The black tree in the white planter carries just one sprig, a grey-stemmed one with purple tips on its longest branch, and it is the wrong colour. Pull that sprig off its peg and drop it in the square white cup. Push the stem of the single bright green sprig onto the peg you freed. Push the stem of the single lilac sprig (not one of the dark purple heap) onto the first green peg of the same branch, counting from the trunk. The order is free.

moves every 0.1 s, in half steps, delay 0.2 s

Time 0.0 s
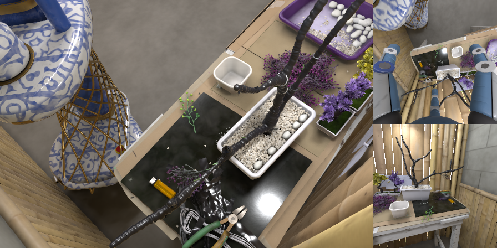C561 R450580390500600500600500507142t500418647i571541647m429541647e371535387

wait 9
R501502497
R506514480493504497500t500506500i495497500m505497500
R512530459487510494500t500512500i490494500m510494500
R518548439482516490500t500511500i490494500m510494500
R522560424477518486500t500509499i491495499m509495499
R526566414473520484500t500506500i491495500m509495500
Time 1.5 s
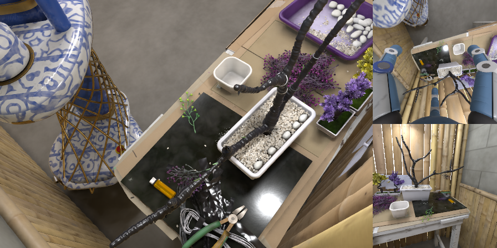C561 R452583385502600496600498503136t500424647i566538647m434538647e371535387

R528568413472520482500t500505500i490495500m510495500
R528570411474520481500t500506500i490494500m510494500
R526570412474520478500t500507500i490494500m510494500
R526568412474520478500t500508500i490494500m510494500
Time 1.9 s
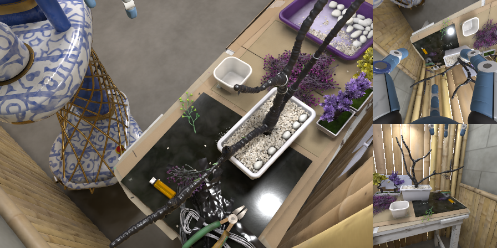C561 R458597367511597477599487490111t500434647i554531647m446531647e370535386

R526570412473520477500t500508500i490494500m510494500
R528572411475518476500t500508500i490494496m510494496
R529570412475516476500t500508500i490494492m510494492
R528570413477516475500t500508500i490494488m510494488
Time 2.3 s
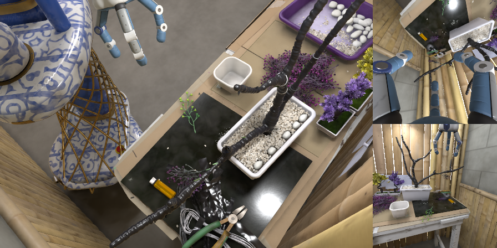C561 R464612348519589458593470479087t500443647i542524647m458524647e374536384

R527570416477516475500t500509498i490494489m510494489
R524564423480514477500t500512493i490495493m510495493
R523556433483510480500t500512490i491495497m509495497
R520550442489506486500t500512488i495497499m505497499
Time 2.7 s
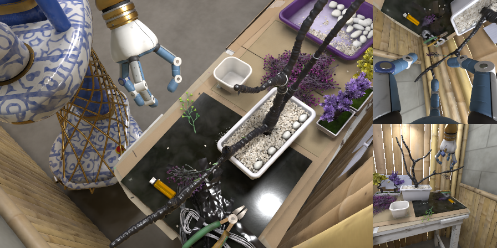C561 R470626328527576441583451475060t500453646i529517636m471517636e384540382

R517544453495504492500t500511492i496497500m504497500
R515534464t500509496
R512526474t500507499
R507514486t500505500i499500500m501500500
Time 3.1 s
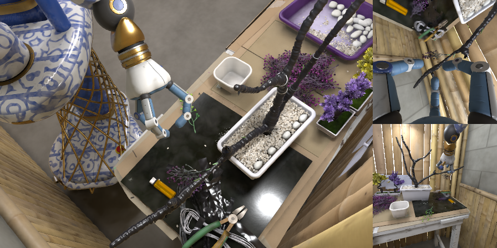C561 R475637316531568433576440474037t500469634i521512633m479512633e395546380

Rt500495501i496498498m504498498
Rt500502500i500500499m500500499
hold
R501500497i502501501m498501501
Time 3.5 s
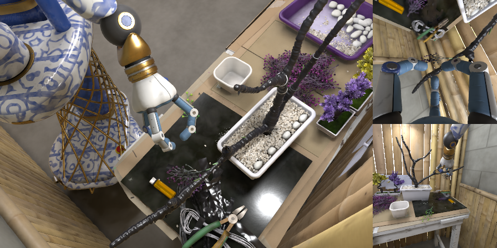C561 R477641312531568433576440475030t500475633i519511633m481511633e398549379

R505510485t500502499
R509522470
R512530464498502501500
R513532461
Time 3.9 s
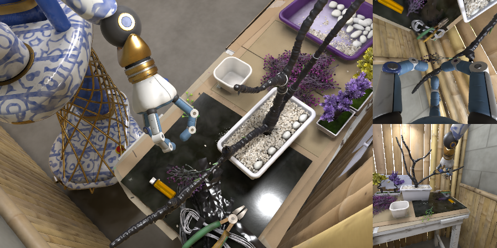C561 R477641311531567433576440475029t500477633i520511632m480511632e399550378

R513530465
R511528469
R509524477
R507518481
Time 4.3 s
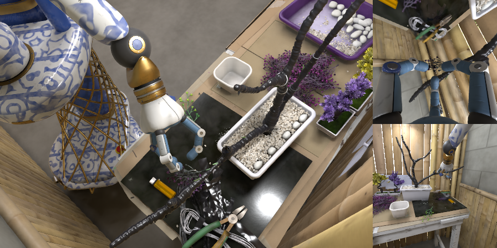C561 R480648303530567432576440474029t500477632i520511633m480511633e405556374

R505510490
hold
hold
hold
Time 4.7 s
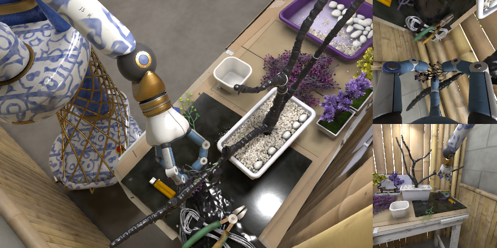C561 R482652299530567432576440474029t500477632i520511633m480511633e408559372

Rt500503500i497499500m503499500
Rt500505500i496498500m504498500
Ri495497500m505497500
Rt500504500i496497500m504497500
Rt500503500i496497500m504497500
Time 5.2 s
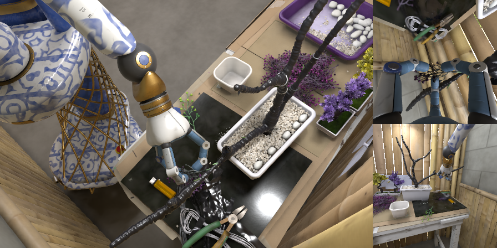C561 R482652299530567432576440474025t500480632i518511633m482511633e408559372

Rt500503500i495497500m505497500
Rt500504500i495498500
Rt500504500i498499500m500500499
R499500498t500505500i500501499
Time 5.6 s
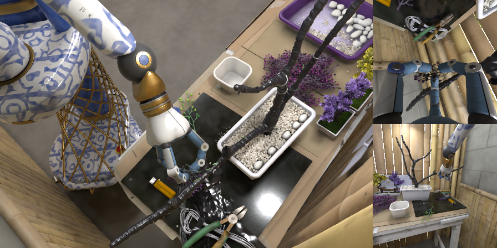C561 R482652299530567432576440474015t500484633i513507633m486508634e408559372

Rt500505499
Rt500503499
Rt500503497i494497497m507496496
Rt500506495i489493493m512493492
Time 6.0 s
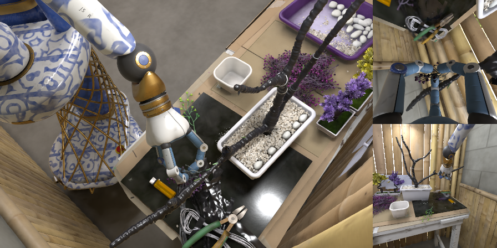C561 R482652299530567432576440474013t500488633i512507633m485509633e408559372

Rt500509493i486492490m515491489
Ri489495492m515491489
Rt500509494i491499496m515490489
R498498501
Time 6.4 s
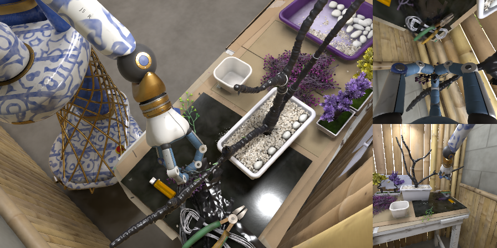C561 R482652299530567432576440474007t500489632i507502629m486509633e408559372

R488502500
R475506497i491500496e498494516
R465510497i491500495m514488489
R470508498
R482506497
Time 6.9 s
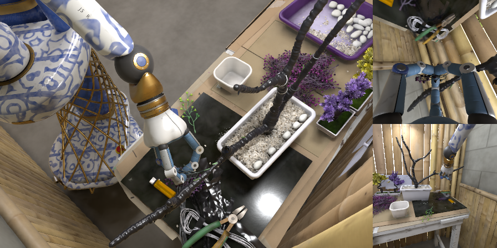C561 R479653298530567432576440474005t500491632i507502630m486509633e408559373

Rt500506495i491497492
R498500501
hold
hold
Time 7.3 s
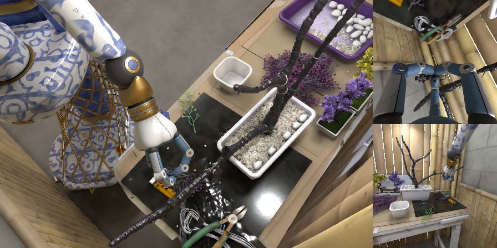C561 R475654298530567432576440474005t500491632i507502630m486508633e408558375

hold
R510502522506500501500
R521506548512500504500
R530508573518500510500
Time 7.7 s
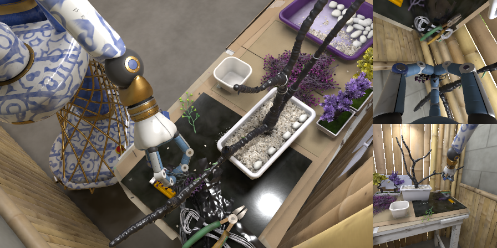C561 R475654298530567432576440474005t500490631i507501630m486508633e408558375

R537512591522498512500
R542514602525498513500
R544516605526498512500
R544516605526498512500
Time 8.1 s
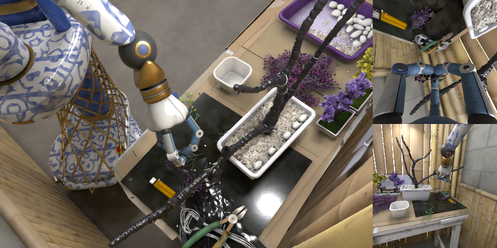C561 R481656313526576441579448468005t500490631i507501630m486508633e407557373

R544514605526498512500m515490489
R545514607526498512500
R544516605528498513500
R544516605525498513500
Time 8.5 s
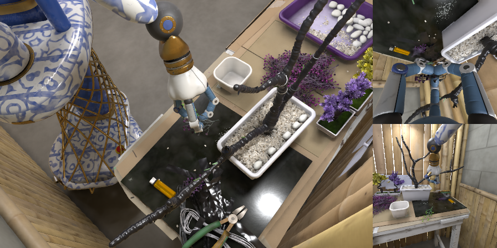C561 R490660336520588457584462461005t500490631i507501630m486508633e410561372

R544516605526498512500
R544516605526498512500
R544516602526498512500
R544516602525498510500
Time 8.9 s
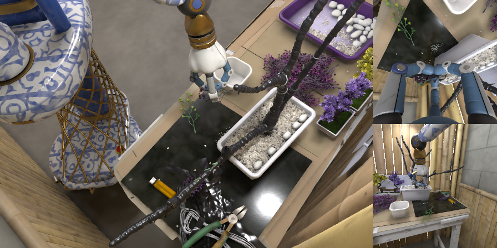C561 R499663359511596474587478456005t500490631i507501630m486508633e418571373

R542518599525498510500t499506496m515491488
R533530581520500509500
R523546559515500505500
R513554532508500502500
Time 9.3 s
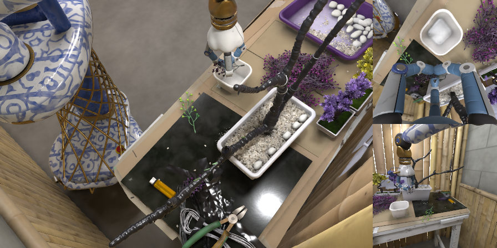C561 R508667382503600493589494455005t500490631i507501630m486508633e427587379

R506556510
R502550499
R499538498
R499520498
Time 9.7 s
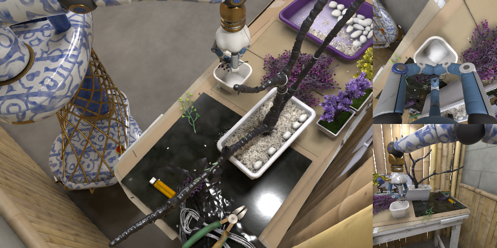C561 R511678390500600500589500455005t500491631i507501630m486508633e432601383

hold
hold
hold
R500500500
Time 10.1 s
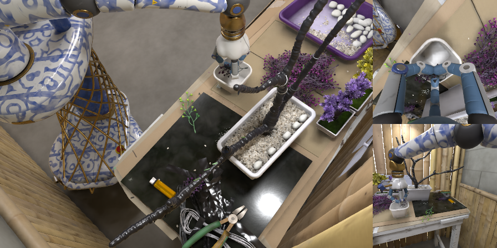C561 R511683390500600500589500455005t500490631i507501630m486508633e432603383

Rm516491488
hold
hold
hold
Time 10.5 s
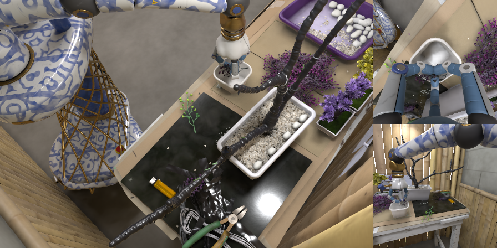C561 R511683390500600500589500455005t500491631i507501630m486508633e432603383

hold
hold
hold
hold
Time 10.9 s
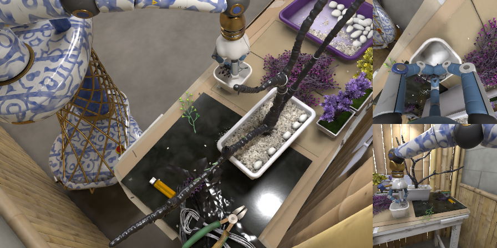C561 R511683390500600500589500455005t500491631i507501630m486508633e432603383

hold
hold
Rt499505497m517492487
hold
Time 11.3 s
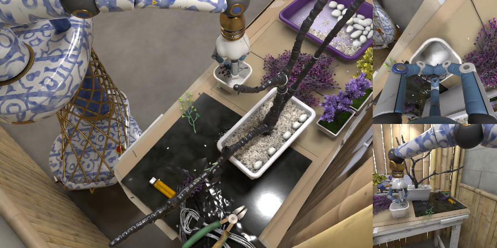C561 R511683390500600500589500455005t500491631i507501630m486508633e432603383

hold
hold
hold
hold
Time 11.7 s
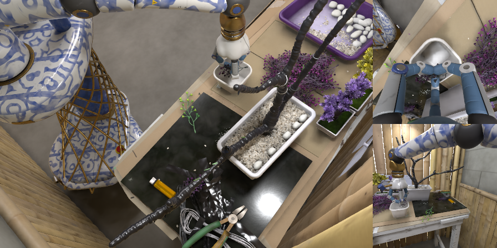C561 R511683390500600500589500455006t500491631i507501630m487509633e432603383

hold
hold
hold
hold
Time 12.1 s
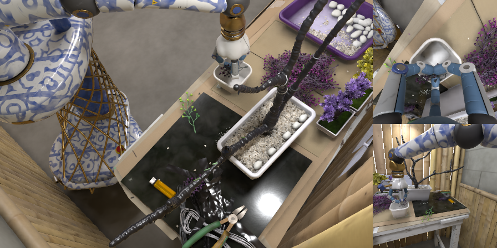C561 R511683390500600500589500455006t500491631i507501630m487509633e432603383

hold
Rt500507495
Rm515490487
hold
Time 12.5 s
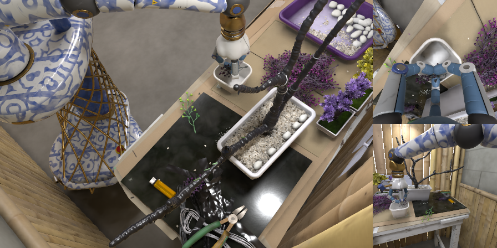C561 R511683390500600500589500455006t500490631i507501630m488510632e432603383

Rm515489487
hold
hold
hold
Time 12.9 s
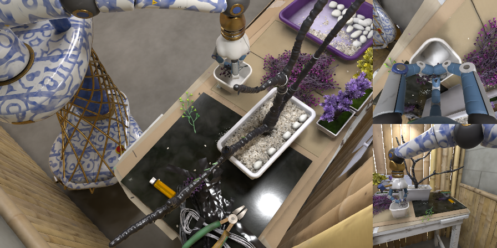C561 R511683390500600500589500455006t500491631i507501630m488510632e432603383

R501502502500512500500
R502506503500526500500
R502508503500534500500m514488488
R500508504500536500500
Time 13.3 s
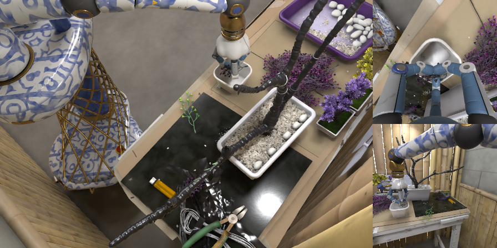C561 R511684390500600500586500449006t500491631i507501630m488510632e432603383

R502506506500532500500
R502506503500526500500
R501504502500514500500
hold
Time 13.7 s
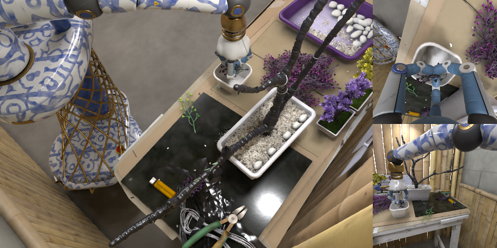C561 R512685392500600500572500430006t500491631i507501630m488510632e433605385

Rt500508494m513487488
hold
Rt500506496i492498495m511491492
Rt500502498i497499498m504496497
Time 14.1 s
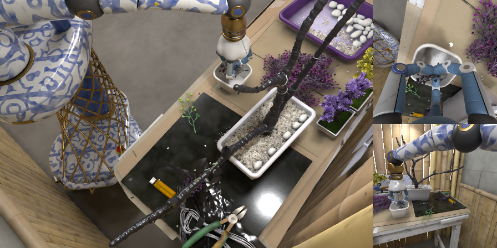C561 R512686392500600500569500427005t500491631i507501630m488510632e433606385

Rt500499500i501500500m500501500
Rt500498500i501501500m499501500
Rt500498500i502502500m498501500
Rt500498500i502502500m498501500
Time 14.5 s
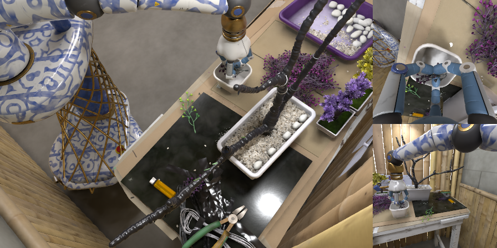C561 R512686392500600500569500427007t500490632i508500630m487510633e433606385

Rt500494500i507505501m495502500
Rt500493501i508506502m494502500
Rt500494501i507506502m496500500
Ri504505502m499498500
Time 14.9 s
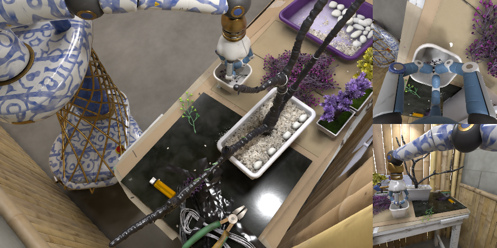C561 R512686392500600500569500427016t500485632i512504630m484512633e433606385

Rt500498500m502498500
Rt500499500m502498500
hold
hold
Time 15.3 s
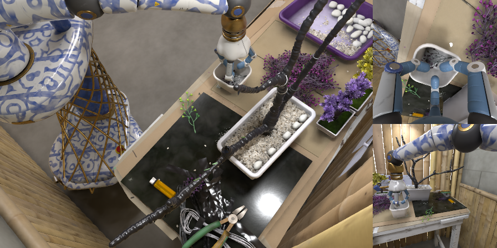C561 R512686392500600500569500427024t500480632i517510633m482510633e433606385

R499474498t500505500i495498500m504497500
R497450495500502500500
R485438474495506503500m504498500
R474442448490512506500t500502499i497498498m504498498
R461452425487516509500t500501500i499499500m501499500
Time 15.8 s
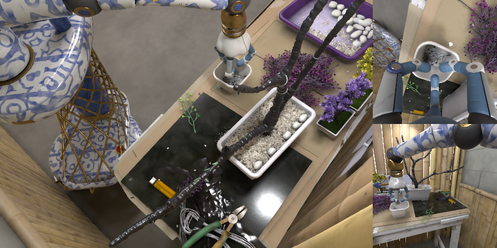C561 R512681391500600500569500427017t500484632i514508633m485508633e432602385

R451464413484518512500t500502499i496497498m504498498
R448472405483518514500t500500501i500500501m500500501e482462464
R449478402481520512500
R447484403480520510500i502501501
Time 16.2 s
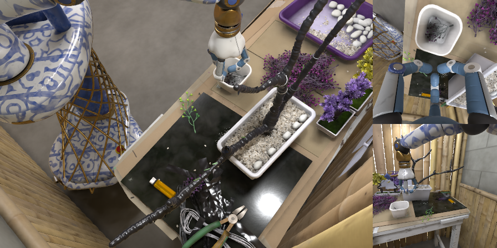C561 R504671377494599491561497420011t500486632i512507632m488507632e429591379

R448490405479520511500
R447494403479518511500
R449500402478518510500
R447506403479518509500
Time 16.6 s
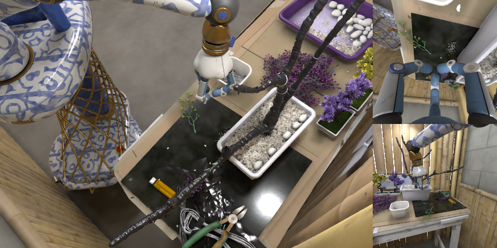C561 R493667355484596479549489413012t500486633i512507633m488507633e425584373

R448512405479518509500
R448516405477518508500
R449520406475516506500
R454524413480516506500
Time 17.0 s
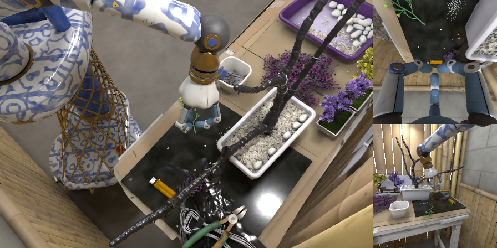C561 R482668334474591468538479410012t500486633i512507633m488507633e423582368

R457526423482514505500
R464524433483510504500
R469522444485508503500
R475520454487508501500
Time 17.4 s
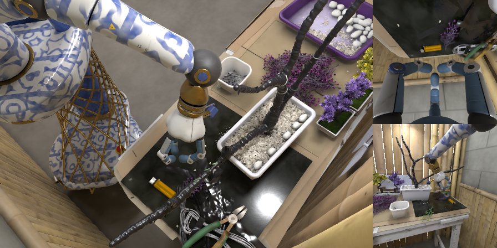C561 R471673315466584458528467410012t500486633i512507633m488507633e423585364

R482514464489506502500
R490508480
hold
hold
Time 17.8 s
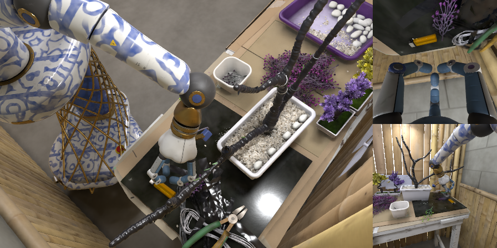C561 R466677304462579453523459412012t500486633i512507633m488507633e424589361

hold
hold
hold
hold
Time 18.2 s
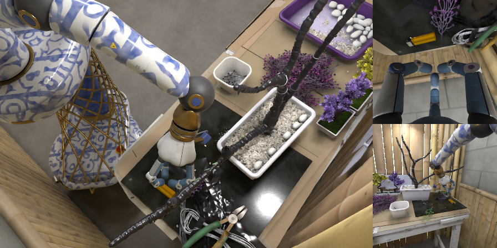C561 R465677304462579452523458412012t500486633i512507633m488507633e424589361

hold
hold
R506518494498500501500
R516538488498502504500
R521550484496502505500
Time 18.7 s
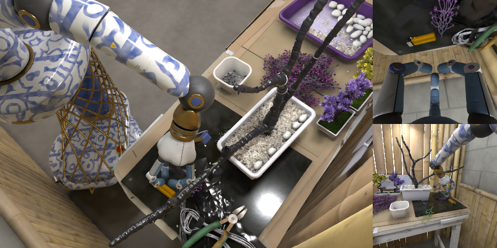C561 R465677304462579452523458412012t500486633i512507633m488507633e424589361

R519550485
R516542488497500502500
R512532490498500504500
R506520494
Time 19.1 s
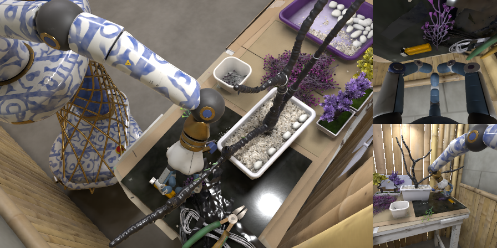C561 R470688300459577451523457413012t500486633i512507633m488507633e427607360

hold
hold
hold
hold
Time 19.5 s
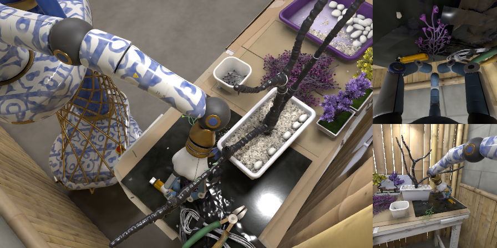C561 R471691299458576450524457413012t500486633i512507633m488507633e428612359

R500498500
hold
hold
hold
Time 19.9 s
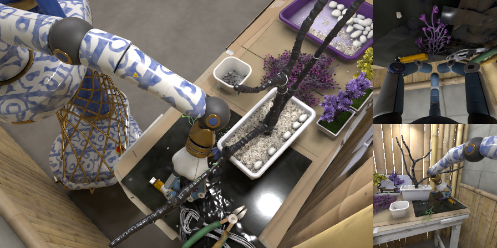C561 R471691299458576450524457413012t500486633i512507633m488507633e428612359

hold
R500508500504500495500
R502516499506498491500
R499518498508496490500
R500516500509496492500
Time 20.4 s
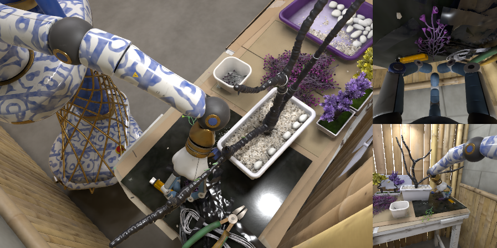C561 R471692299459577451524457413012t500486633i512507633m488507633e428612359

R500514500
R500514500
R500508500
hold
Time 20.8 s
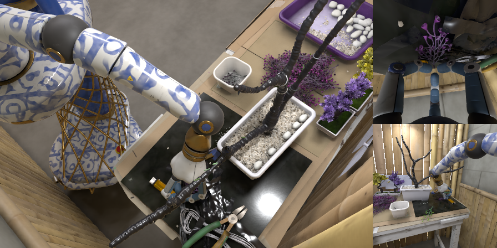C561 R471696299464582454523460411012t500486633i512507633m488507633e427610357

hold
hold
hold
hold
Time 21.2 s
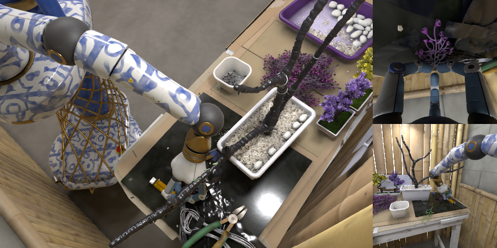C561 R471697299465582454523460411012t500486633i512507633m488507633e427610357

hold
hold
Rt500502500i498499500m502499500
Rt500505500i496498500m505497500
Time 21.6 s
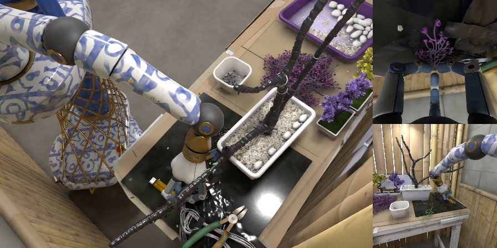C561 R471697299465582454523460411012t500486633i512507633m488507633e427610357

Rt500505500i496498500
Rt500505500i495497500m505497500
Rt500505500i495497500m505497500
Rt500505500i498499500
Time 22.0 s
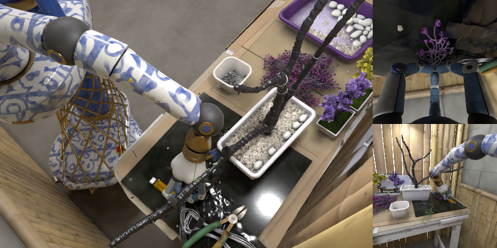C561 R471696299465582454523460411005t500489633i510506633m491505633e427610357

Rt500504496i494497495m505497495
Rt500509492i487492488m512493488
Rt500513487i482489481m517490481
R499494498t500511490i485490485m514492486
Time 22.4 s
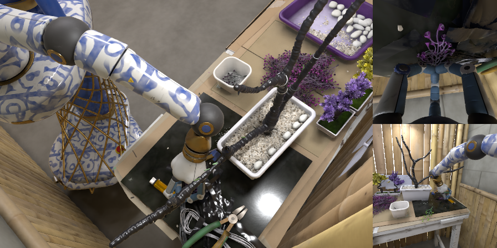C561 R471696299465582454523460411000t500492634i508505634m494504634e427610357

R497488499t500512491i484490486m514491487
R490484499
R481482500
R478478502
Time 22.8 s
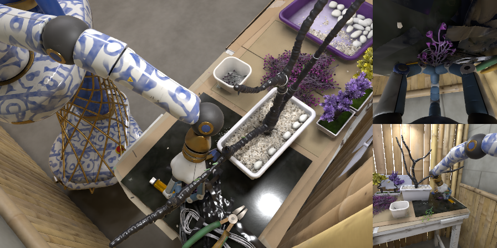C561 R471695299465582454523460411000t500492633i508505633m495503632e427608357

R480476506
R487484506
hold
hold
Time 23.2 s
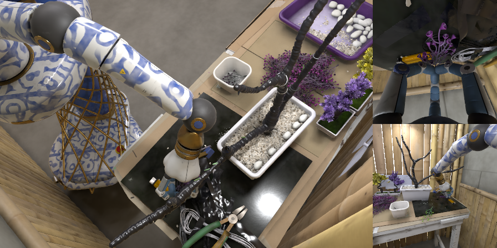C561 R467691299465582454523460411000t500492633i507505633m495503632e425599358

R500498500
hold
hold
hold
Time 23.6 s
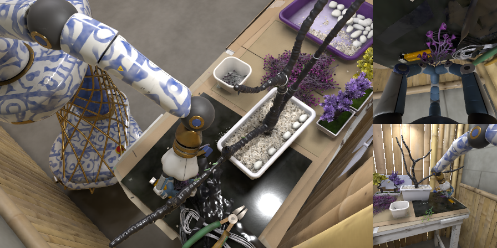C561 R466690300465582454523460411000t500492633i507505633m495503632e425598358

hold
hold
hold
hold
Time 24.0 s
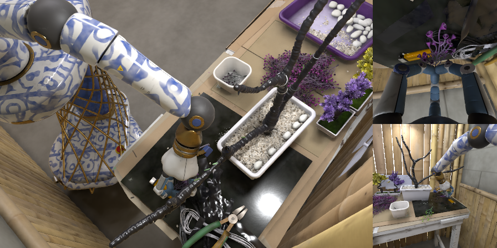C561 R466690300465582454523460411000t500492633i507505633m495503632e425598358

hold
hold
R487498513e493478500
R472496527
R468494535
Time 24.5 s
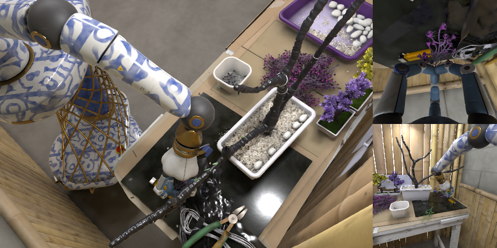C561 R466690300465582454523460411000t500492633i507505633m495503632e425598358

R469494534
R481496522
hold
hold
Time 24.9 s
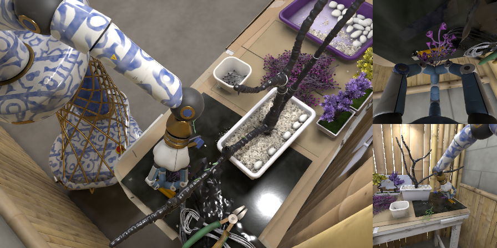C561 R460690306465581454524460411000t500492633i507505633m495503632e423589360

hold
Ri485489485
hold
hold
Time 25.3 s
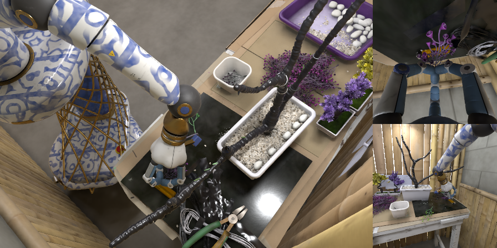C561 R460689307465582454523460411000t500492633i507505633m495503632e423588361

hold
hold
hold
hold
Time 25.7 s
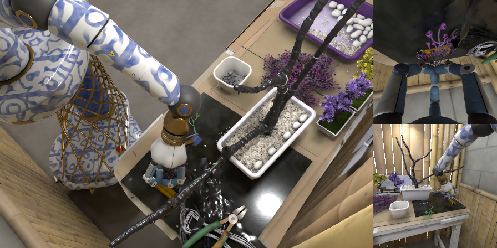C561 R460689307464582454523460411000t500492633i508505633m495503632e423588361

hold
hold
hold
R500474500
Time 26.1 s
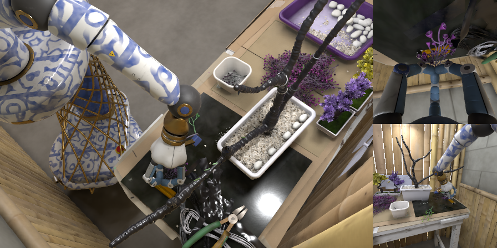C561 R460689307464582454523460411000t500492633i508505633m495503632e423588361

R503448501501496502500
R509446503507474507500
R514460507514452517500
R519468507517440522500i484488484m515491486
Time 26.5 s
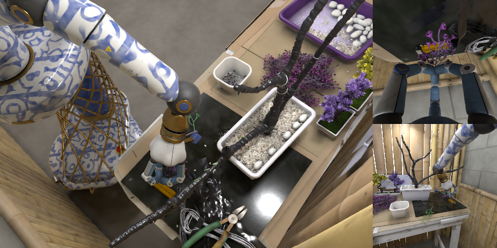C561 R460684307465582454525461411000t500492633i508505633m495503632e422585361

R520470509516436525500t500514489i482487482m517490484
R520470509513436525500t500515488i480486480m519489482
R521472510513436525500t500516487i480486478m520488480
R521472510512436526500
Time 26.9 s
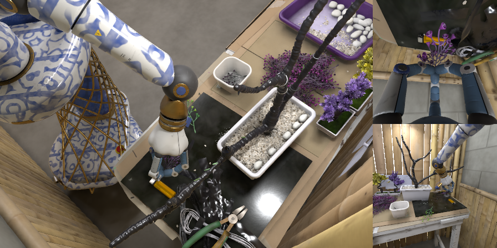C561 R464676309472582450563476426000t500492633i508505633m495503632e419578361

R520472509510436527500
R523472509508436528500
R520472509507436529500
R520472509505436530500
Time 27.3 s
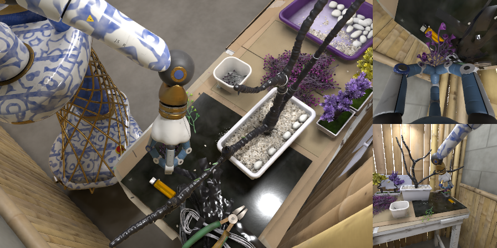C561 R468670311482582446593496463000t500492633i507505633m495503632e416573362

R521472510504436528500
R520472509502436529500
R520472509501436531500
R520472509499436532500
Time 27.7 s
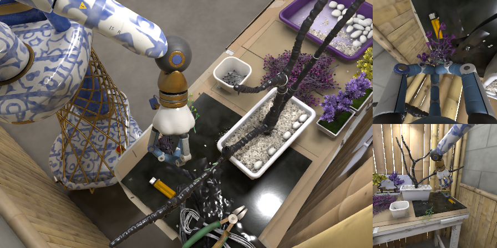C561 R473665313491581442598518510000t500492633i507505633m495503632e413569362

R521472510496436531500
R521472510494438532500
R520472509494438532500
R520472509493438533500
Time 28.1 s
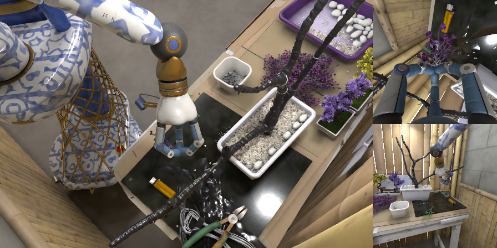C561 R478658315502579439572542556000t500492633i507505633m495503632e409564362

R520472509490438533500
R521472510488438534500
R520472509487440535500
R520472509486440533500e487492494
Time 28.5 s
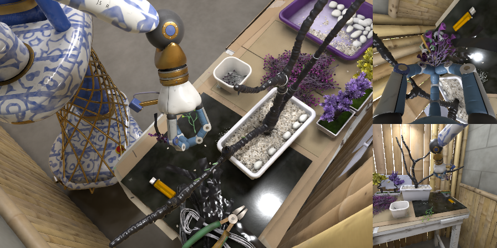C561 R482652316510577437534557575000t500492633i507505633m495503632e408562362

R520472509486442533500e487492494
R519476507484446531500
R519478507484452527500
R521482499488462522500
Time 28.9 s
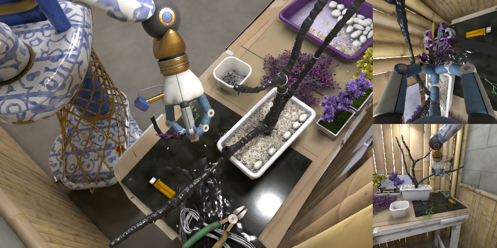C561 R487647318519574435484567572000t500492633i507505633m495503632e405560362

R525486487491474515500
R527494475495486508500
R526498474t500514489i482486481m518489482
R515500483t500511492i485488486m515491487
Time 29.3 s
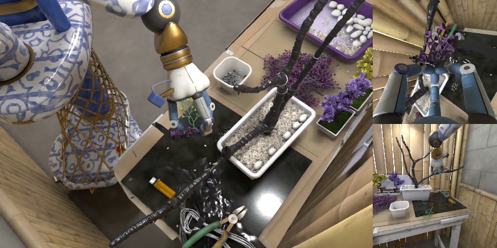C561 R492643318525572435454568557000t500492633i507505633m495503632e405560361

R506500494m514492487
hold
Rt500512491
hold
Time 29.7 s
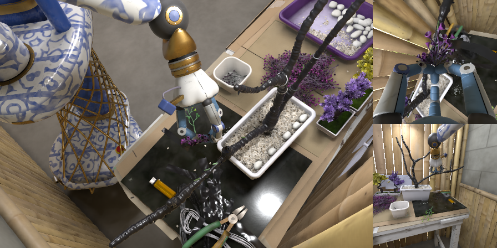C561 R496643314525572435452568556000t500492633i507504633m495503632e407563360

hold
hold
hold
hold
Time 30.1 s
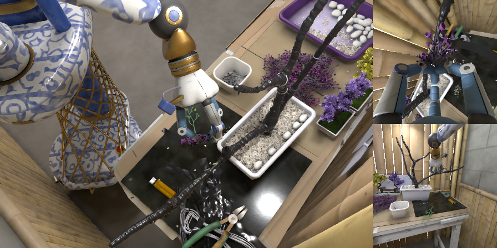C561 R496642314526572435452568556000t500492633i507504633m495503632e407563360

hold
hold
hold
hold
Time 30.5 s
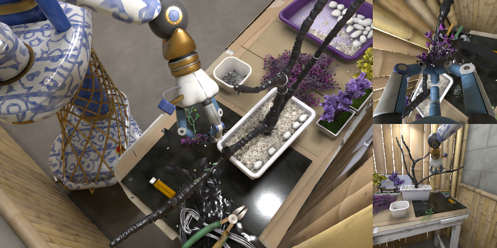C561 R496642314526572435452568556000t500492633i507504633m495503632e407563360

hold
hold
hold
hold
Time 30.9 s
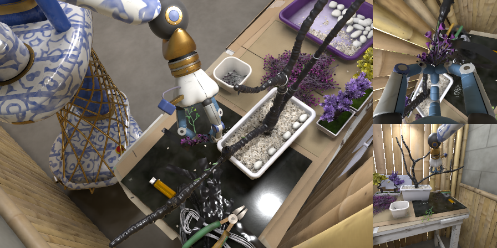C561 R496642314526572435452568556000t500492633i507504633m495503632e407563360

hold
hold
hold
hold
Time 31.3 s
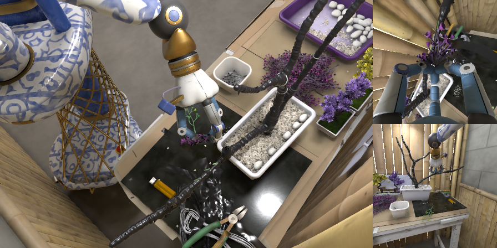C561 R496642314526572435452568556000t500492633i507504633m495503632e407563360

hold
hold
hold
hold
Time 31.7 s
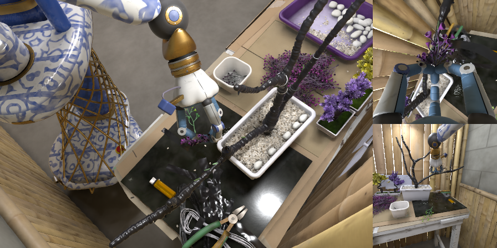C561 R496642314526572435452568556000t500492633i507504633m495503632e407563360

hold
hold
hold
hold
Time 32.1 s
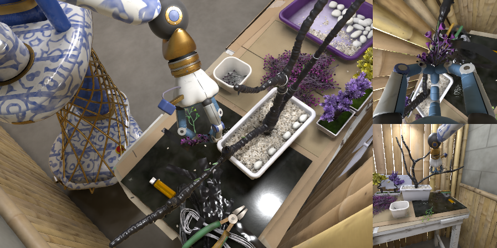C561 R496642314526572435452568556000t500492633i507504633m495503632e407563360

hold
hold
hold
hold
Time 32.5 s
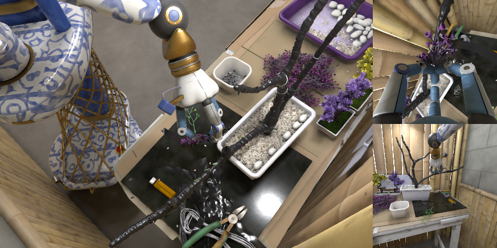C561 R496642314526572435452568556000t500492633i507504633m495503632e407563360

hold
Ri486488485
hold
hold
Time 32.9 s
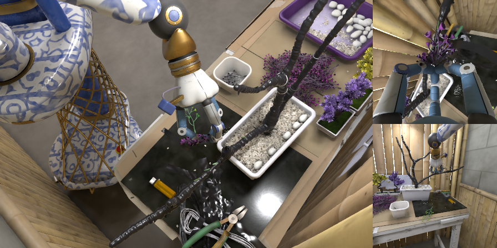C561 R496642314526572435452568556000t500492633i507504633m495503632e407563360

hold
hold
hold
hold
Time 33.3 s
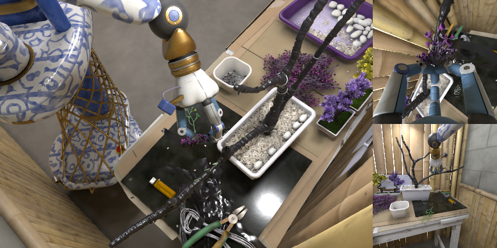C561 R496642314526572435452568556000t500492633i507504633m495503632e407563360

hold
hold
hold
hold
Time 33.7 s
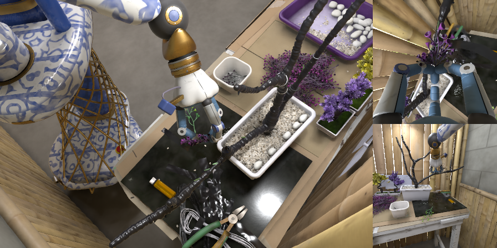C561 R496642314526572435452568556000t500492633i507504633m495503632e407563360

hold
hold
hold
hold
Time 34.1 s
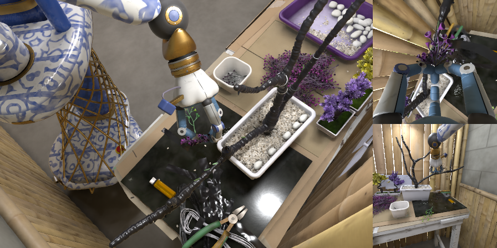C561 R496642314526572435452568556000t500492633i507504633m495503632e407563360

hold
hold
hold
hold
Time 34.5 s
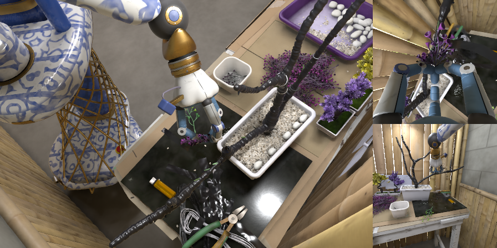C561 R496642314526572435452568556000t500492633i507504633m495503632e407563360

hold
hold
hold
hold
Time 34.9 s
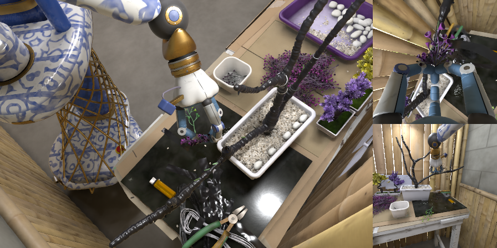C561 R496642314526572435452568556000t500492633i507504633m495503632e407563360

hold
hold
hold
hold
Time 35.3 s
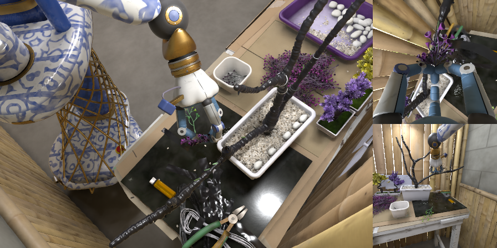C561 R496642314526572435452568556000t500492633i507504633m495503632e407563360

hold
hold
hold
hold
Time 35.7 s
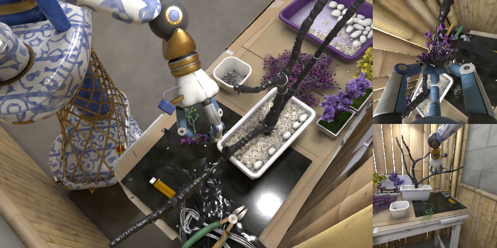C561 R496642314526572435452568556000t500492633i507504633m495503632e407563360

hold
hold
Rt499511492i486487485
hold
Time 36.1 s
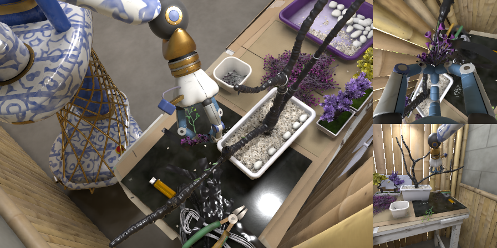C561 R496642314526572435452568556000t500492633i507504633m495503632e407563360

hold
hold
hold
hold
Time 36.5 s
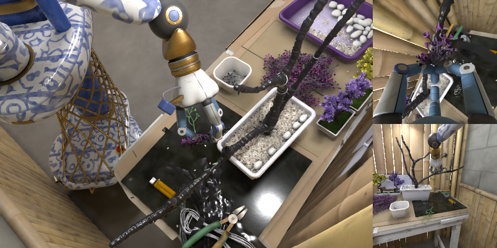C561 R496642314526572435452568556000t500492633i508504633m495503632e407563360

hold
hold
hold
Rt500513490i483491485m515492487
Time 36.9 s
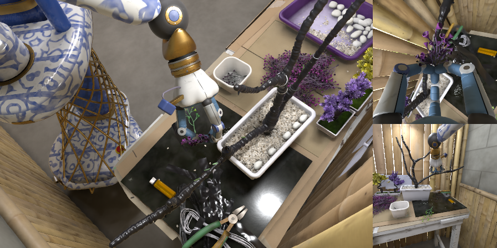C561 R496642314526572435452568556000t500492633i508504633m495503632e407563360

hold
hold
hold
hold
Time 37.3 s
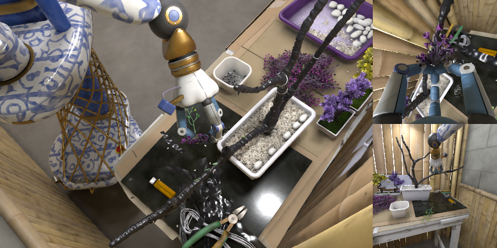C561 R496642314526572435452568556000t500492633i508504633m495503632e407563360

hold
hold
hold
hold
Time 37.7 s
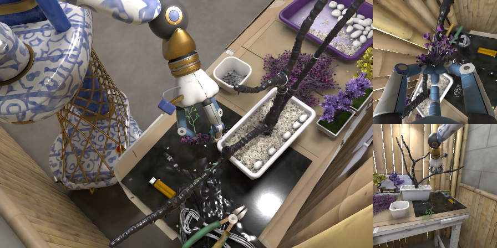C561 R496642314526572435452568556000t500492633i508504633m495503632e407563360

hold
hold
hold
hold
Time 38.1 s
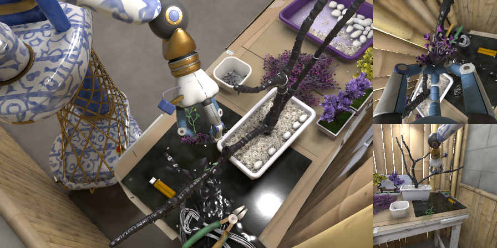C561 R496642314526572435452568556000t500492633i508504633m495503632e407563360

hold
hold
hold
hold
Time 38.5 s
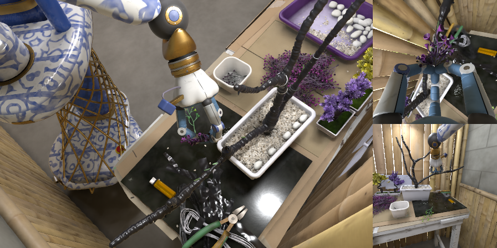C561 R496642314526572435452568556000t500492633i508504633m495503632e407563360

hold
hold
hold
hold
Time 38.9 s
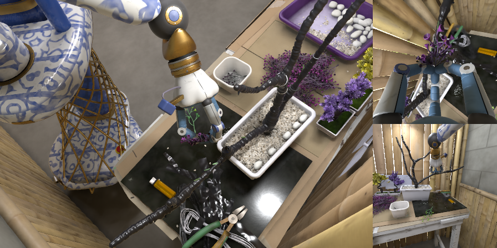C561 R496642314526572435452568556000t500492633i508504633m495503632e407563360

hold
hold
hold
hold
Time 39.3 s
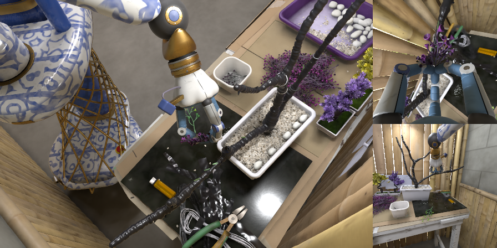C561 R496642314526572435452568556000t500492633i508504633m495503632e407563360

hold
hold
hold
hold
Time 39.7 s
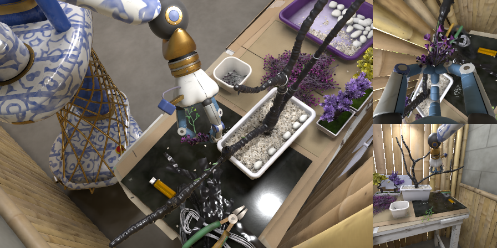C561 R496642314526572435452568556000t500492633i508504633m495503632e407563360

hold
hold
hold
hold
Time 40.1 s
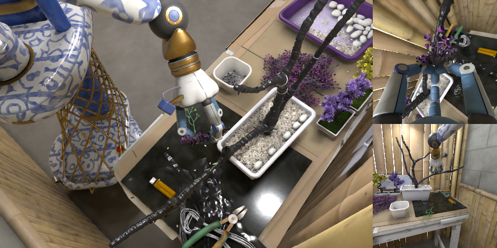C561 R496642314526572435452568556000t500492633i508504633m495503632e407563360

hold
hold
hold
hold
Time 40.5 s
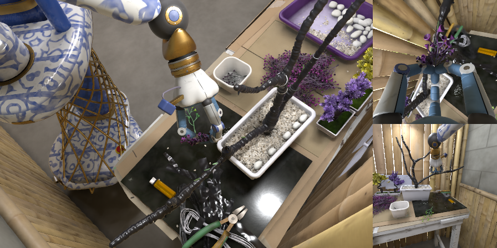C561 R496642314526572435452568556000t500492633i508504633m495503632e407563360

hold
hold
hold
hold
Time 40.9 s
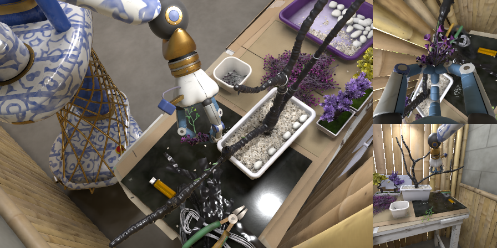C561 R496642314526572435452568556000t500492633i508504633m495503632e407563360

hold
hold
hold
hold
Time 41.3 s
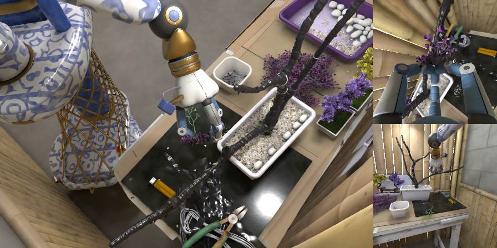C561 R496642314526572435452568556000t500492633i508504633m495503632e407563360

hold
hold
hold
hold
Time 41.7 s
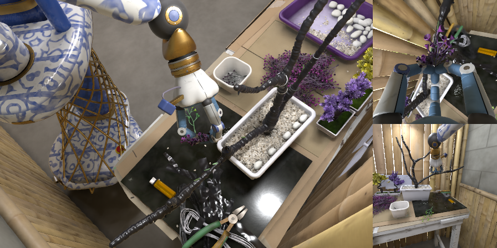C561 R496642314526572435452568556000t500492633i508504633m495503632e407563360

hold
hold
hold
hold
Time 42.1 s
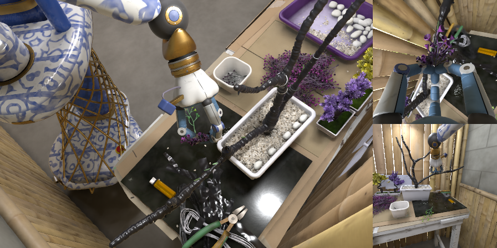C561 R496642314526572435452568556000t500492633i508504633m495503632e407563360

hold
hold
hold
hold
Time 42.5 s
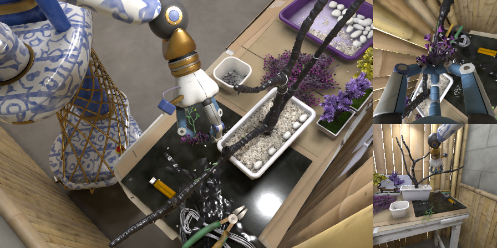C561 R496642314526572435452568556000t500492633i508504633m495503632e407563360

hold
hold
hold
hold
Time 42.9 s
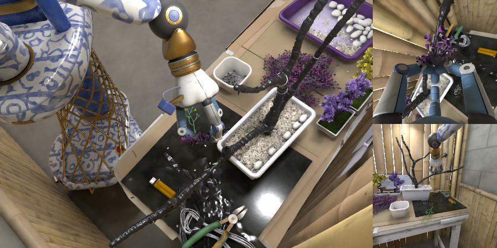C561 R496642314526572435452568556000t500492633i508504633m495503632e407563360

hold
hold
hold
hold
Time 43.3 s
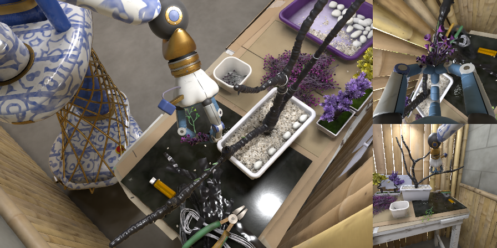C561 R496642314526572435452568556000t500492633i508504633m495503632e407563360

hold
hold
hold
hold
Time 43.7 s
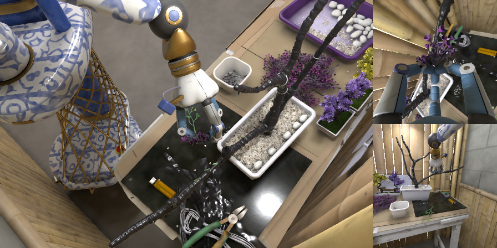C561 R496642314526572435452568556000t500492633i508504633m495503632e407563360

hold
hold
hold
hold
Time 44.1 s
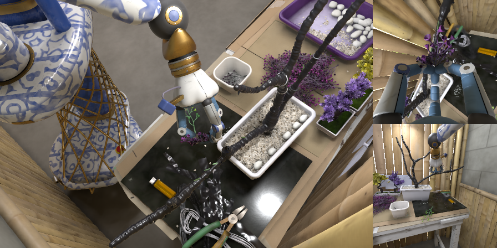C561 R496642314526572435452568556000t500492633i508504633m495503632e407563360

hold
hold
hold
hold
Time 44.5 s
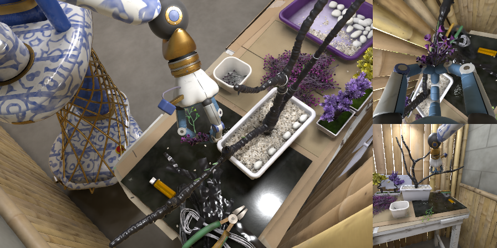C561 R496642314526572435452568556000t500492633i508504633m495503632e407563360

hold
hold
hold
hold
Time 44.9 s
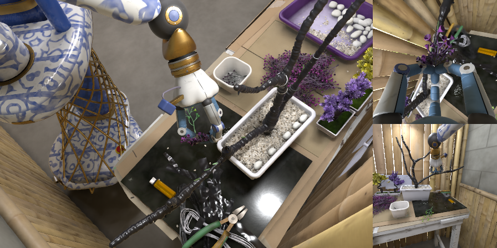C561 R496642314526572435452568556000t500492633i508504633m495503632e407563360

hold
hold
hold
hold
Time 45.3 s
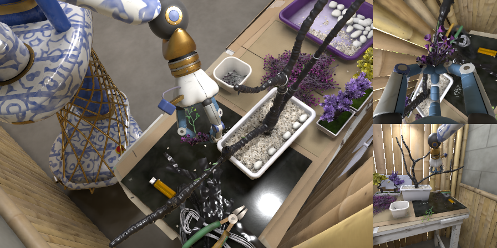C561 R496642314526572435452568556000t500492633i508504633m495503632e407563360

hold
hold
hold
R516502502502500499500
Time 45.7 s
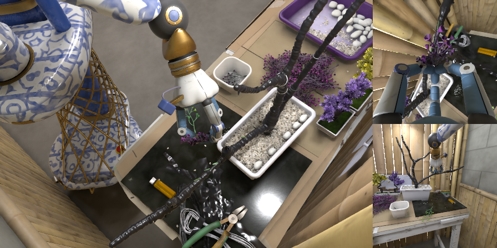C561 R496642314526572435452568556000t500492633i508504633m495503632e407563360

R532506506505500497500
R541510509508500495500
R541510509507500493500
R540510510507500493500
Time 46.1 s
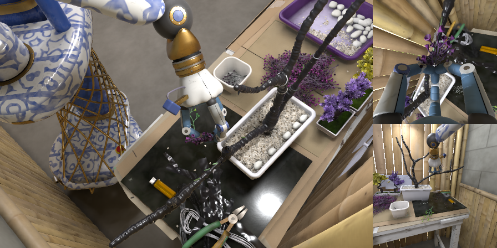C561 R499643315526572436453567557000t500492633i508504633m495503632e408565359

R535512511506500494500
R527514509
R516516506
R507510503500500500500
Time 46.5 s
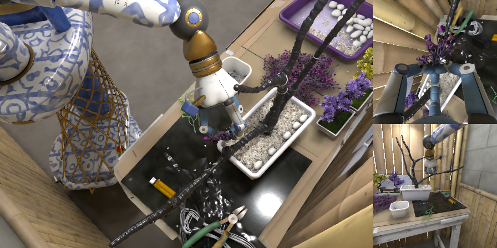C561 R508646317529575440456566561000t500492633i508504633m495503632e413571359

hold
hold
hold
hold
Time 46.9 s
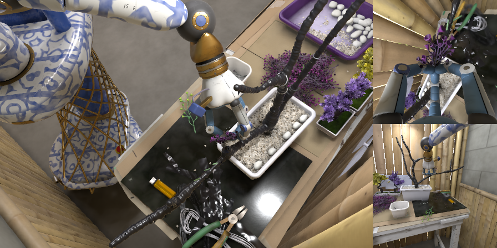C561 R510648318529575440456566561000t500492633i508504633m495503632e415574359

hold
hold
hold
hold
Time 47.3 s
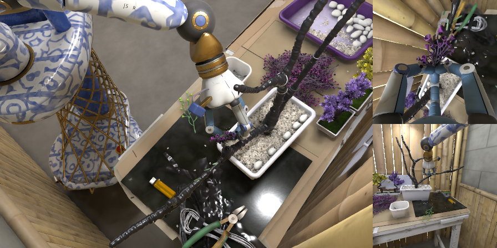C561 R510648318529575440456566561000t500492633i508504633m495503632e415574359

hold
hold
hold
hold
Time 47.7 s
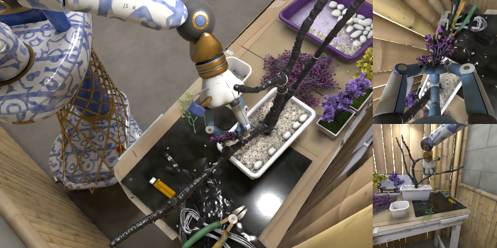C561 R510648318529575440456566561000t500492633i508504633m495503632e415574359

hold
hold
hold
hold
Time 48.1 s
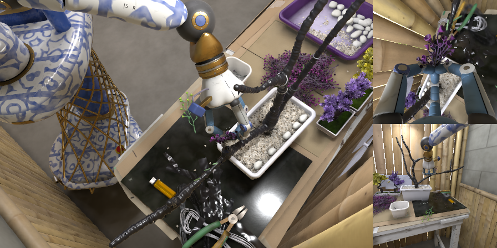C561 R510648318529575440456566561000t500492633i508504633m495503632e415574359

R499500503
hold
R503504505
R509510506
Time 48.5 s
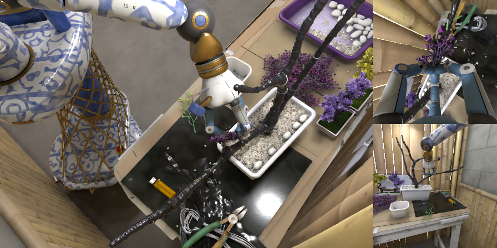C561 R510648318529575440456566561000t500492633i508504633m495503632e415574359

R512514507
R510514505
R510516505t500514489i482490484m516490485
Rt500516487i480489481m517489482
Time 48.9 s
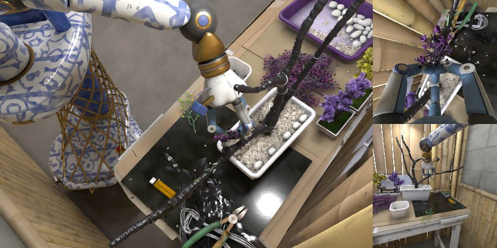C561 R511649319529575440456566561000t500492633i508504633m496503632e416575360

Rt500517486i478488478m519488480
hold
hold
hold
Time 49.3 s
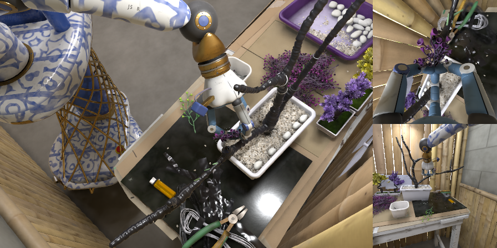C561 R511649319529574440457566561000t500492633i508504633m496503632e417576360

hold
hold
hold
hold
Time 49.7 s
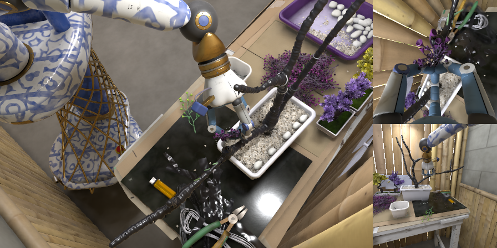C561 R511649319529574440457566561000t500492633i508503633m496503632e417576360

hold
hold
hold
hold
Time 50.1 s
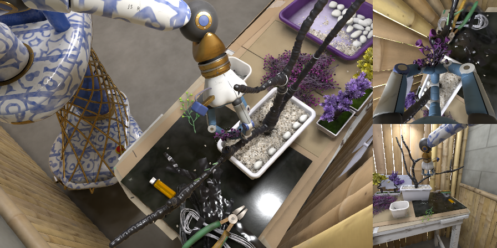C561 R511649319529574440457566561000t500492633i508503633m496503632e417576360

hold
hold
hold
hold
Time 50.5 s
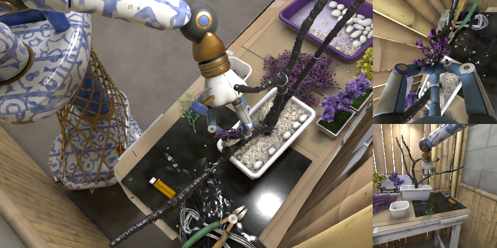C561 R511649319529574440457566561000t500492633i508503633m496503632e417576360

hold
hold
hold
hold
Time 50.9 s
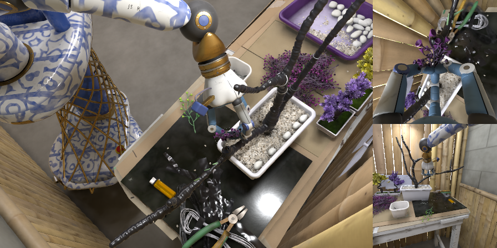C561 R511649319529574440457566561000t500492633i508503633m496503632e417576360

hold
hold
hold
hold
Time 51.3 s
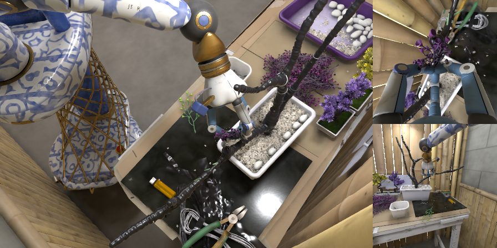C561 R511649319529574440457566561000t500492633i508503633m496503632e417576360

hold
hold
hold
hold
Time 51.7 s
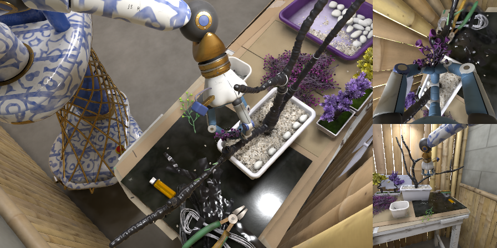C561 R511649319529574440457566561000t500492633i508503633m496503632e417576360

hold
hold
hold
hold
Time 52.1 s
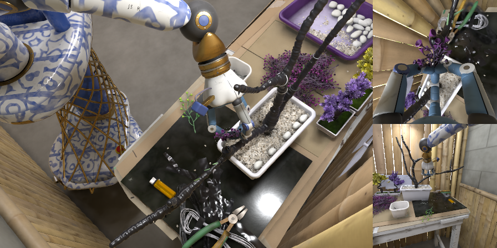C561 R511649319529574440457566561000t500492633i508503633m496503632e417576360

hold
hold
hold
hold
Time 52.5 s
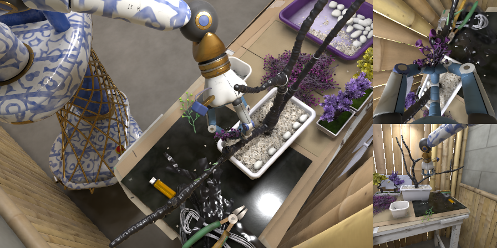C561 R511649319529574440457566561000t500492633i508503633m496503632e417576360

hold
hold
hold
hold
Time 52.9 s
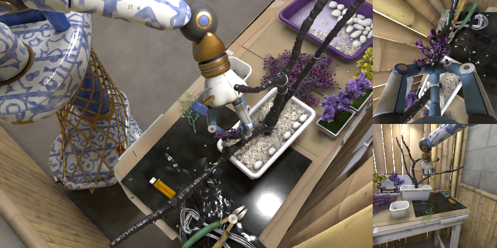C561 R511649319529574440457566561000t500492633i508503633m496503632e417576360

hold
hold
hold
hold
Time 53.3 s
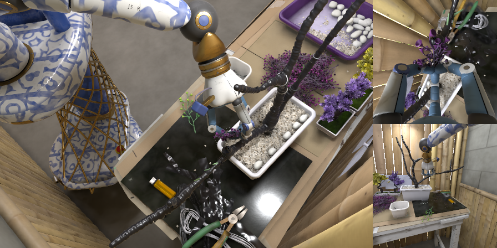C561 R511649319529574440457566561000t500492633i508503633m496503632e417576360

hold
hold
hold
hold
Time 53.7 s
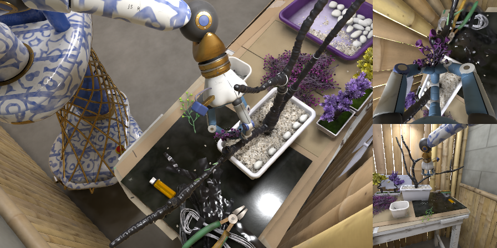C561 R511649319529574440457566561000t500492633i508503633m496503632e417576360

hold
hold
R505510504
R501504502
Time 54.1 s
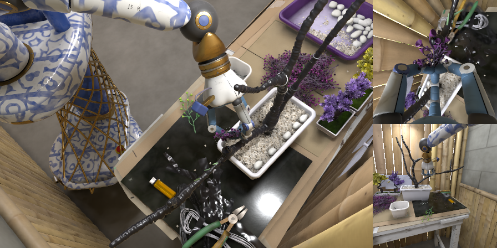C561 R511649319529574440457566561000t500492633i508503633m496503632e417576360

R497498499
R495496496
R495496496t500516487i480489480m518489482
Rt500513490i483491485m514491487
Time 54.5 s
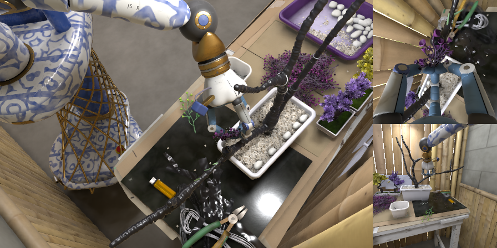C561 R511649319529575440456566561000t500492633i508504633m496503632e416575360

R497498499
hold
hold
hold
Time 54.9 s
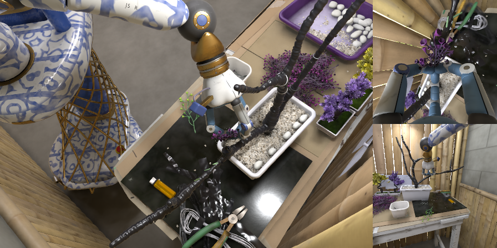C561 R510648319529575440456566561000t500492633i508504633m496503632e415574360

hold
hold
hold
hold
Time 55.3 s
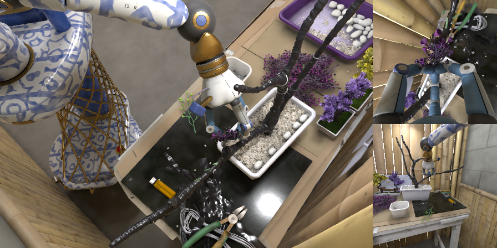C561 R510648318529575440456566561000t500492633i508504633m496503632e415574360

hold
hold
hold
hold
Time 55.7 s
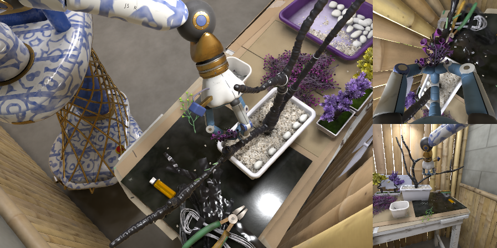C561 R510648318529575440456566561000t500492633i508504633m496503632e415574360

hold
hold
hold
hold
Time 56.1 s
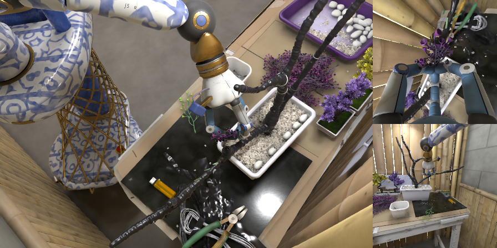C561 R510648318529575440456566561000t500492633i508504633m496503632e415574360

hold
hold
hold
hold
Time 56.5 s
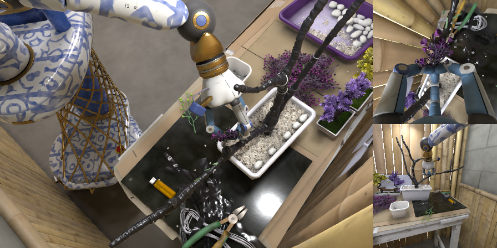C561 R510648318529575440456566561000t500492633i508504633m496503632e415574360

hold
hold
hold
hold
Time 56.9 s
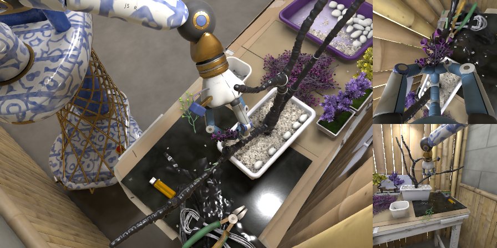C561 R510648318529575440456566561000t500492633i508504633m496503632e415574360

hold
hold
hold
hold
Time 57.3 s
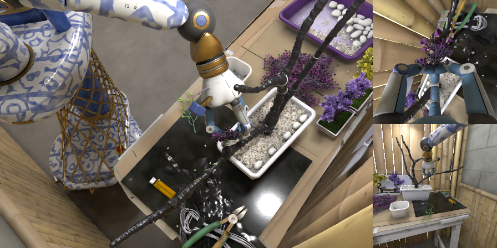C561 R510648318529575440456566561000t500492633i508504633m496503632e415574360

hold
hold
hold
hold
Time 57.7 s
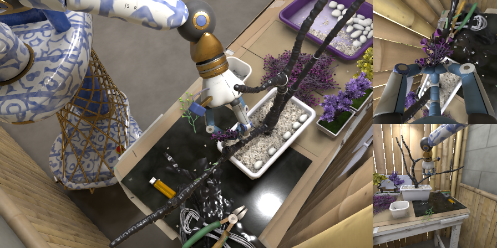C561 R510648318529575440456566561000t500492633i508504633m496503632e415574360

hold
hold
hold
hold
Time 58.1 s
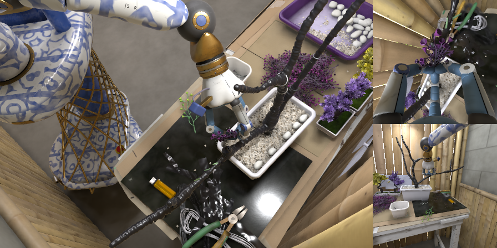C561 R510648318529575440456566561000t500492633i508504633m496503632e415574360

hold
hold
hold
hold
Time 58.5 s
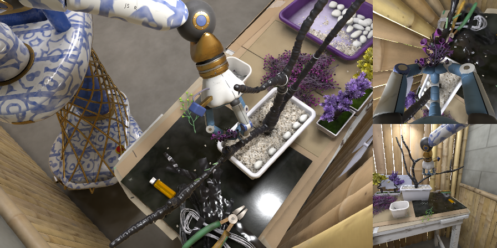C561 R510648318529575440456566561000t500492633i508504633m496503632e415574360

hold
hold
hold
hold
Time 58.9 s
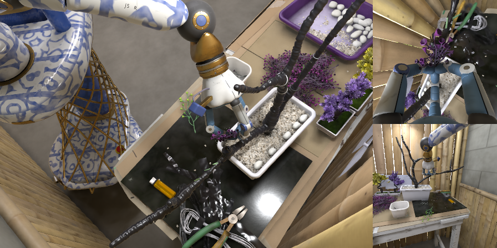C561 R510648318529575440456566561000t500492633i508504633m496503632e415574360

hold
hold
hold
hold
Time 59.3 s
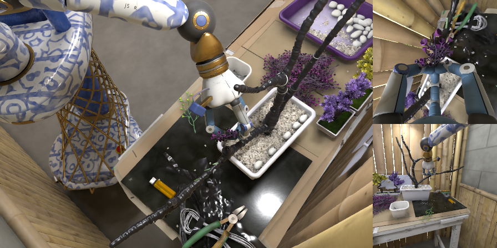C561 R510648318529575440456566561000t500492633i508504633m496503632e415574360

hold
hold
hold
hold
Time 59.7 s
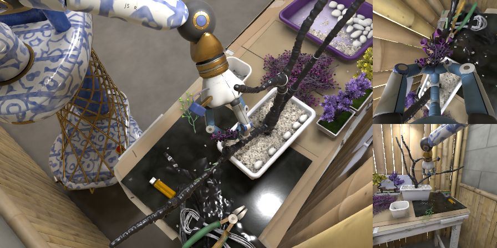C561 R510648318529575440456566561000t500492633i508504633m496503632e415574360

hold
R500500500504500495500
R500502500506500491500
R503504501
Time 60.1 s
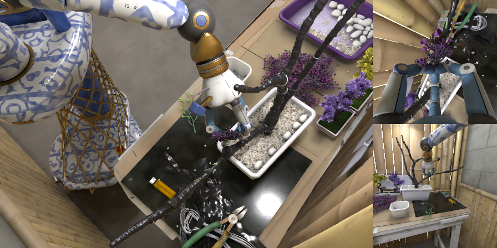C561 R510648318529575440456566561000t500492633i508504633m496503632e415574360

R504506502501500497500i484490485
R507508503
R504506502
hold
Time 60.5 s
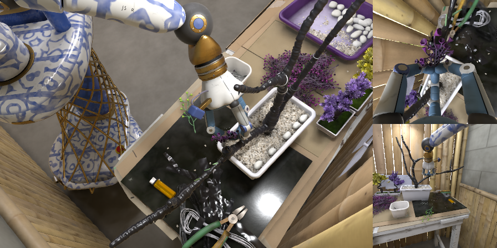C561 R511649319532575442459566563000t500492633i508504633m496503632e415573359

Ri483490484m515491486
Ri484490485m514491487
Rt500514489i482489483m516490485
Rt500516487i480488480m518489482
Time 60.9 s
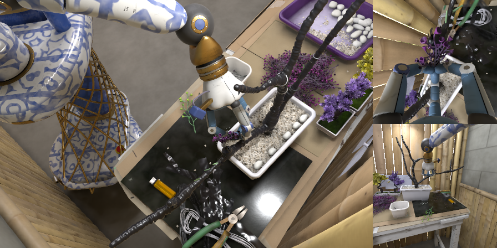C561 R511650319532575442459566563000t500492633i508504633m496503632e415574359

Rt500517486i479487478m519488480
hold
hold
R507508503
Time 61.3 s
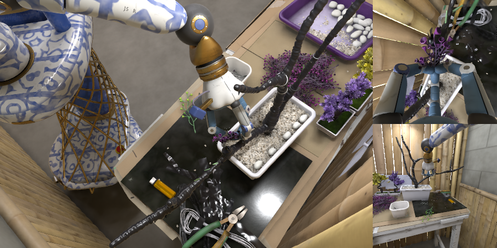C561 R511650319532575442459566563000t500492633i508504633m496503632e415574359

R510512505
hold
hold
R507512503
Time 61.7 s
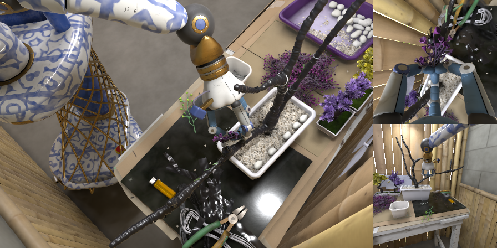C561 R511650319532575442459566563000t500492633i508503633m496503632e416575359

hold
R503506501
R500500500
R500498500
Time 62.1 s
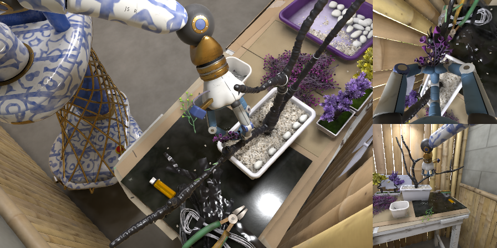C561 R511650319532575442460567563000t500492633i508503633m496503632e416575359

R500498500
hold
Rt500514489i482489483m516490485
Rt500513490i484490485m514491487
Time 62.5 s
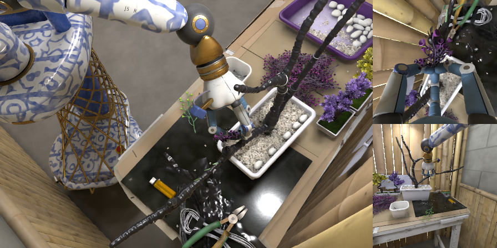C561 R511650319532575442459566563000t500492633i508504633m496503632e415574359

hold
hold
R499498498
hold
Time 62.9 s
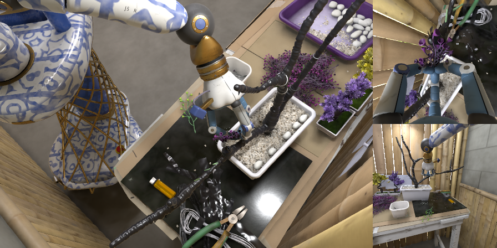C561 R511650319532575442459566563000t500492633i508504633m496503632e415574359

hold
Rt500514489i482489483m516490485
Rt500516487i480488480m518489482
Ri479487479m518489481
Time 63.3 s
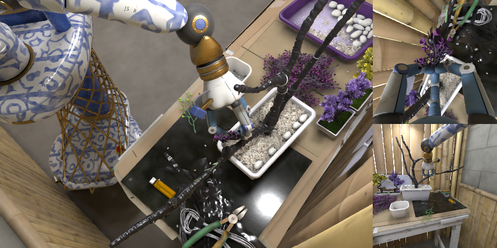C561 R511650319532575442459566563000t500492633i508504633m496503632e415574359

Rt500517486i479487478m519488480
hold
hold
hold
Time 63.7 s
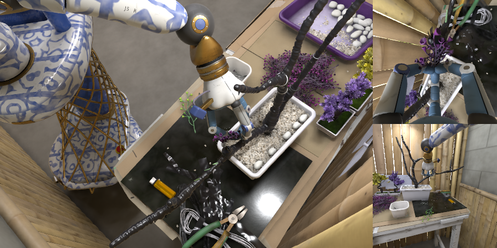C561 R511650319532575442459566563000t500492633i508504633m496503632e415574359

hold
hold
hold
hold
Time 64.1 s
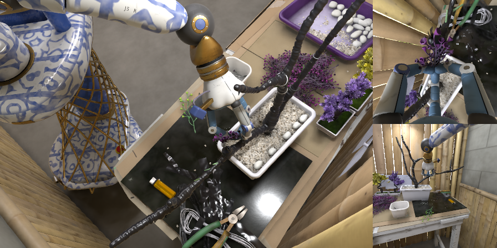C561 R511650319532575442459566563000t500492633i508504633m496503632e415574359

hold
hold
hold
hold
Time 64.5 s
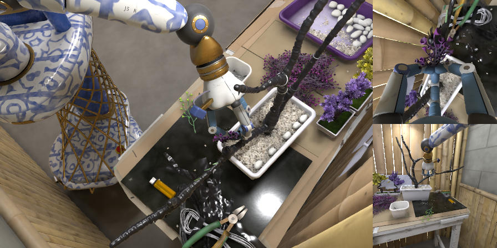C561 R511650319532575442459566563000t500492633i508504633m496503632e415574359

hold
hold
hold
hold
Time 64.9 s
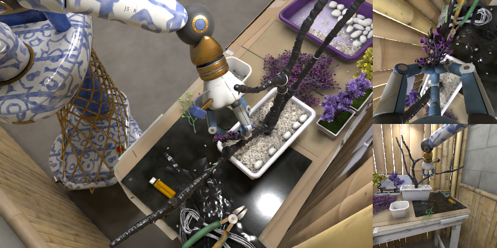C561 R511650319532575442459566563000t500492633i508504633m496503632e415574359

hold
hold
hold
hold
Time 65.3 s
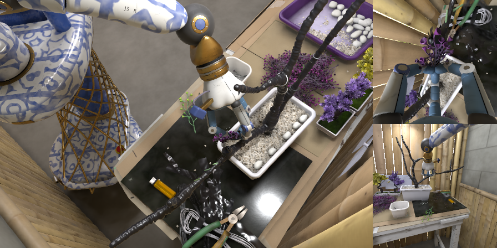C561 R511650319532575442459566563000t500492633i508504633m496503632e415574359

hold
hold
hold
hold
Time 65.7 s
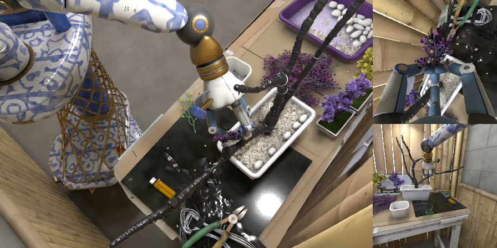C561 R511650319532575442459566563000t500492633i508504633m496503632e415574359

hold
hold
hold
hold
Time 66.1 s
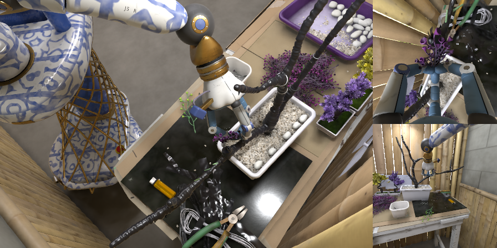C561 R511650319532575442459566563000t500492633i508504633m496503632e415574359

hold
hold
hold
hold
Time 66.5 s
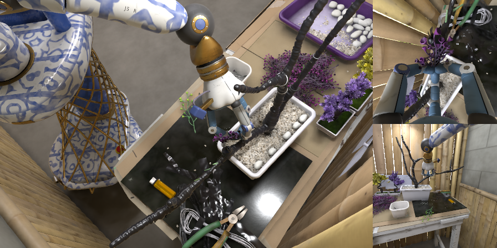C561 R511650319532575442459566563000t500492633i508504633m496503632e415574359

hold
hold
hold
hold
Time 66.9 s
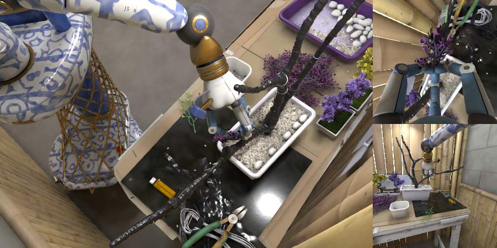C561 R511650319532575442459566563000t500492633i508504633m496503632e415574359

hold
hold
hold
hold
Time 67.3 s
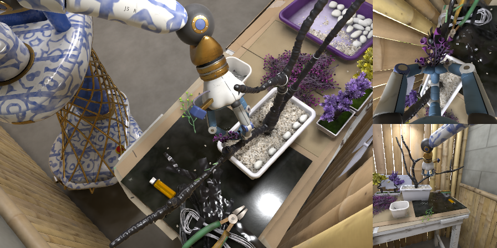C561 R511650319532575442459566563000t500492633i508504633m496503632e415574359

hold
hold
hold
hold
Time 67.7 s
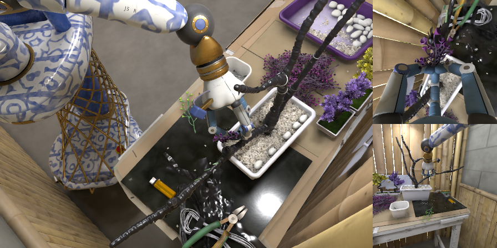C561 R511650319532575442459566563000t500492633i508504633m496503632e415574359

hold
hold
hold
hold
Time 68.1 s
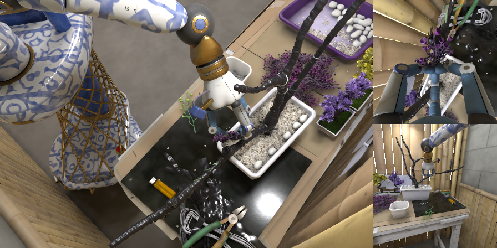C561 R511650319532575442459566563000t500492633i508504633m496503632e415574359

hold
hold
hold
hold
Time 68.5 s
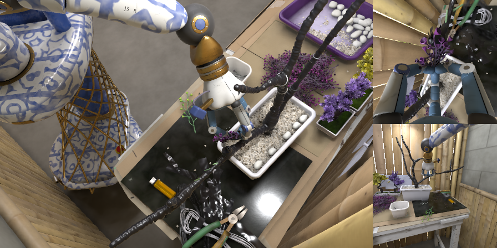C561 R511650319532575442459566563000t500492633i508504633m496503632e415574359

hold
hold
hold
hold
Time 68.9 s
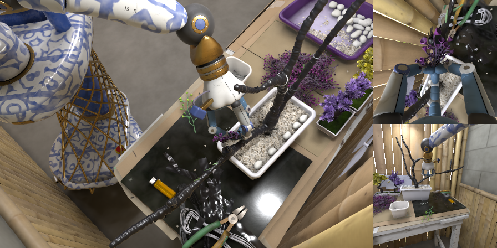C561 R511650319532575442459566563000t500492633i508504633m496503632e415574359

hold
hold
hold
hold
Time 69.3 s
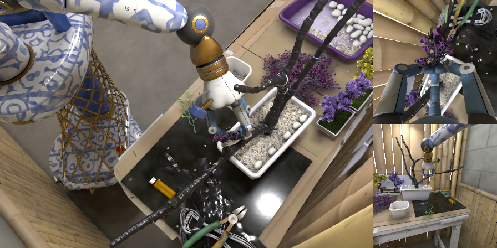C561 R511650319532575442459566563000t500492633i508504633m496503632e415574359

hold
hold
hold
hold
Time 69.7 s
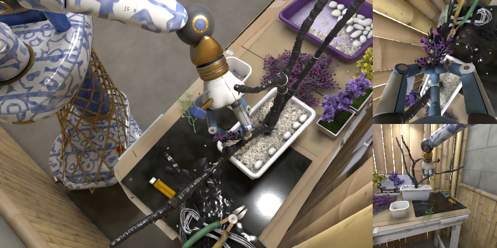C561 R511650319532575442459566563000t500492633i508504633m496503632e415574359

hold
hold
Rt500515488i480487480m518489482
Rt500507495i490493492m509495493
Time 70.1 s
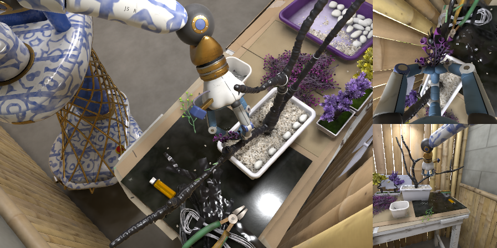C561 R511650319532575442459566563000t500492633i508504633m496503632e415574359

Rt500499500i499500500m501500500
Ri501501500m499501500
Rt500498500i502501500m498501500
Rt500494499i505503499m493504500
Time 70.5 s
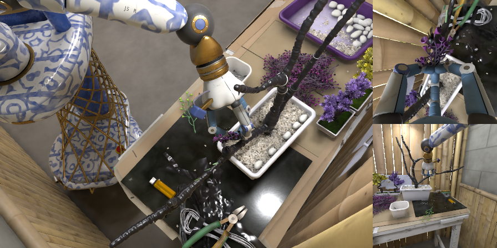C561 R511650319532575442459566563000t500492634i508504634m496503632e415574359

Ri504502499m493503500
Ri504502499
Ri503501499
hold
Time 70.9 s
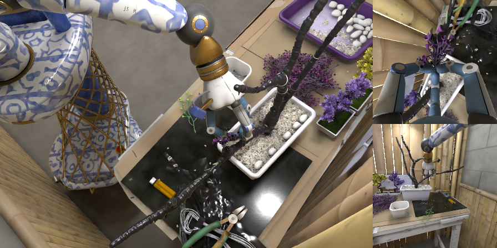C561 R511650319532575442459566563009t500487633i511507633m491506633e415574359

Ri501500500
Ri500499500
Ri499499500
hold
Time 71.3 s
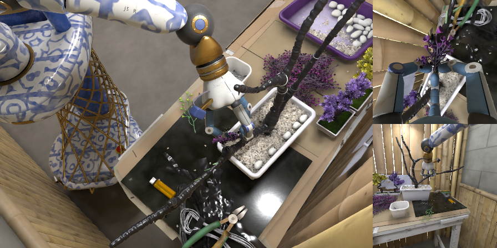C561 R511650319532575442459566563014t500485633i514508632m488507633e415574359

hold
hold
hold
hold
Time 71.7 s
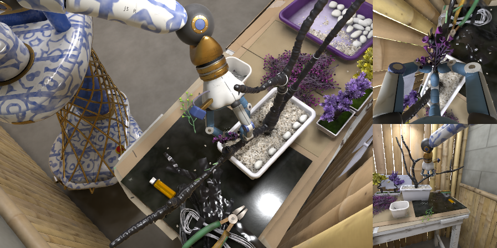C561 R511650319532575442459566563013t500485633i513507632m488507633e415574359

Ri499500501
hold
hold
hold
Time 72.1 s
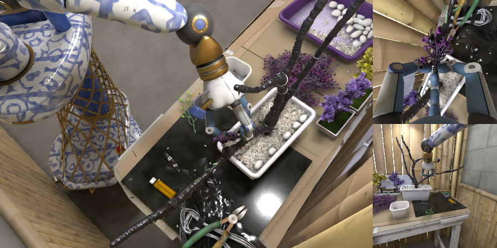C561 R511650319532575442459566563013t500485633i513507632m488507633e415574359

R492480517i500500499
R479458535
R459446543508502502500
R441454541521506503500i501500500
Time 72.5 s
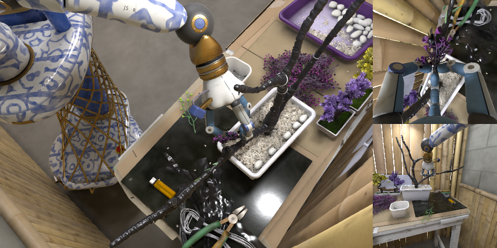C561 R511649320532575442459566563013t500485633i512507633m488507633e414573360

R420494523539514508500
R406538506551518513500
R409570495551520513500
R416584495546518513500
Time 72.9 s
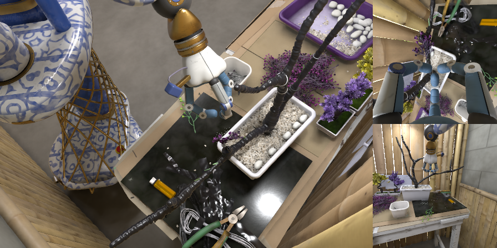C561 R498641328528583452461556573013t500485633i512507632m488507633e405561359

R426594495542516513500
R433598496539516513500
R440596496535514513500e489550435
R448590497529512512500e492552443
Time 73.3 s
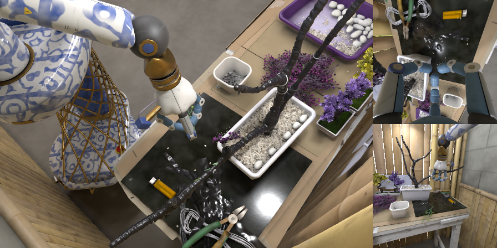C561 R480659328516597479468525591013t500485633i513507632m488507633e398563346

R457580496521510510500e497548454
R467570497517508508500e499544465
R480558499e505536478
R493546500504502502500
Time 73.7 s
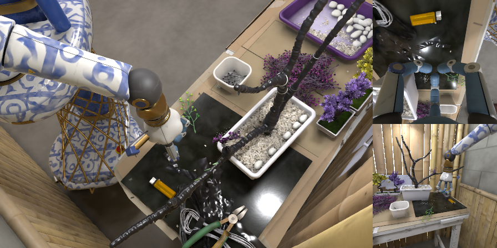C561 R468680328505600500476501597013t500485633i513507632m488507633e396576333

R498526501
hold
hold
hold
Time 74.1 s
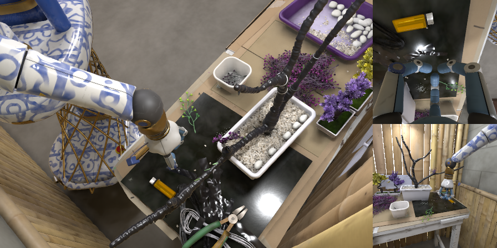C561 R466688328504600504478497598013t500485633i513507632m488507633e397580332

hold
hold
hold
R500500500
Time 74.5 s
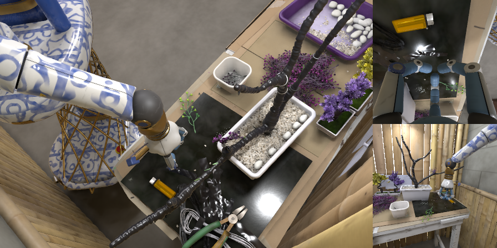C561 R466688328504600504478497598013t500485633i513507632m488507633e397580332

hold
hold
hold
hold
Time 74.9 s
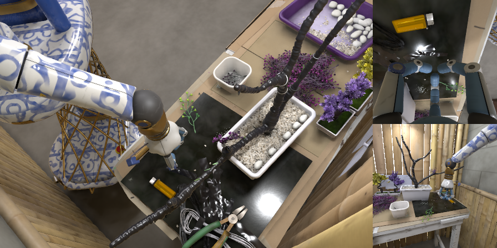C561 R466688328504600504478497598013t500485633i513507632m488507633e397580332

hold
hold
hold
hold
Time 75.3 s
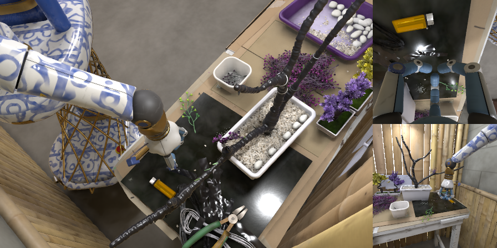C561 R466688328504600504478497598013t500485633i513507632m488507633e397580332

R500518500500504500500t500498500i502501500m497502500
R502536499500510500500t500495500i504502500m496503500
R503540501499510498500t500496500
R500534500499508498500i503502500
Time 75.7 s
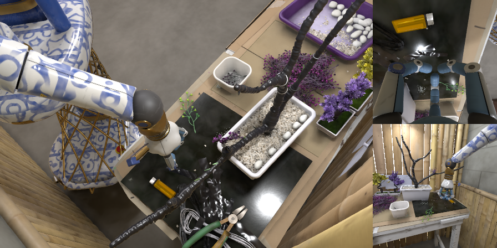C561 R466690328504600504479497598014t500485633i513507632m487507633e398580332

R500518500
R500506500500502500500m499500500
hold
hold
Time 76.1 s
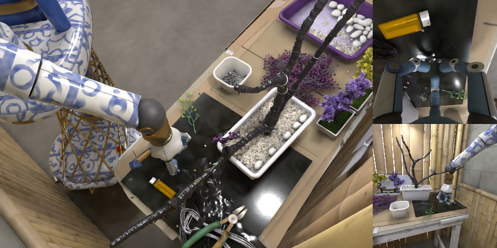C561 R467697327505600503485498599022t500481633i517510632m484510633e400584331

hold
hold
hold
hold
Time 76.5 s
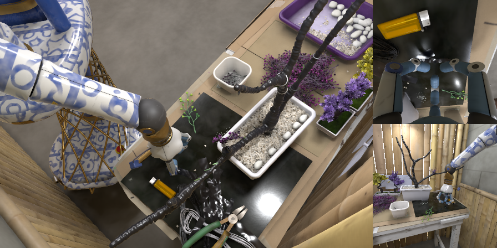C561 R467697328505600503485498599023t500481633i517510632m483510633e400584331

hold
hold
R499506498
R497514499
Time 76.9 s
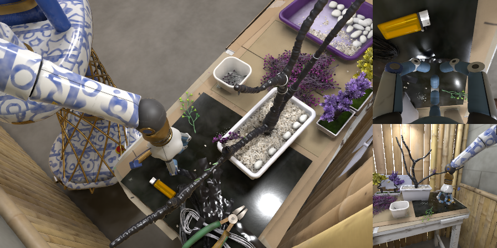C561 R467697327505600503485498599023t500481633i517510632m483510633e400584331

R497516499
R500512500
R500508500
R500504500
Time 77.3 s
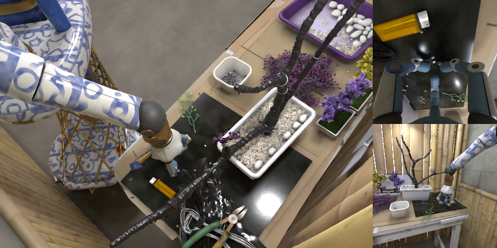C561 R466699327504600503485498599023t500481633i517510632m483510633e401585331

hold
R500500500
hold
hold
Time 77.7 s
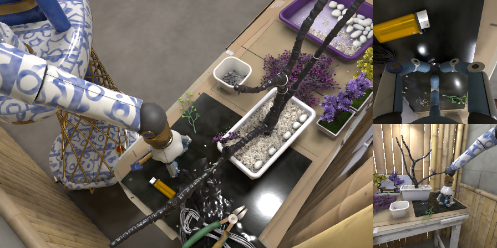C561 R466700327505600503485498599023t500481633i517510632m483510633e401586331

hold
hold
hold
R500500500
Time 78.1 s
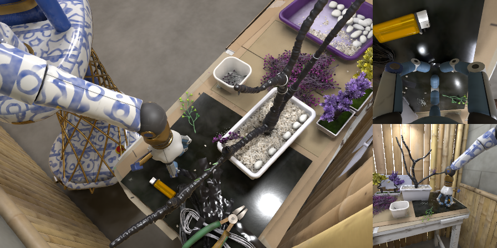C561 R466700327505600503485498599023t500481633i517510632m483510633e401586331

hold
hold
hold
R500500500
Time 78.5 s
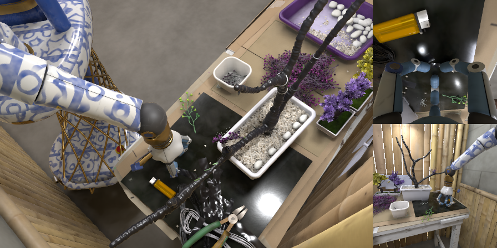C561 R467700327505600503485498599023t500481633i517510632m483510633e401586331

hold
hold
hold
R500502500
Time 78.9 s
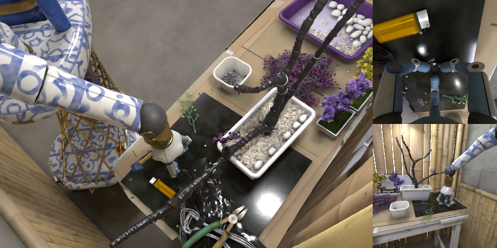C561 R467700327505600503485498599023t500481633i517510632m483510633e401586331

hold
hold
hold
hold
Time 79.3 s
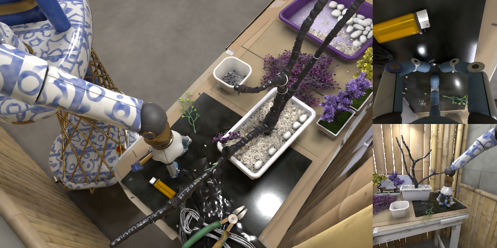C561 R467701327505600503485498599023t500481633i517510632m483510633e401587331

hold
R498500501
hold
hold
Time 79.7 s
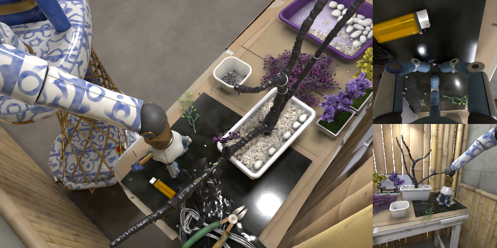C561 R467701327505600503485498599023t500481633i517510632m483510633e401587331

R500500500
hold
hold
R500500500
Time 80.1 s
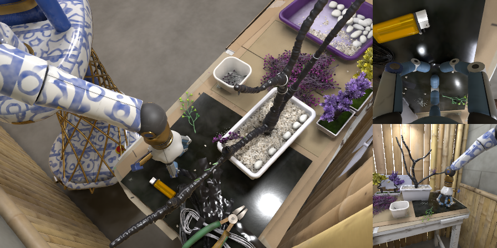C561 R466701327505600503485498599023t500481633i517510632m483510633e401587331

hold
R500502500
hold
hold
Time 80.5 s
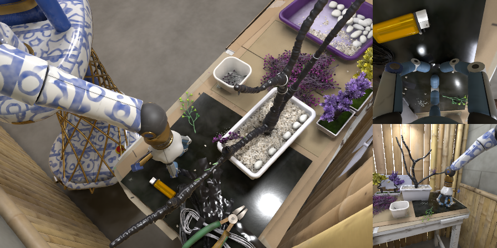C561 R467701327505600503485498599023t500481633i517510632m483510633e401587331

hold
hold
hold
hold
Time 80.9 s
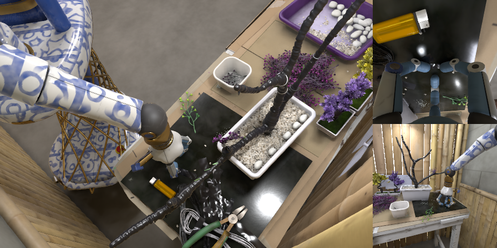C561 R467701327505600503485498599023t500481633i517510632m483510633e401587331

hold
Rt500499500
hold
Rt500501500m501499500
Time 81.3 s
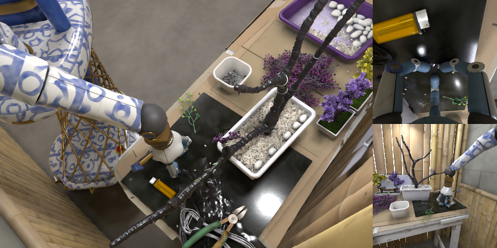C561 R467701327505600503485498599023t500481633i517510632m483510633e401587331

Rt500505500i496498500m505497500
hold
Rt500504500i496498500m505497500
Rt500504500i496497500m505497499
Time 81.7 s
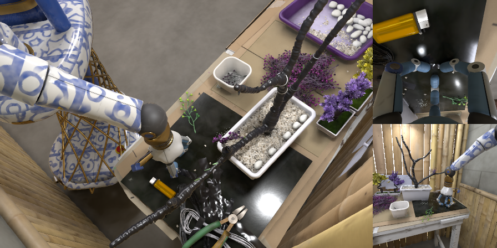C561 R467701327505600503485498599018t500483632i515509632m485508633e401587331

Rt500504500i496497500m505497499
Rt500504500i496497500m505497500
Rt500504500i496498500m504498500
Rt500504500i496498500m504498500
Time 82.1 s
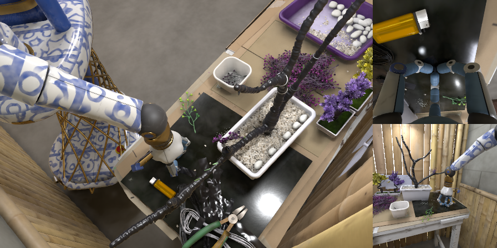C561 R467701327505600503485498599008t500488632i511506632m490506632e401587331

Rt500504500i496498500m504497500
Rt500505500i496498500m505497500
Rt500505500i495497500
Rt500504499i499499499m505497498
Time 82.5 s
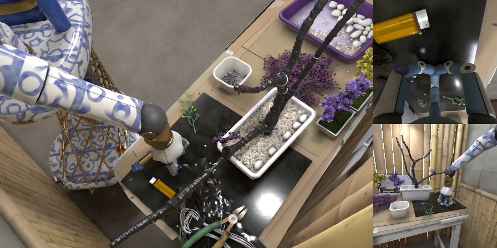C561 R467701327505600503485498599000t500492633i508504633m494503633e401587331

Rt500504497i495497496m505497496
Rt500506495i492495494m508495493
hold
hold
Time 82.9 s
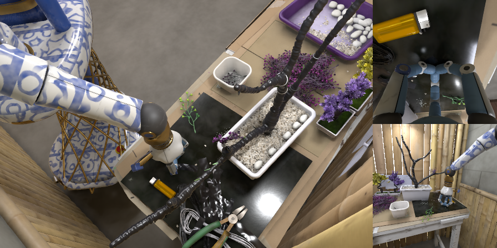C561 R467701327505600503485498599000t500493634i507505634m496503635e401587331

hold
hold
hold
hold
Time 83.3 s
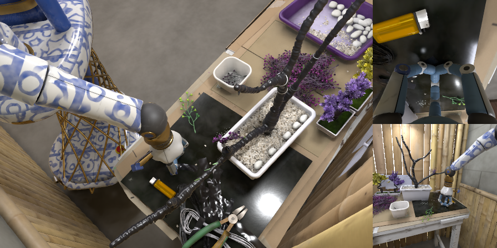C561 R467701327505600503485498599000t500493633i507505633m496503634e401587331

hold
hold
hold
R500496500
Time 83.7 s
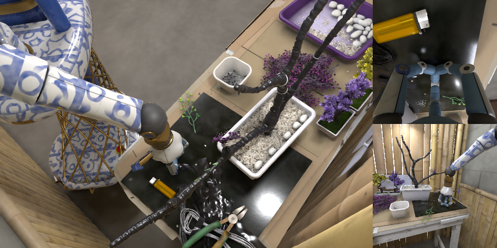C561 R467701327505600503485498599000t500493633i507505633m496503634e401587331

R500490500
R500482500
R500476500
R499474498
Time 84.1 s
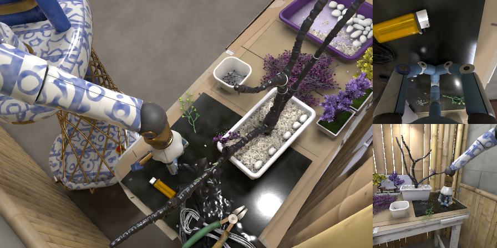C561 R467700327505600503485498599000t500493633i507505634m496503634e401586331

R499474498
R500484500
hold
hold
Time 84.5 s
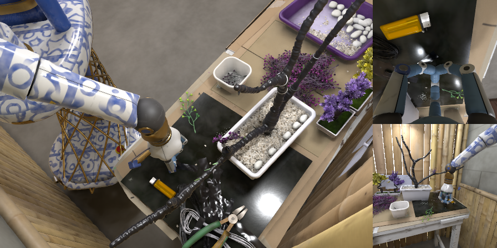C561 R466695327505600503485498599000t500493633i507505634m496503634e400583331

hold
R503486498500508500500
R506476494497520499500
R512482490496538498500
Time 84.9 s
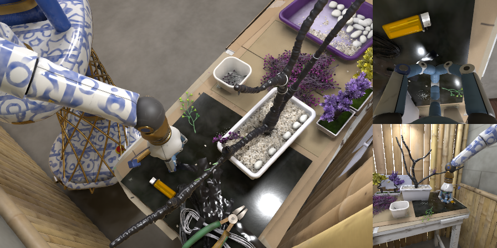C561 R467694327504600503486498599000t500493633i507505634m496503634e399582332

R518494484496552498500
R523498480495560496500
R525498479494564494500
R526498481494566494500
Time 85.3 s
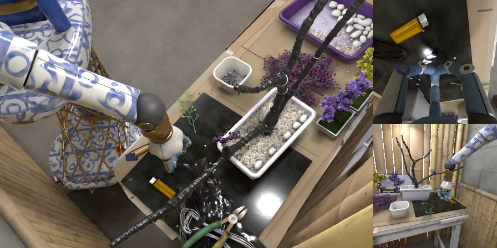C561 R469691325506600500511500599000t500493633i507505634m496503634e401580334

R525500479494566494500
R525500479495564492500
R523498480495564489500
R523498480497566488500
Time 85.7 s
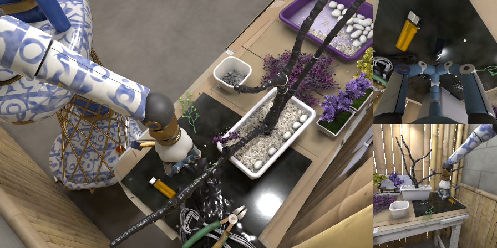C561 R475691320508599492556502583000t500493633i507505634m496503634e406580340

R524498482497564488500
R523500480497562488500
R521500482497558488500
R521498484497552488500
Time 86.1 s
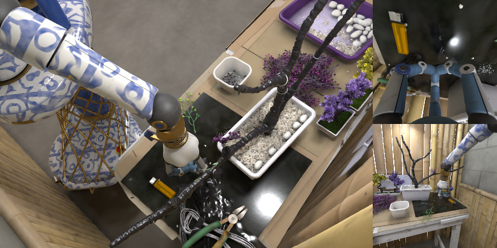C561 R480691316511598485588497548000t500493633i506505634m496503634e411581345

R519500485498544489500
R515516486499530491500
R514530484498516494500
R511532488499506498500
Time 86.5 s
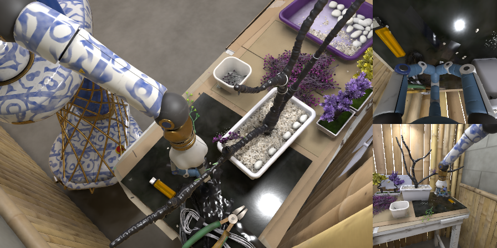C561 R485691312512597479599490511000t500493633i506505634m496503634e415583350

R509526492500502500500
R504516495
hold
R498500501
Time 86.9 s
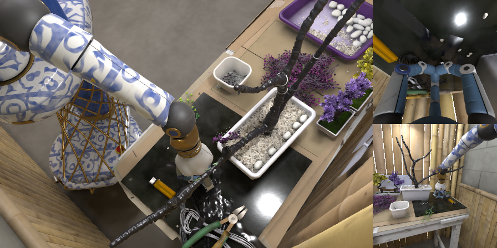C561 R487697310513597478599488503000t500493633i506505634m496503634e418590349

hold
hold
hold
hold
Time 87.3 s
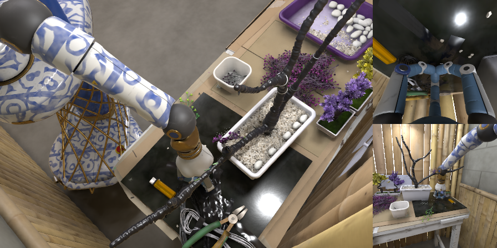C561 R487698309513597478599487503000t500493633i506505634m496503634e418590349

hold
hold
hold
hold
hold
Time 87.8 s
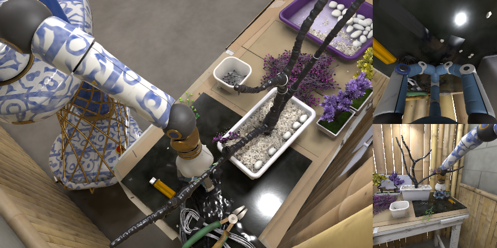C561 R487698309513597478599487504000t500493633i506505634m496503634e418590349

Rt500504497i495495496m505497495
Rt500497498i502499497m497501497
Rt500491499i508503499m490505498
Rt500490499i509504499m490506499
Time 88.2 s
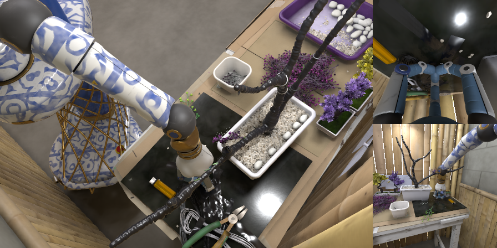C561 R487698309513597478599487504000t500493633i506505634m496503634e418590349

hold
hold
hold
hold
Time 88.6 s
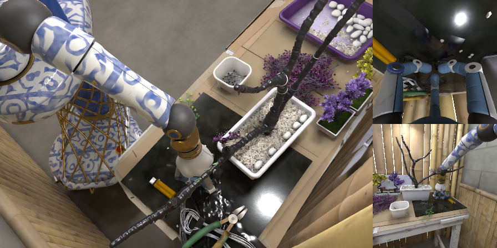C561 R487698309513597478599487504017t500483632i514508632m486508632e418590349

hold
hold
hold
R493480507t500504501i497498501m503498500
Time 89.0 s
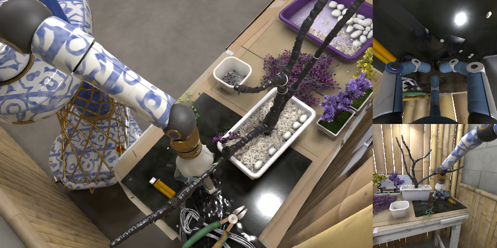C561 R487698309513597478599487504020t500482632i516509632m485509633e418590349

R487460518499502498500t500502500i498499499m503498499
R488454544497510499500t500502500i499499500m502499500
R488462570494518499500t500501499i498499499m502499499
R490468587493524500500t500503499i496497498m504498498
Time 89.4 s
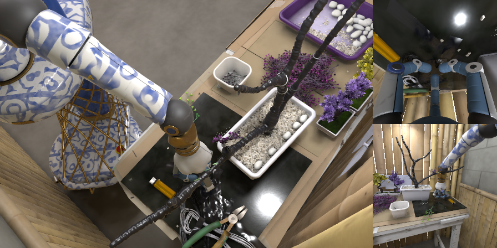C561 R486694311514597478599487503016t500484633i514508633m486508633e417585350

R490472592492528498500t500500499i499500500m501499500
R492476588492526498500t500502499i497498498m503498498
R493480581492524498500t500500501i501501501m498501501
R495484570493520500500t500500501
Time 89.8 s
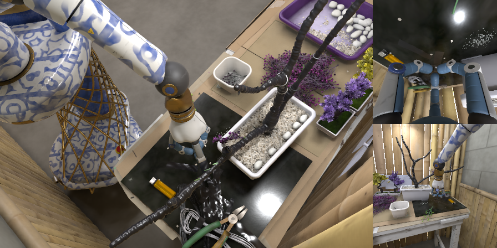C561 R483687328511595471598485488010t500486632i511507631m489506631e418575366

R496486560494518499500
R495488548494514499500
R496490538496512498500
R498494523
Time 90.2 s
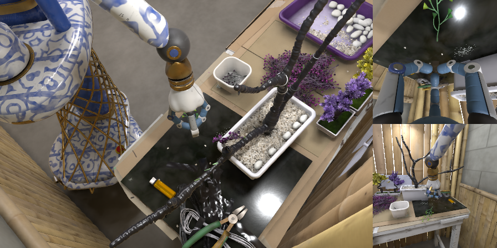C561 R482683343508593465595482473012t500486632i512507632m488507632e419570381

hold
R500500500
hold
R500502500
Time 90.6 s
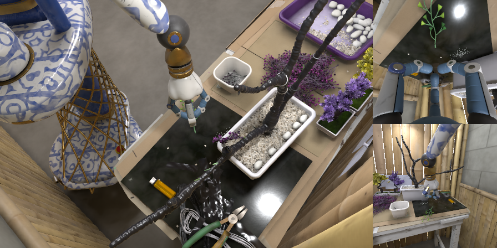C561 R481681349507593463593481469012t500486632i512507632m487507632e419569386

R500518500
R500536500498500501500
R502546499498502501500
R503546501
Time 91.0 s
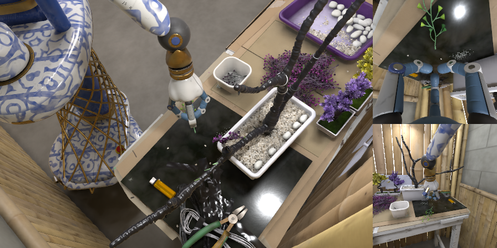C561 R482684349507593463593481469012t500486632i512507632m487507632e420570386

R501540502
R501530502500500500500
R500516500
hold
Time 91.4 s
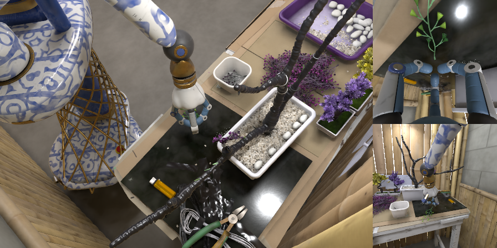C561 R482693349505592462593481468013t500486632i512507632m487507632e424577387

hold
hold
R498508501
R499516503503498501500
R499518503
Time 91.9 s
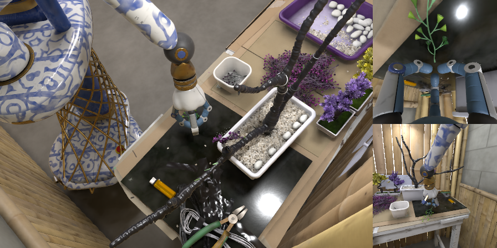C561 R482695349505592462593481468013t500486632i512507632m487507632e424578387

R500518500
R498516501
R498514501
hold
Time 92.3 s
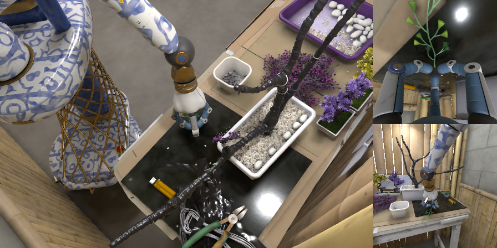C561 R482698349506593463593482468013t500486632i512507632m487507632e426581387

hold
hold
Rt500505500i496498500m504498500
hold
Ri496498500m504498500
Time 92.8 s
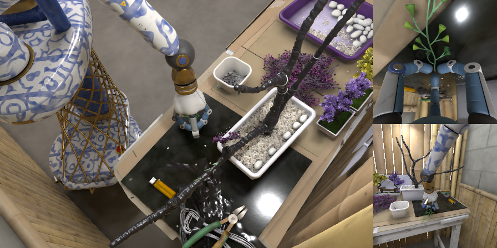C561 R482700349506593463593482468013t500486632i512507632m487507632e426582387

Rt500504500i496497500m504498500
Rt500504500i496497500m504498500
Rt500504500m504497500
Rt500500499i499499499m501499499
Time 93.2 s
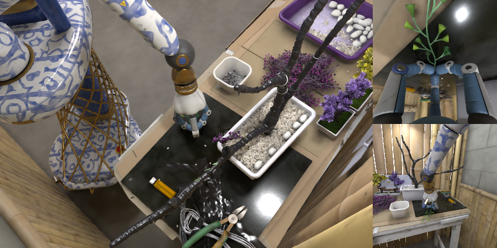C561 R482700349506593463593482468003t500491632i508505632m491505632e426582387

Rt500506495i492495493m508495493
Rt500512490i484491485m515491485
Rt500516487i480488479m520489480
Rm518489482
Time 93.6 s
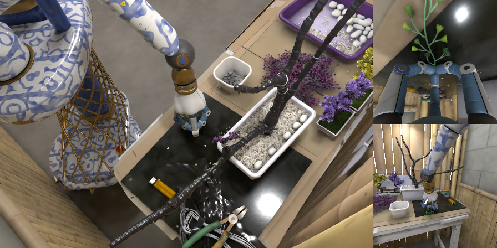C561 R482700349506593463593482468000t500492633i507504633m493504632e426582387

Ri480487479m519489481
hold
hold
R500494500
R500488500
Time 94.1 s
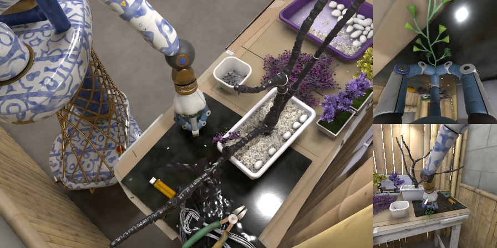C561 R482700349506593463593482468000t500493632i507505633m495503631e426582387

R499478498
R499470498
R500472500
R500484500
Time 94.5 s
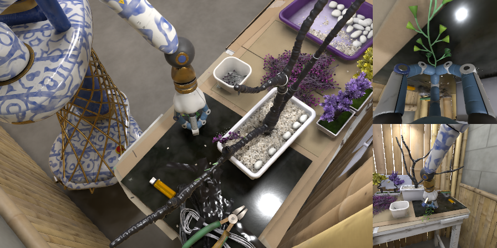C561 R482698349506593463593482468000t500493632i507505633m494503631e425580387

hold
hold
hold
hold
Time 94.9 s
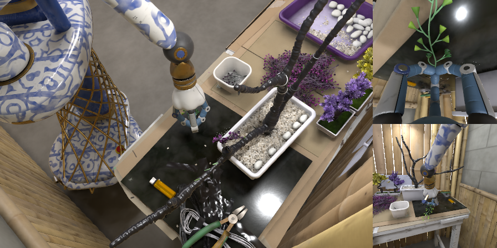C561 R482694349506593463593482468000t500493632i507505633m494503631e424578386

Re497498485
Re495496474
R500482500
R500460500500498500500
R500436493493490500500
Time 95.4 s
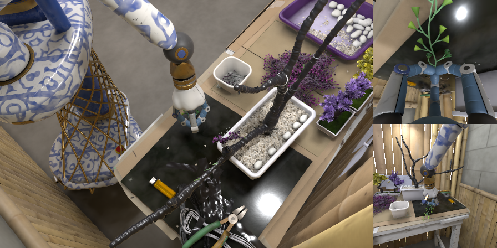C561 R482694349505593463593482468000t500493632i507505633m494503631e424577384

R498422478483480499500
R496412467474470500500
R496408460467462500500
R495410456459460503500
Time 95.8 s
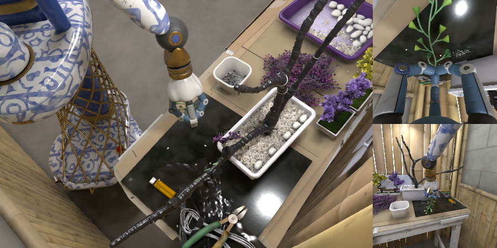C561 R482680346510590457596479480000t500493632i507505633m494503631e419569385

R493414452456458505500
R494424449452458507500e475478549
R494436447449462509500e488494555
R495452451452466510500e501512561
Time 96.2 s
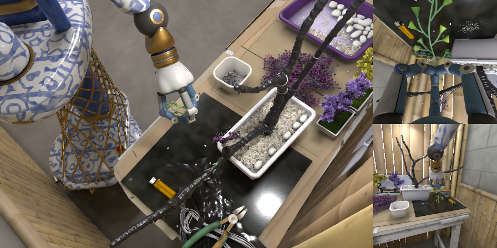C561 R481660335525574438597481516000t500493632i507505633m494503631e411559394

R496466457454472510500t500515489
R496480460455476512500
R496486460455478512500
R495496456452478514500
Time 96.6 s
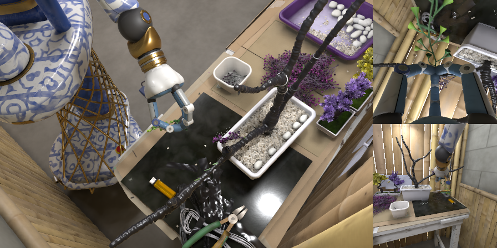C561 R480650323538550422590501544000t500493632i507505633m494503631e411562408

R495506451448478515500
R495518448444478517500i480486478m520489480
R496528450444482517500
R496536453448486515500e556616502
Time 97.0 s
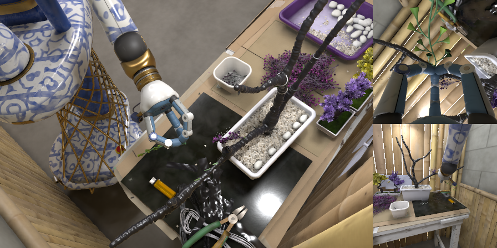C561 R479650315546528415582525552000t500493632i507505633m494504632e416570410

R496540457452490514500e548620497
R503536460462494510500e536604489
R512528459474496507500e525582479
R518516462484498505500e515552476
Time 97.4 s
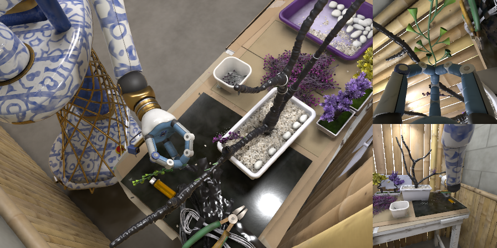C561 R479656305552502415573552545000t500493632i507505633m495504632e428592409

R521504470e509528477
R516500480
hold
hold
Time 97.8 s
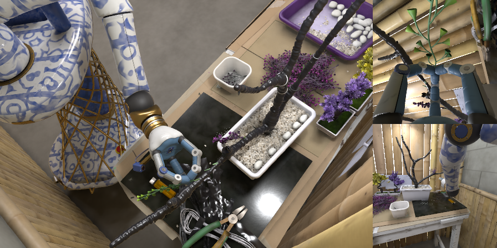C561 R483659297553495415571558540000t500493632i507505633m495504632e432605405

hold
hold
hold
hold
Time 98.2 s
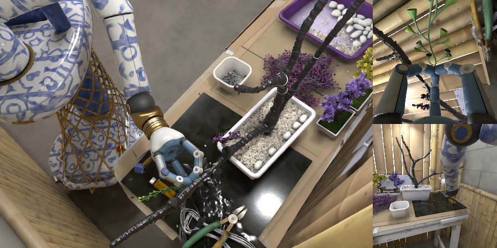C561 R484659297553495415571558541000t500493632i507505633m495504632e432605404

hold
hold
hold
hold
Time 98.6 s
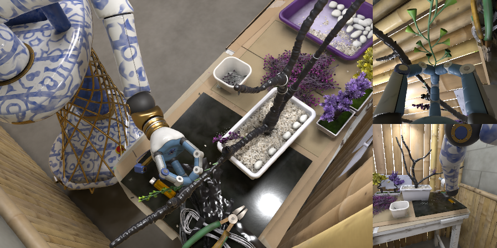C561 R484659297553495415571558541000t500493632i507505633m495504632e432605404

hold
hold
hold
Rt500514490m520489479
R501490502
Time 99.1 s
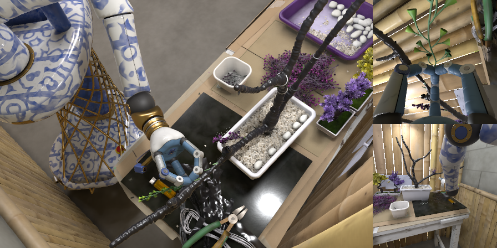C561 R484659297553495415571558541000t500493632i507505633m495504632e432605404

R504474507
R506460510
R506456510499500498500
R513464509
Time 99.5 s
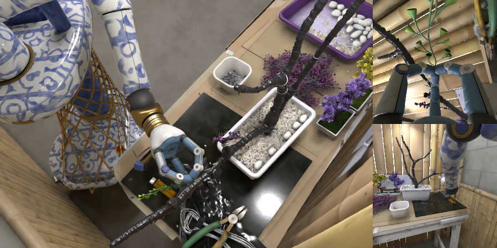C561 R484656298553495415571558541000t500493633i507505633m495504632e431603405

R519478507
R519490504
hold
hold
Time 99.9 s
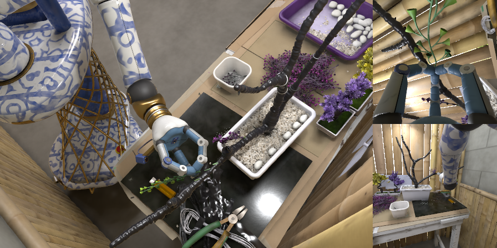C561 R488649300553494415571558540000t500493633i507505633m495504632e430597406

hold
Ri480485477m521489478
hold
hold
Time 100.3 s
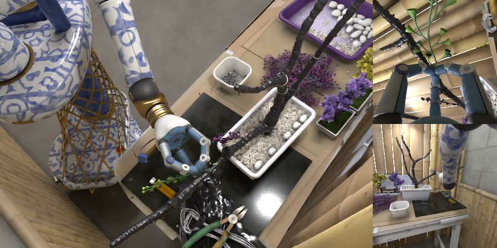C561 R488649300553494415571558540000t500493633i507505633m495504632e430597406

hold
hold
hold
hold
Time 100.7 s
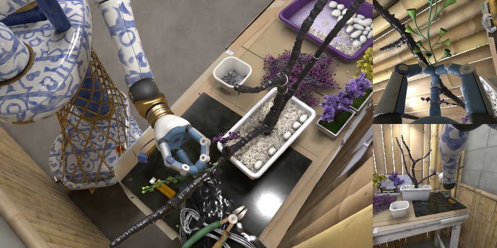C561 R488649300553494415571558540000t500493633i507505633m495504632e430597406

hold
hold
hold
hold
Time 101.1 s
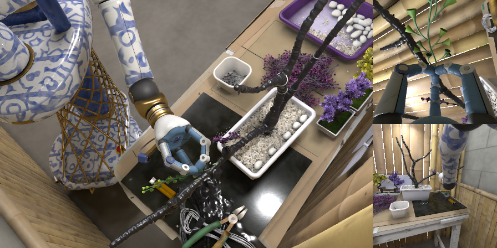C561 R488649300553494415571558540000t500493633i507505633m495504632e430597406

hold
hold
hold
Rt500514491
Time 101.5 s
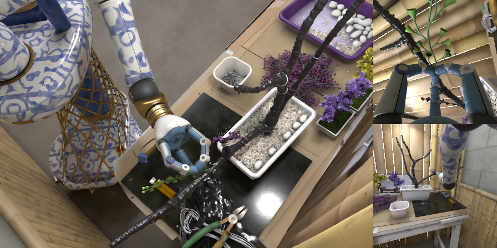C561 R488649300553494415571558540000t500493633i507505633m495504632e430597406

hold
Rt500516487
Rm519488481
hold
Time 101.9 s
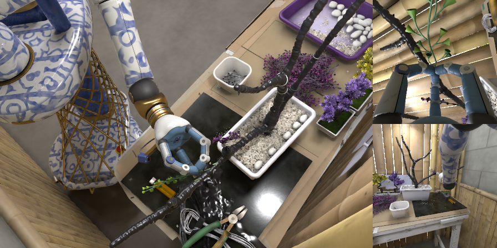C561 R488649300553494415571558540000t500493633i507505633m495504632e430597406

hold
hold
hold
hold
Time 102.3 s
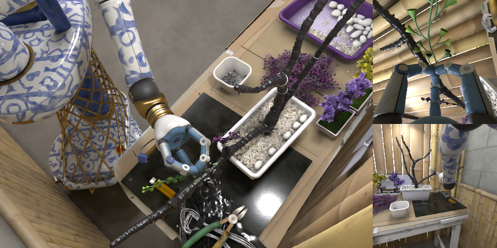C561 R488649300553494415571558540000t500493633i507505633m495504632e430597406

hold
hold
hold
hold
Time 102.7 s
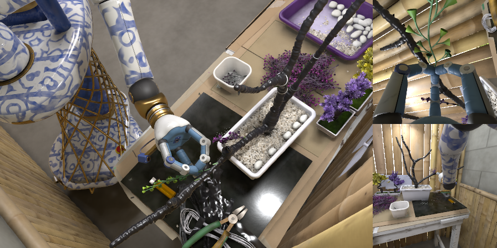C561 R488649300553494415571558540000t500493633i507505633m495504632e430597406

hold
hold
hold
hold
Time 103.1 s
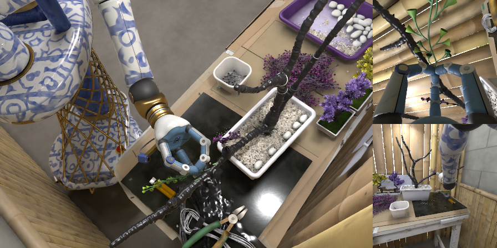C561 R488649300553494415571558540000t500493633i507505633m495504632e430597406

hold
Ri480484476
hold
hold
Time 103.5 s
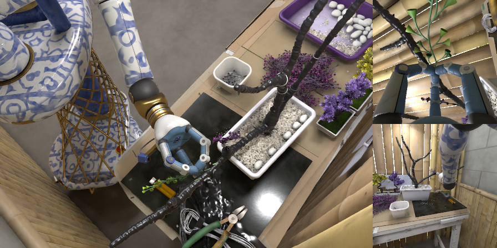C561 R488649300553494415571558540000t500493633i507505633m495504632e430597406

hold
hold
hold
hold
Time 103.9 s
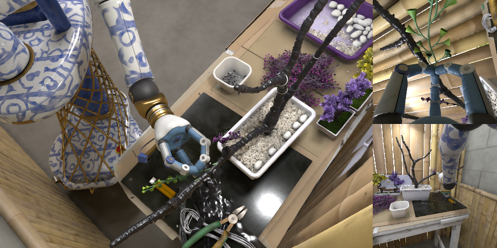C561 R488649300553494415571558540000t500493633i507505633m495504632e430597406

hold
hold
hold
hold
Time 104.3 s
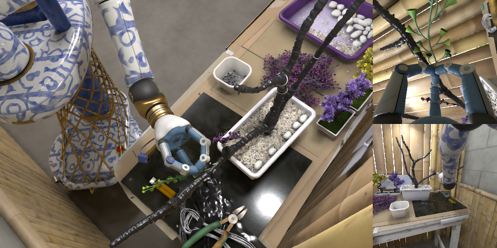C561 R488649300553494415571558540000t500493633i507505633m495504632e430597406

hold
hold
R494500499
R492502498
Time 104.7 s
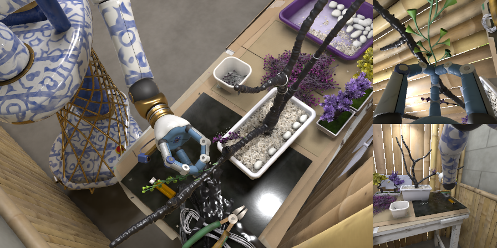C561 R488649300553494415571558540000t500493633i507505633m495504632e430597406

R493500497
hold
hold
R500500500
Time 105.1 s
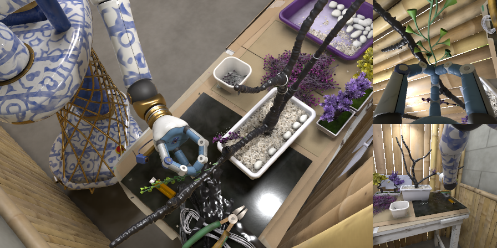C561 R487649299553494415571558540000t500493633i507505633m495504632e430597406

hold
hold
hold
hold
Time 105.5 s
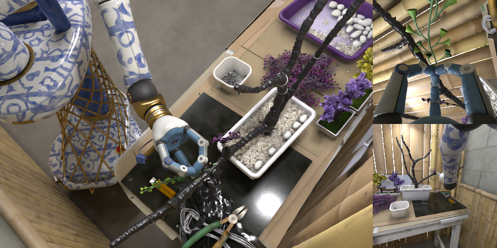C561 R487649299553494415571558540000t500493633i507505633m495504632e430597406

hold
hold
R534488504i480483476m520489481e500504504
R560480509e501504502
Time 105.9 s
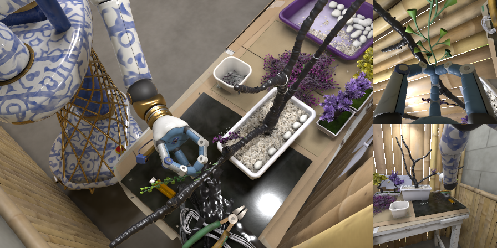C561 R487649299553494415571558540000t500493633i507505633m495504632e430597406

R542490506e500502500
R510500505e500502500
R495500503e499502503
Rm519489481
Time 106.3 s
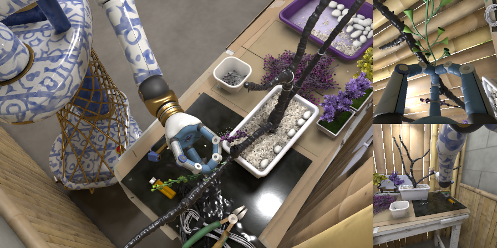C561 R494648300553495415571558540000t500493633i507504633m495503632e430598406

hold
R498496501
hold
hold
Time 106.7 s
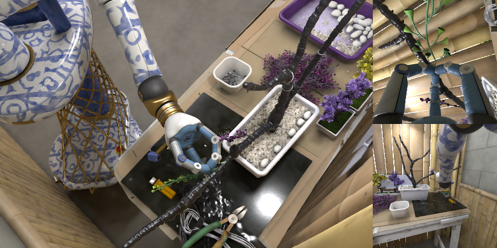C561 R494648300553494415571558541000t500493633i507504633m495503632e430599406

hold
R497500499
R496502498
R496504498
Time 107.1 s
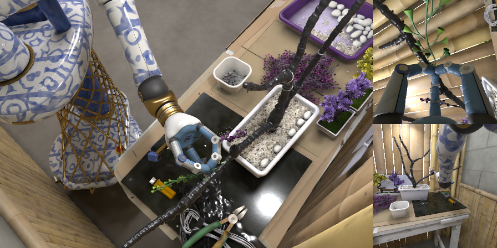C561 R494648300553494415571558541000t500493633i507504633m495503632e430599406

hold
hold
R496502498
hold
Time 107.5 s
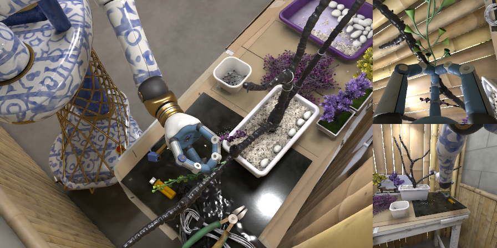C561 R494648300553494416571558540000t500493633i507504633m495503632e430599406

hold
R499500498500500500500
hold
Rm519489482
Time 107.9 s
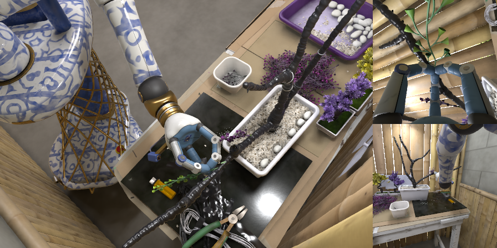C561 R494648300553494415571558540000t500493633i507504633m495503632e430599406

hold
R500500500
hold
Ri480484475
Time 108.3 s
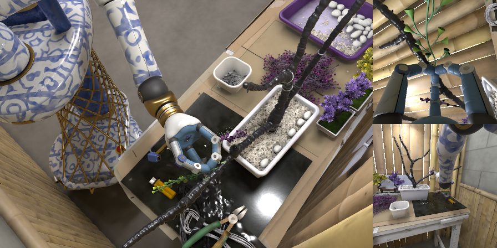C561 R494648300553494416571558540000t500493633i507504633m495503632e430599406

Rt500516486m518490482
Rt500512490i484488482m514492487
Rt500504497i495495495m505498496
Rt500498500i501500500m499501500
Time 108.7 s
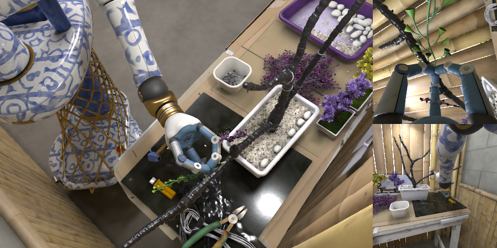C561 R494648300553494416571558540000t500493633i507504633m495503632e430599406

Rt500497500i502501500m498502500
Rt500496500i503501500m497502500
Rt500493500i506503500m494505500
hold
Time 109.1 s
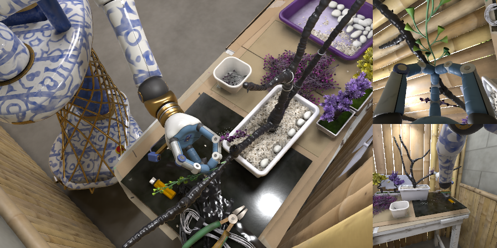C561 R494648300553494416571558540002t500491633i508505633m493504632e430599406

Rm496503501
Ri501501500m498500501
hold
Rt500501500
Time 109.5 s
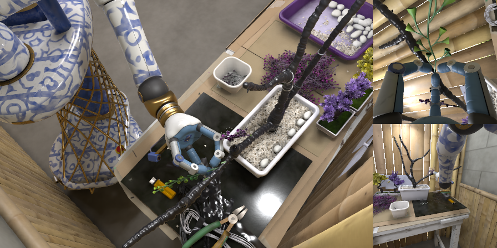C561 R494648300553494416571558540014t500485633i513507633m488508632e430599406

hold
hold
R482502521t500498500i501501500m498501500
R466502543502500499500t500492500i506504500m493503500
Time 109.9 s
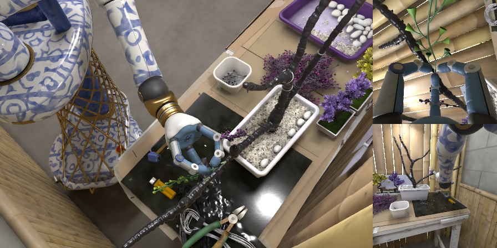C561 R494648300553494416571558540014t500485633i513507633m487508633e430599406

R460488559t500487500i511506500m489506500
R462470560t500486501i512507500m488507500e473446539
R471448547e468422513
R480434532t500496500e466410488
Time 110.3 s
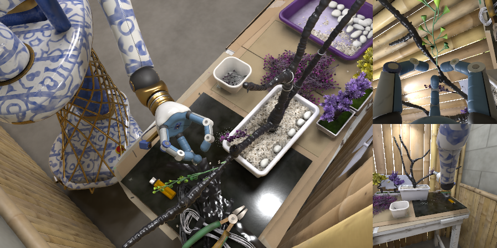C561 R488647309553494416571557541030t500476633i520511633m480511633e428595412

R487438520t500499499e467424490
R491448515
R497468509
hold
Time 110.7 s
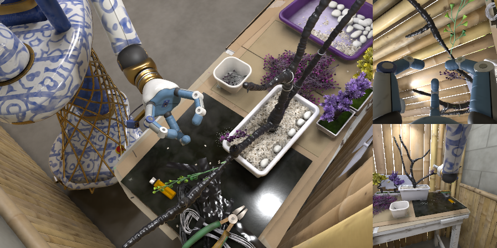C561 R483635316553495415571557541045t500469633i526515633m474515633e421578412

hold
hold
hold
hold
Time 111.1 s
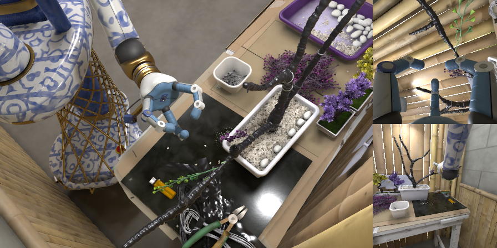C561 R483632317553494415571557541045t500469633i526515633m474515633e419575413

hold
hold
hold
hold
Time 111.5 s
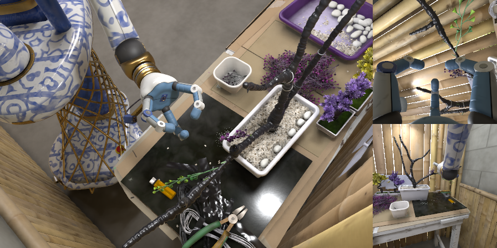C561 R483632317553494415571557541045t500469633i526515633m474515633e419575413

hold
hold
hold
hold
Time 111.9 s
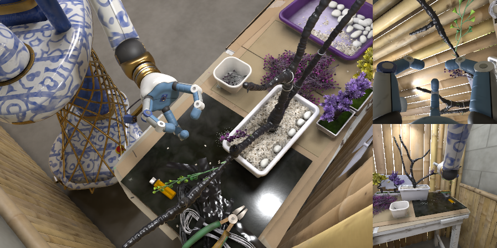C561 R483632317553494415571557541045t500469633i526515633m474515633e419575413

hold
hold
hold
hold
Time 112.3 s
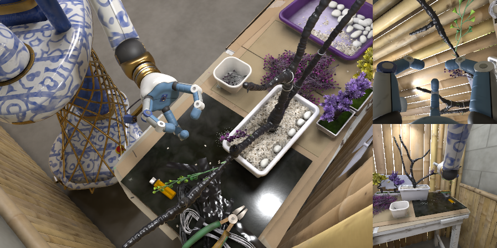C561 R483632317553494415571557541045t500469633i526515633m474515633e419575413

hold
hold
hold
hold
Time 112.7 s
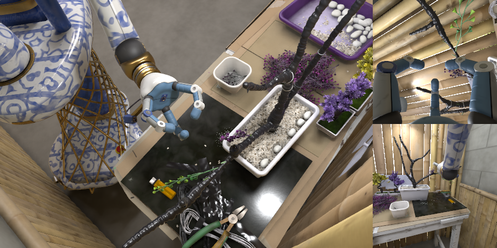C561 R483632317553494415571557541045t500469633i526515633m474515633e419575413

hold
hold
hold
hold
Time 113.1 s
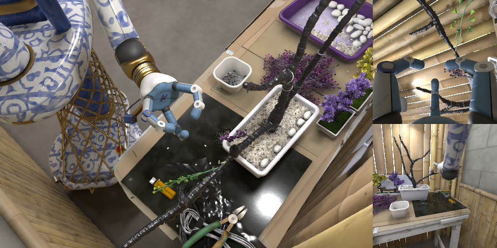C561 R483632317553494415571557541045t500469633i526515633m474515633e419575413

done
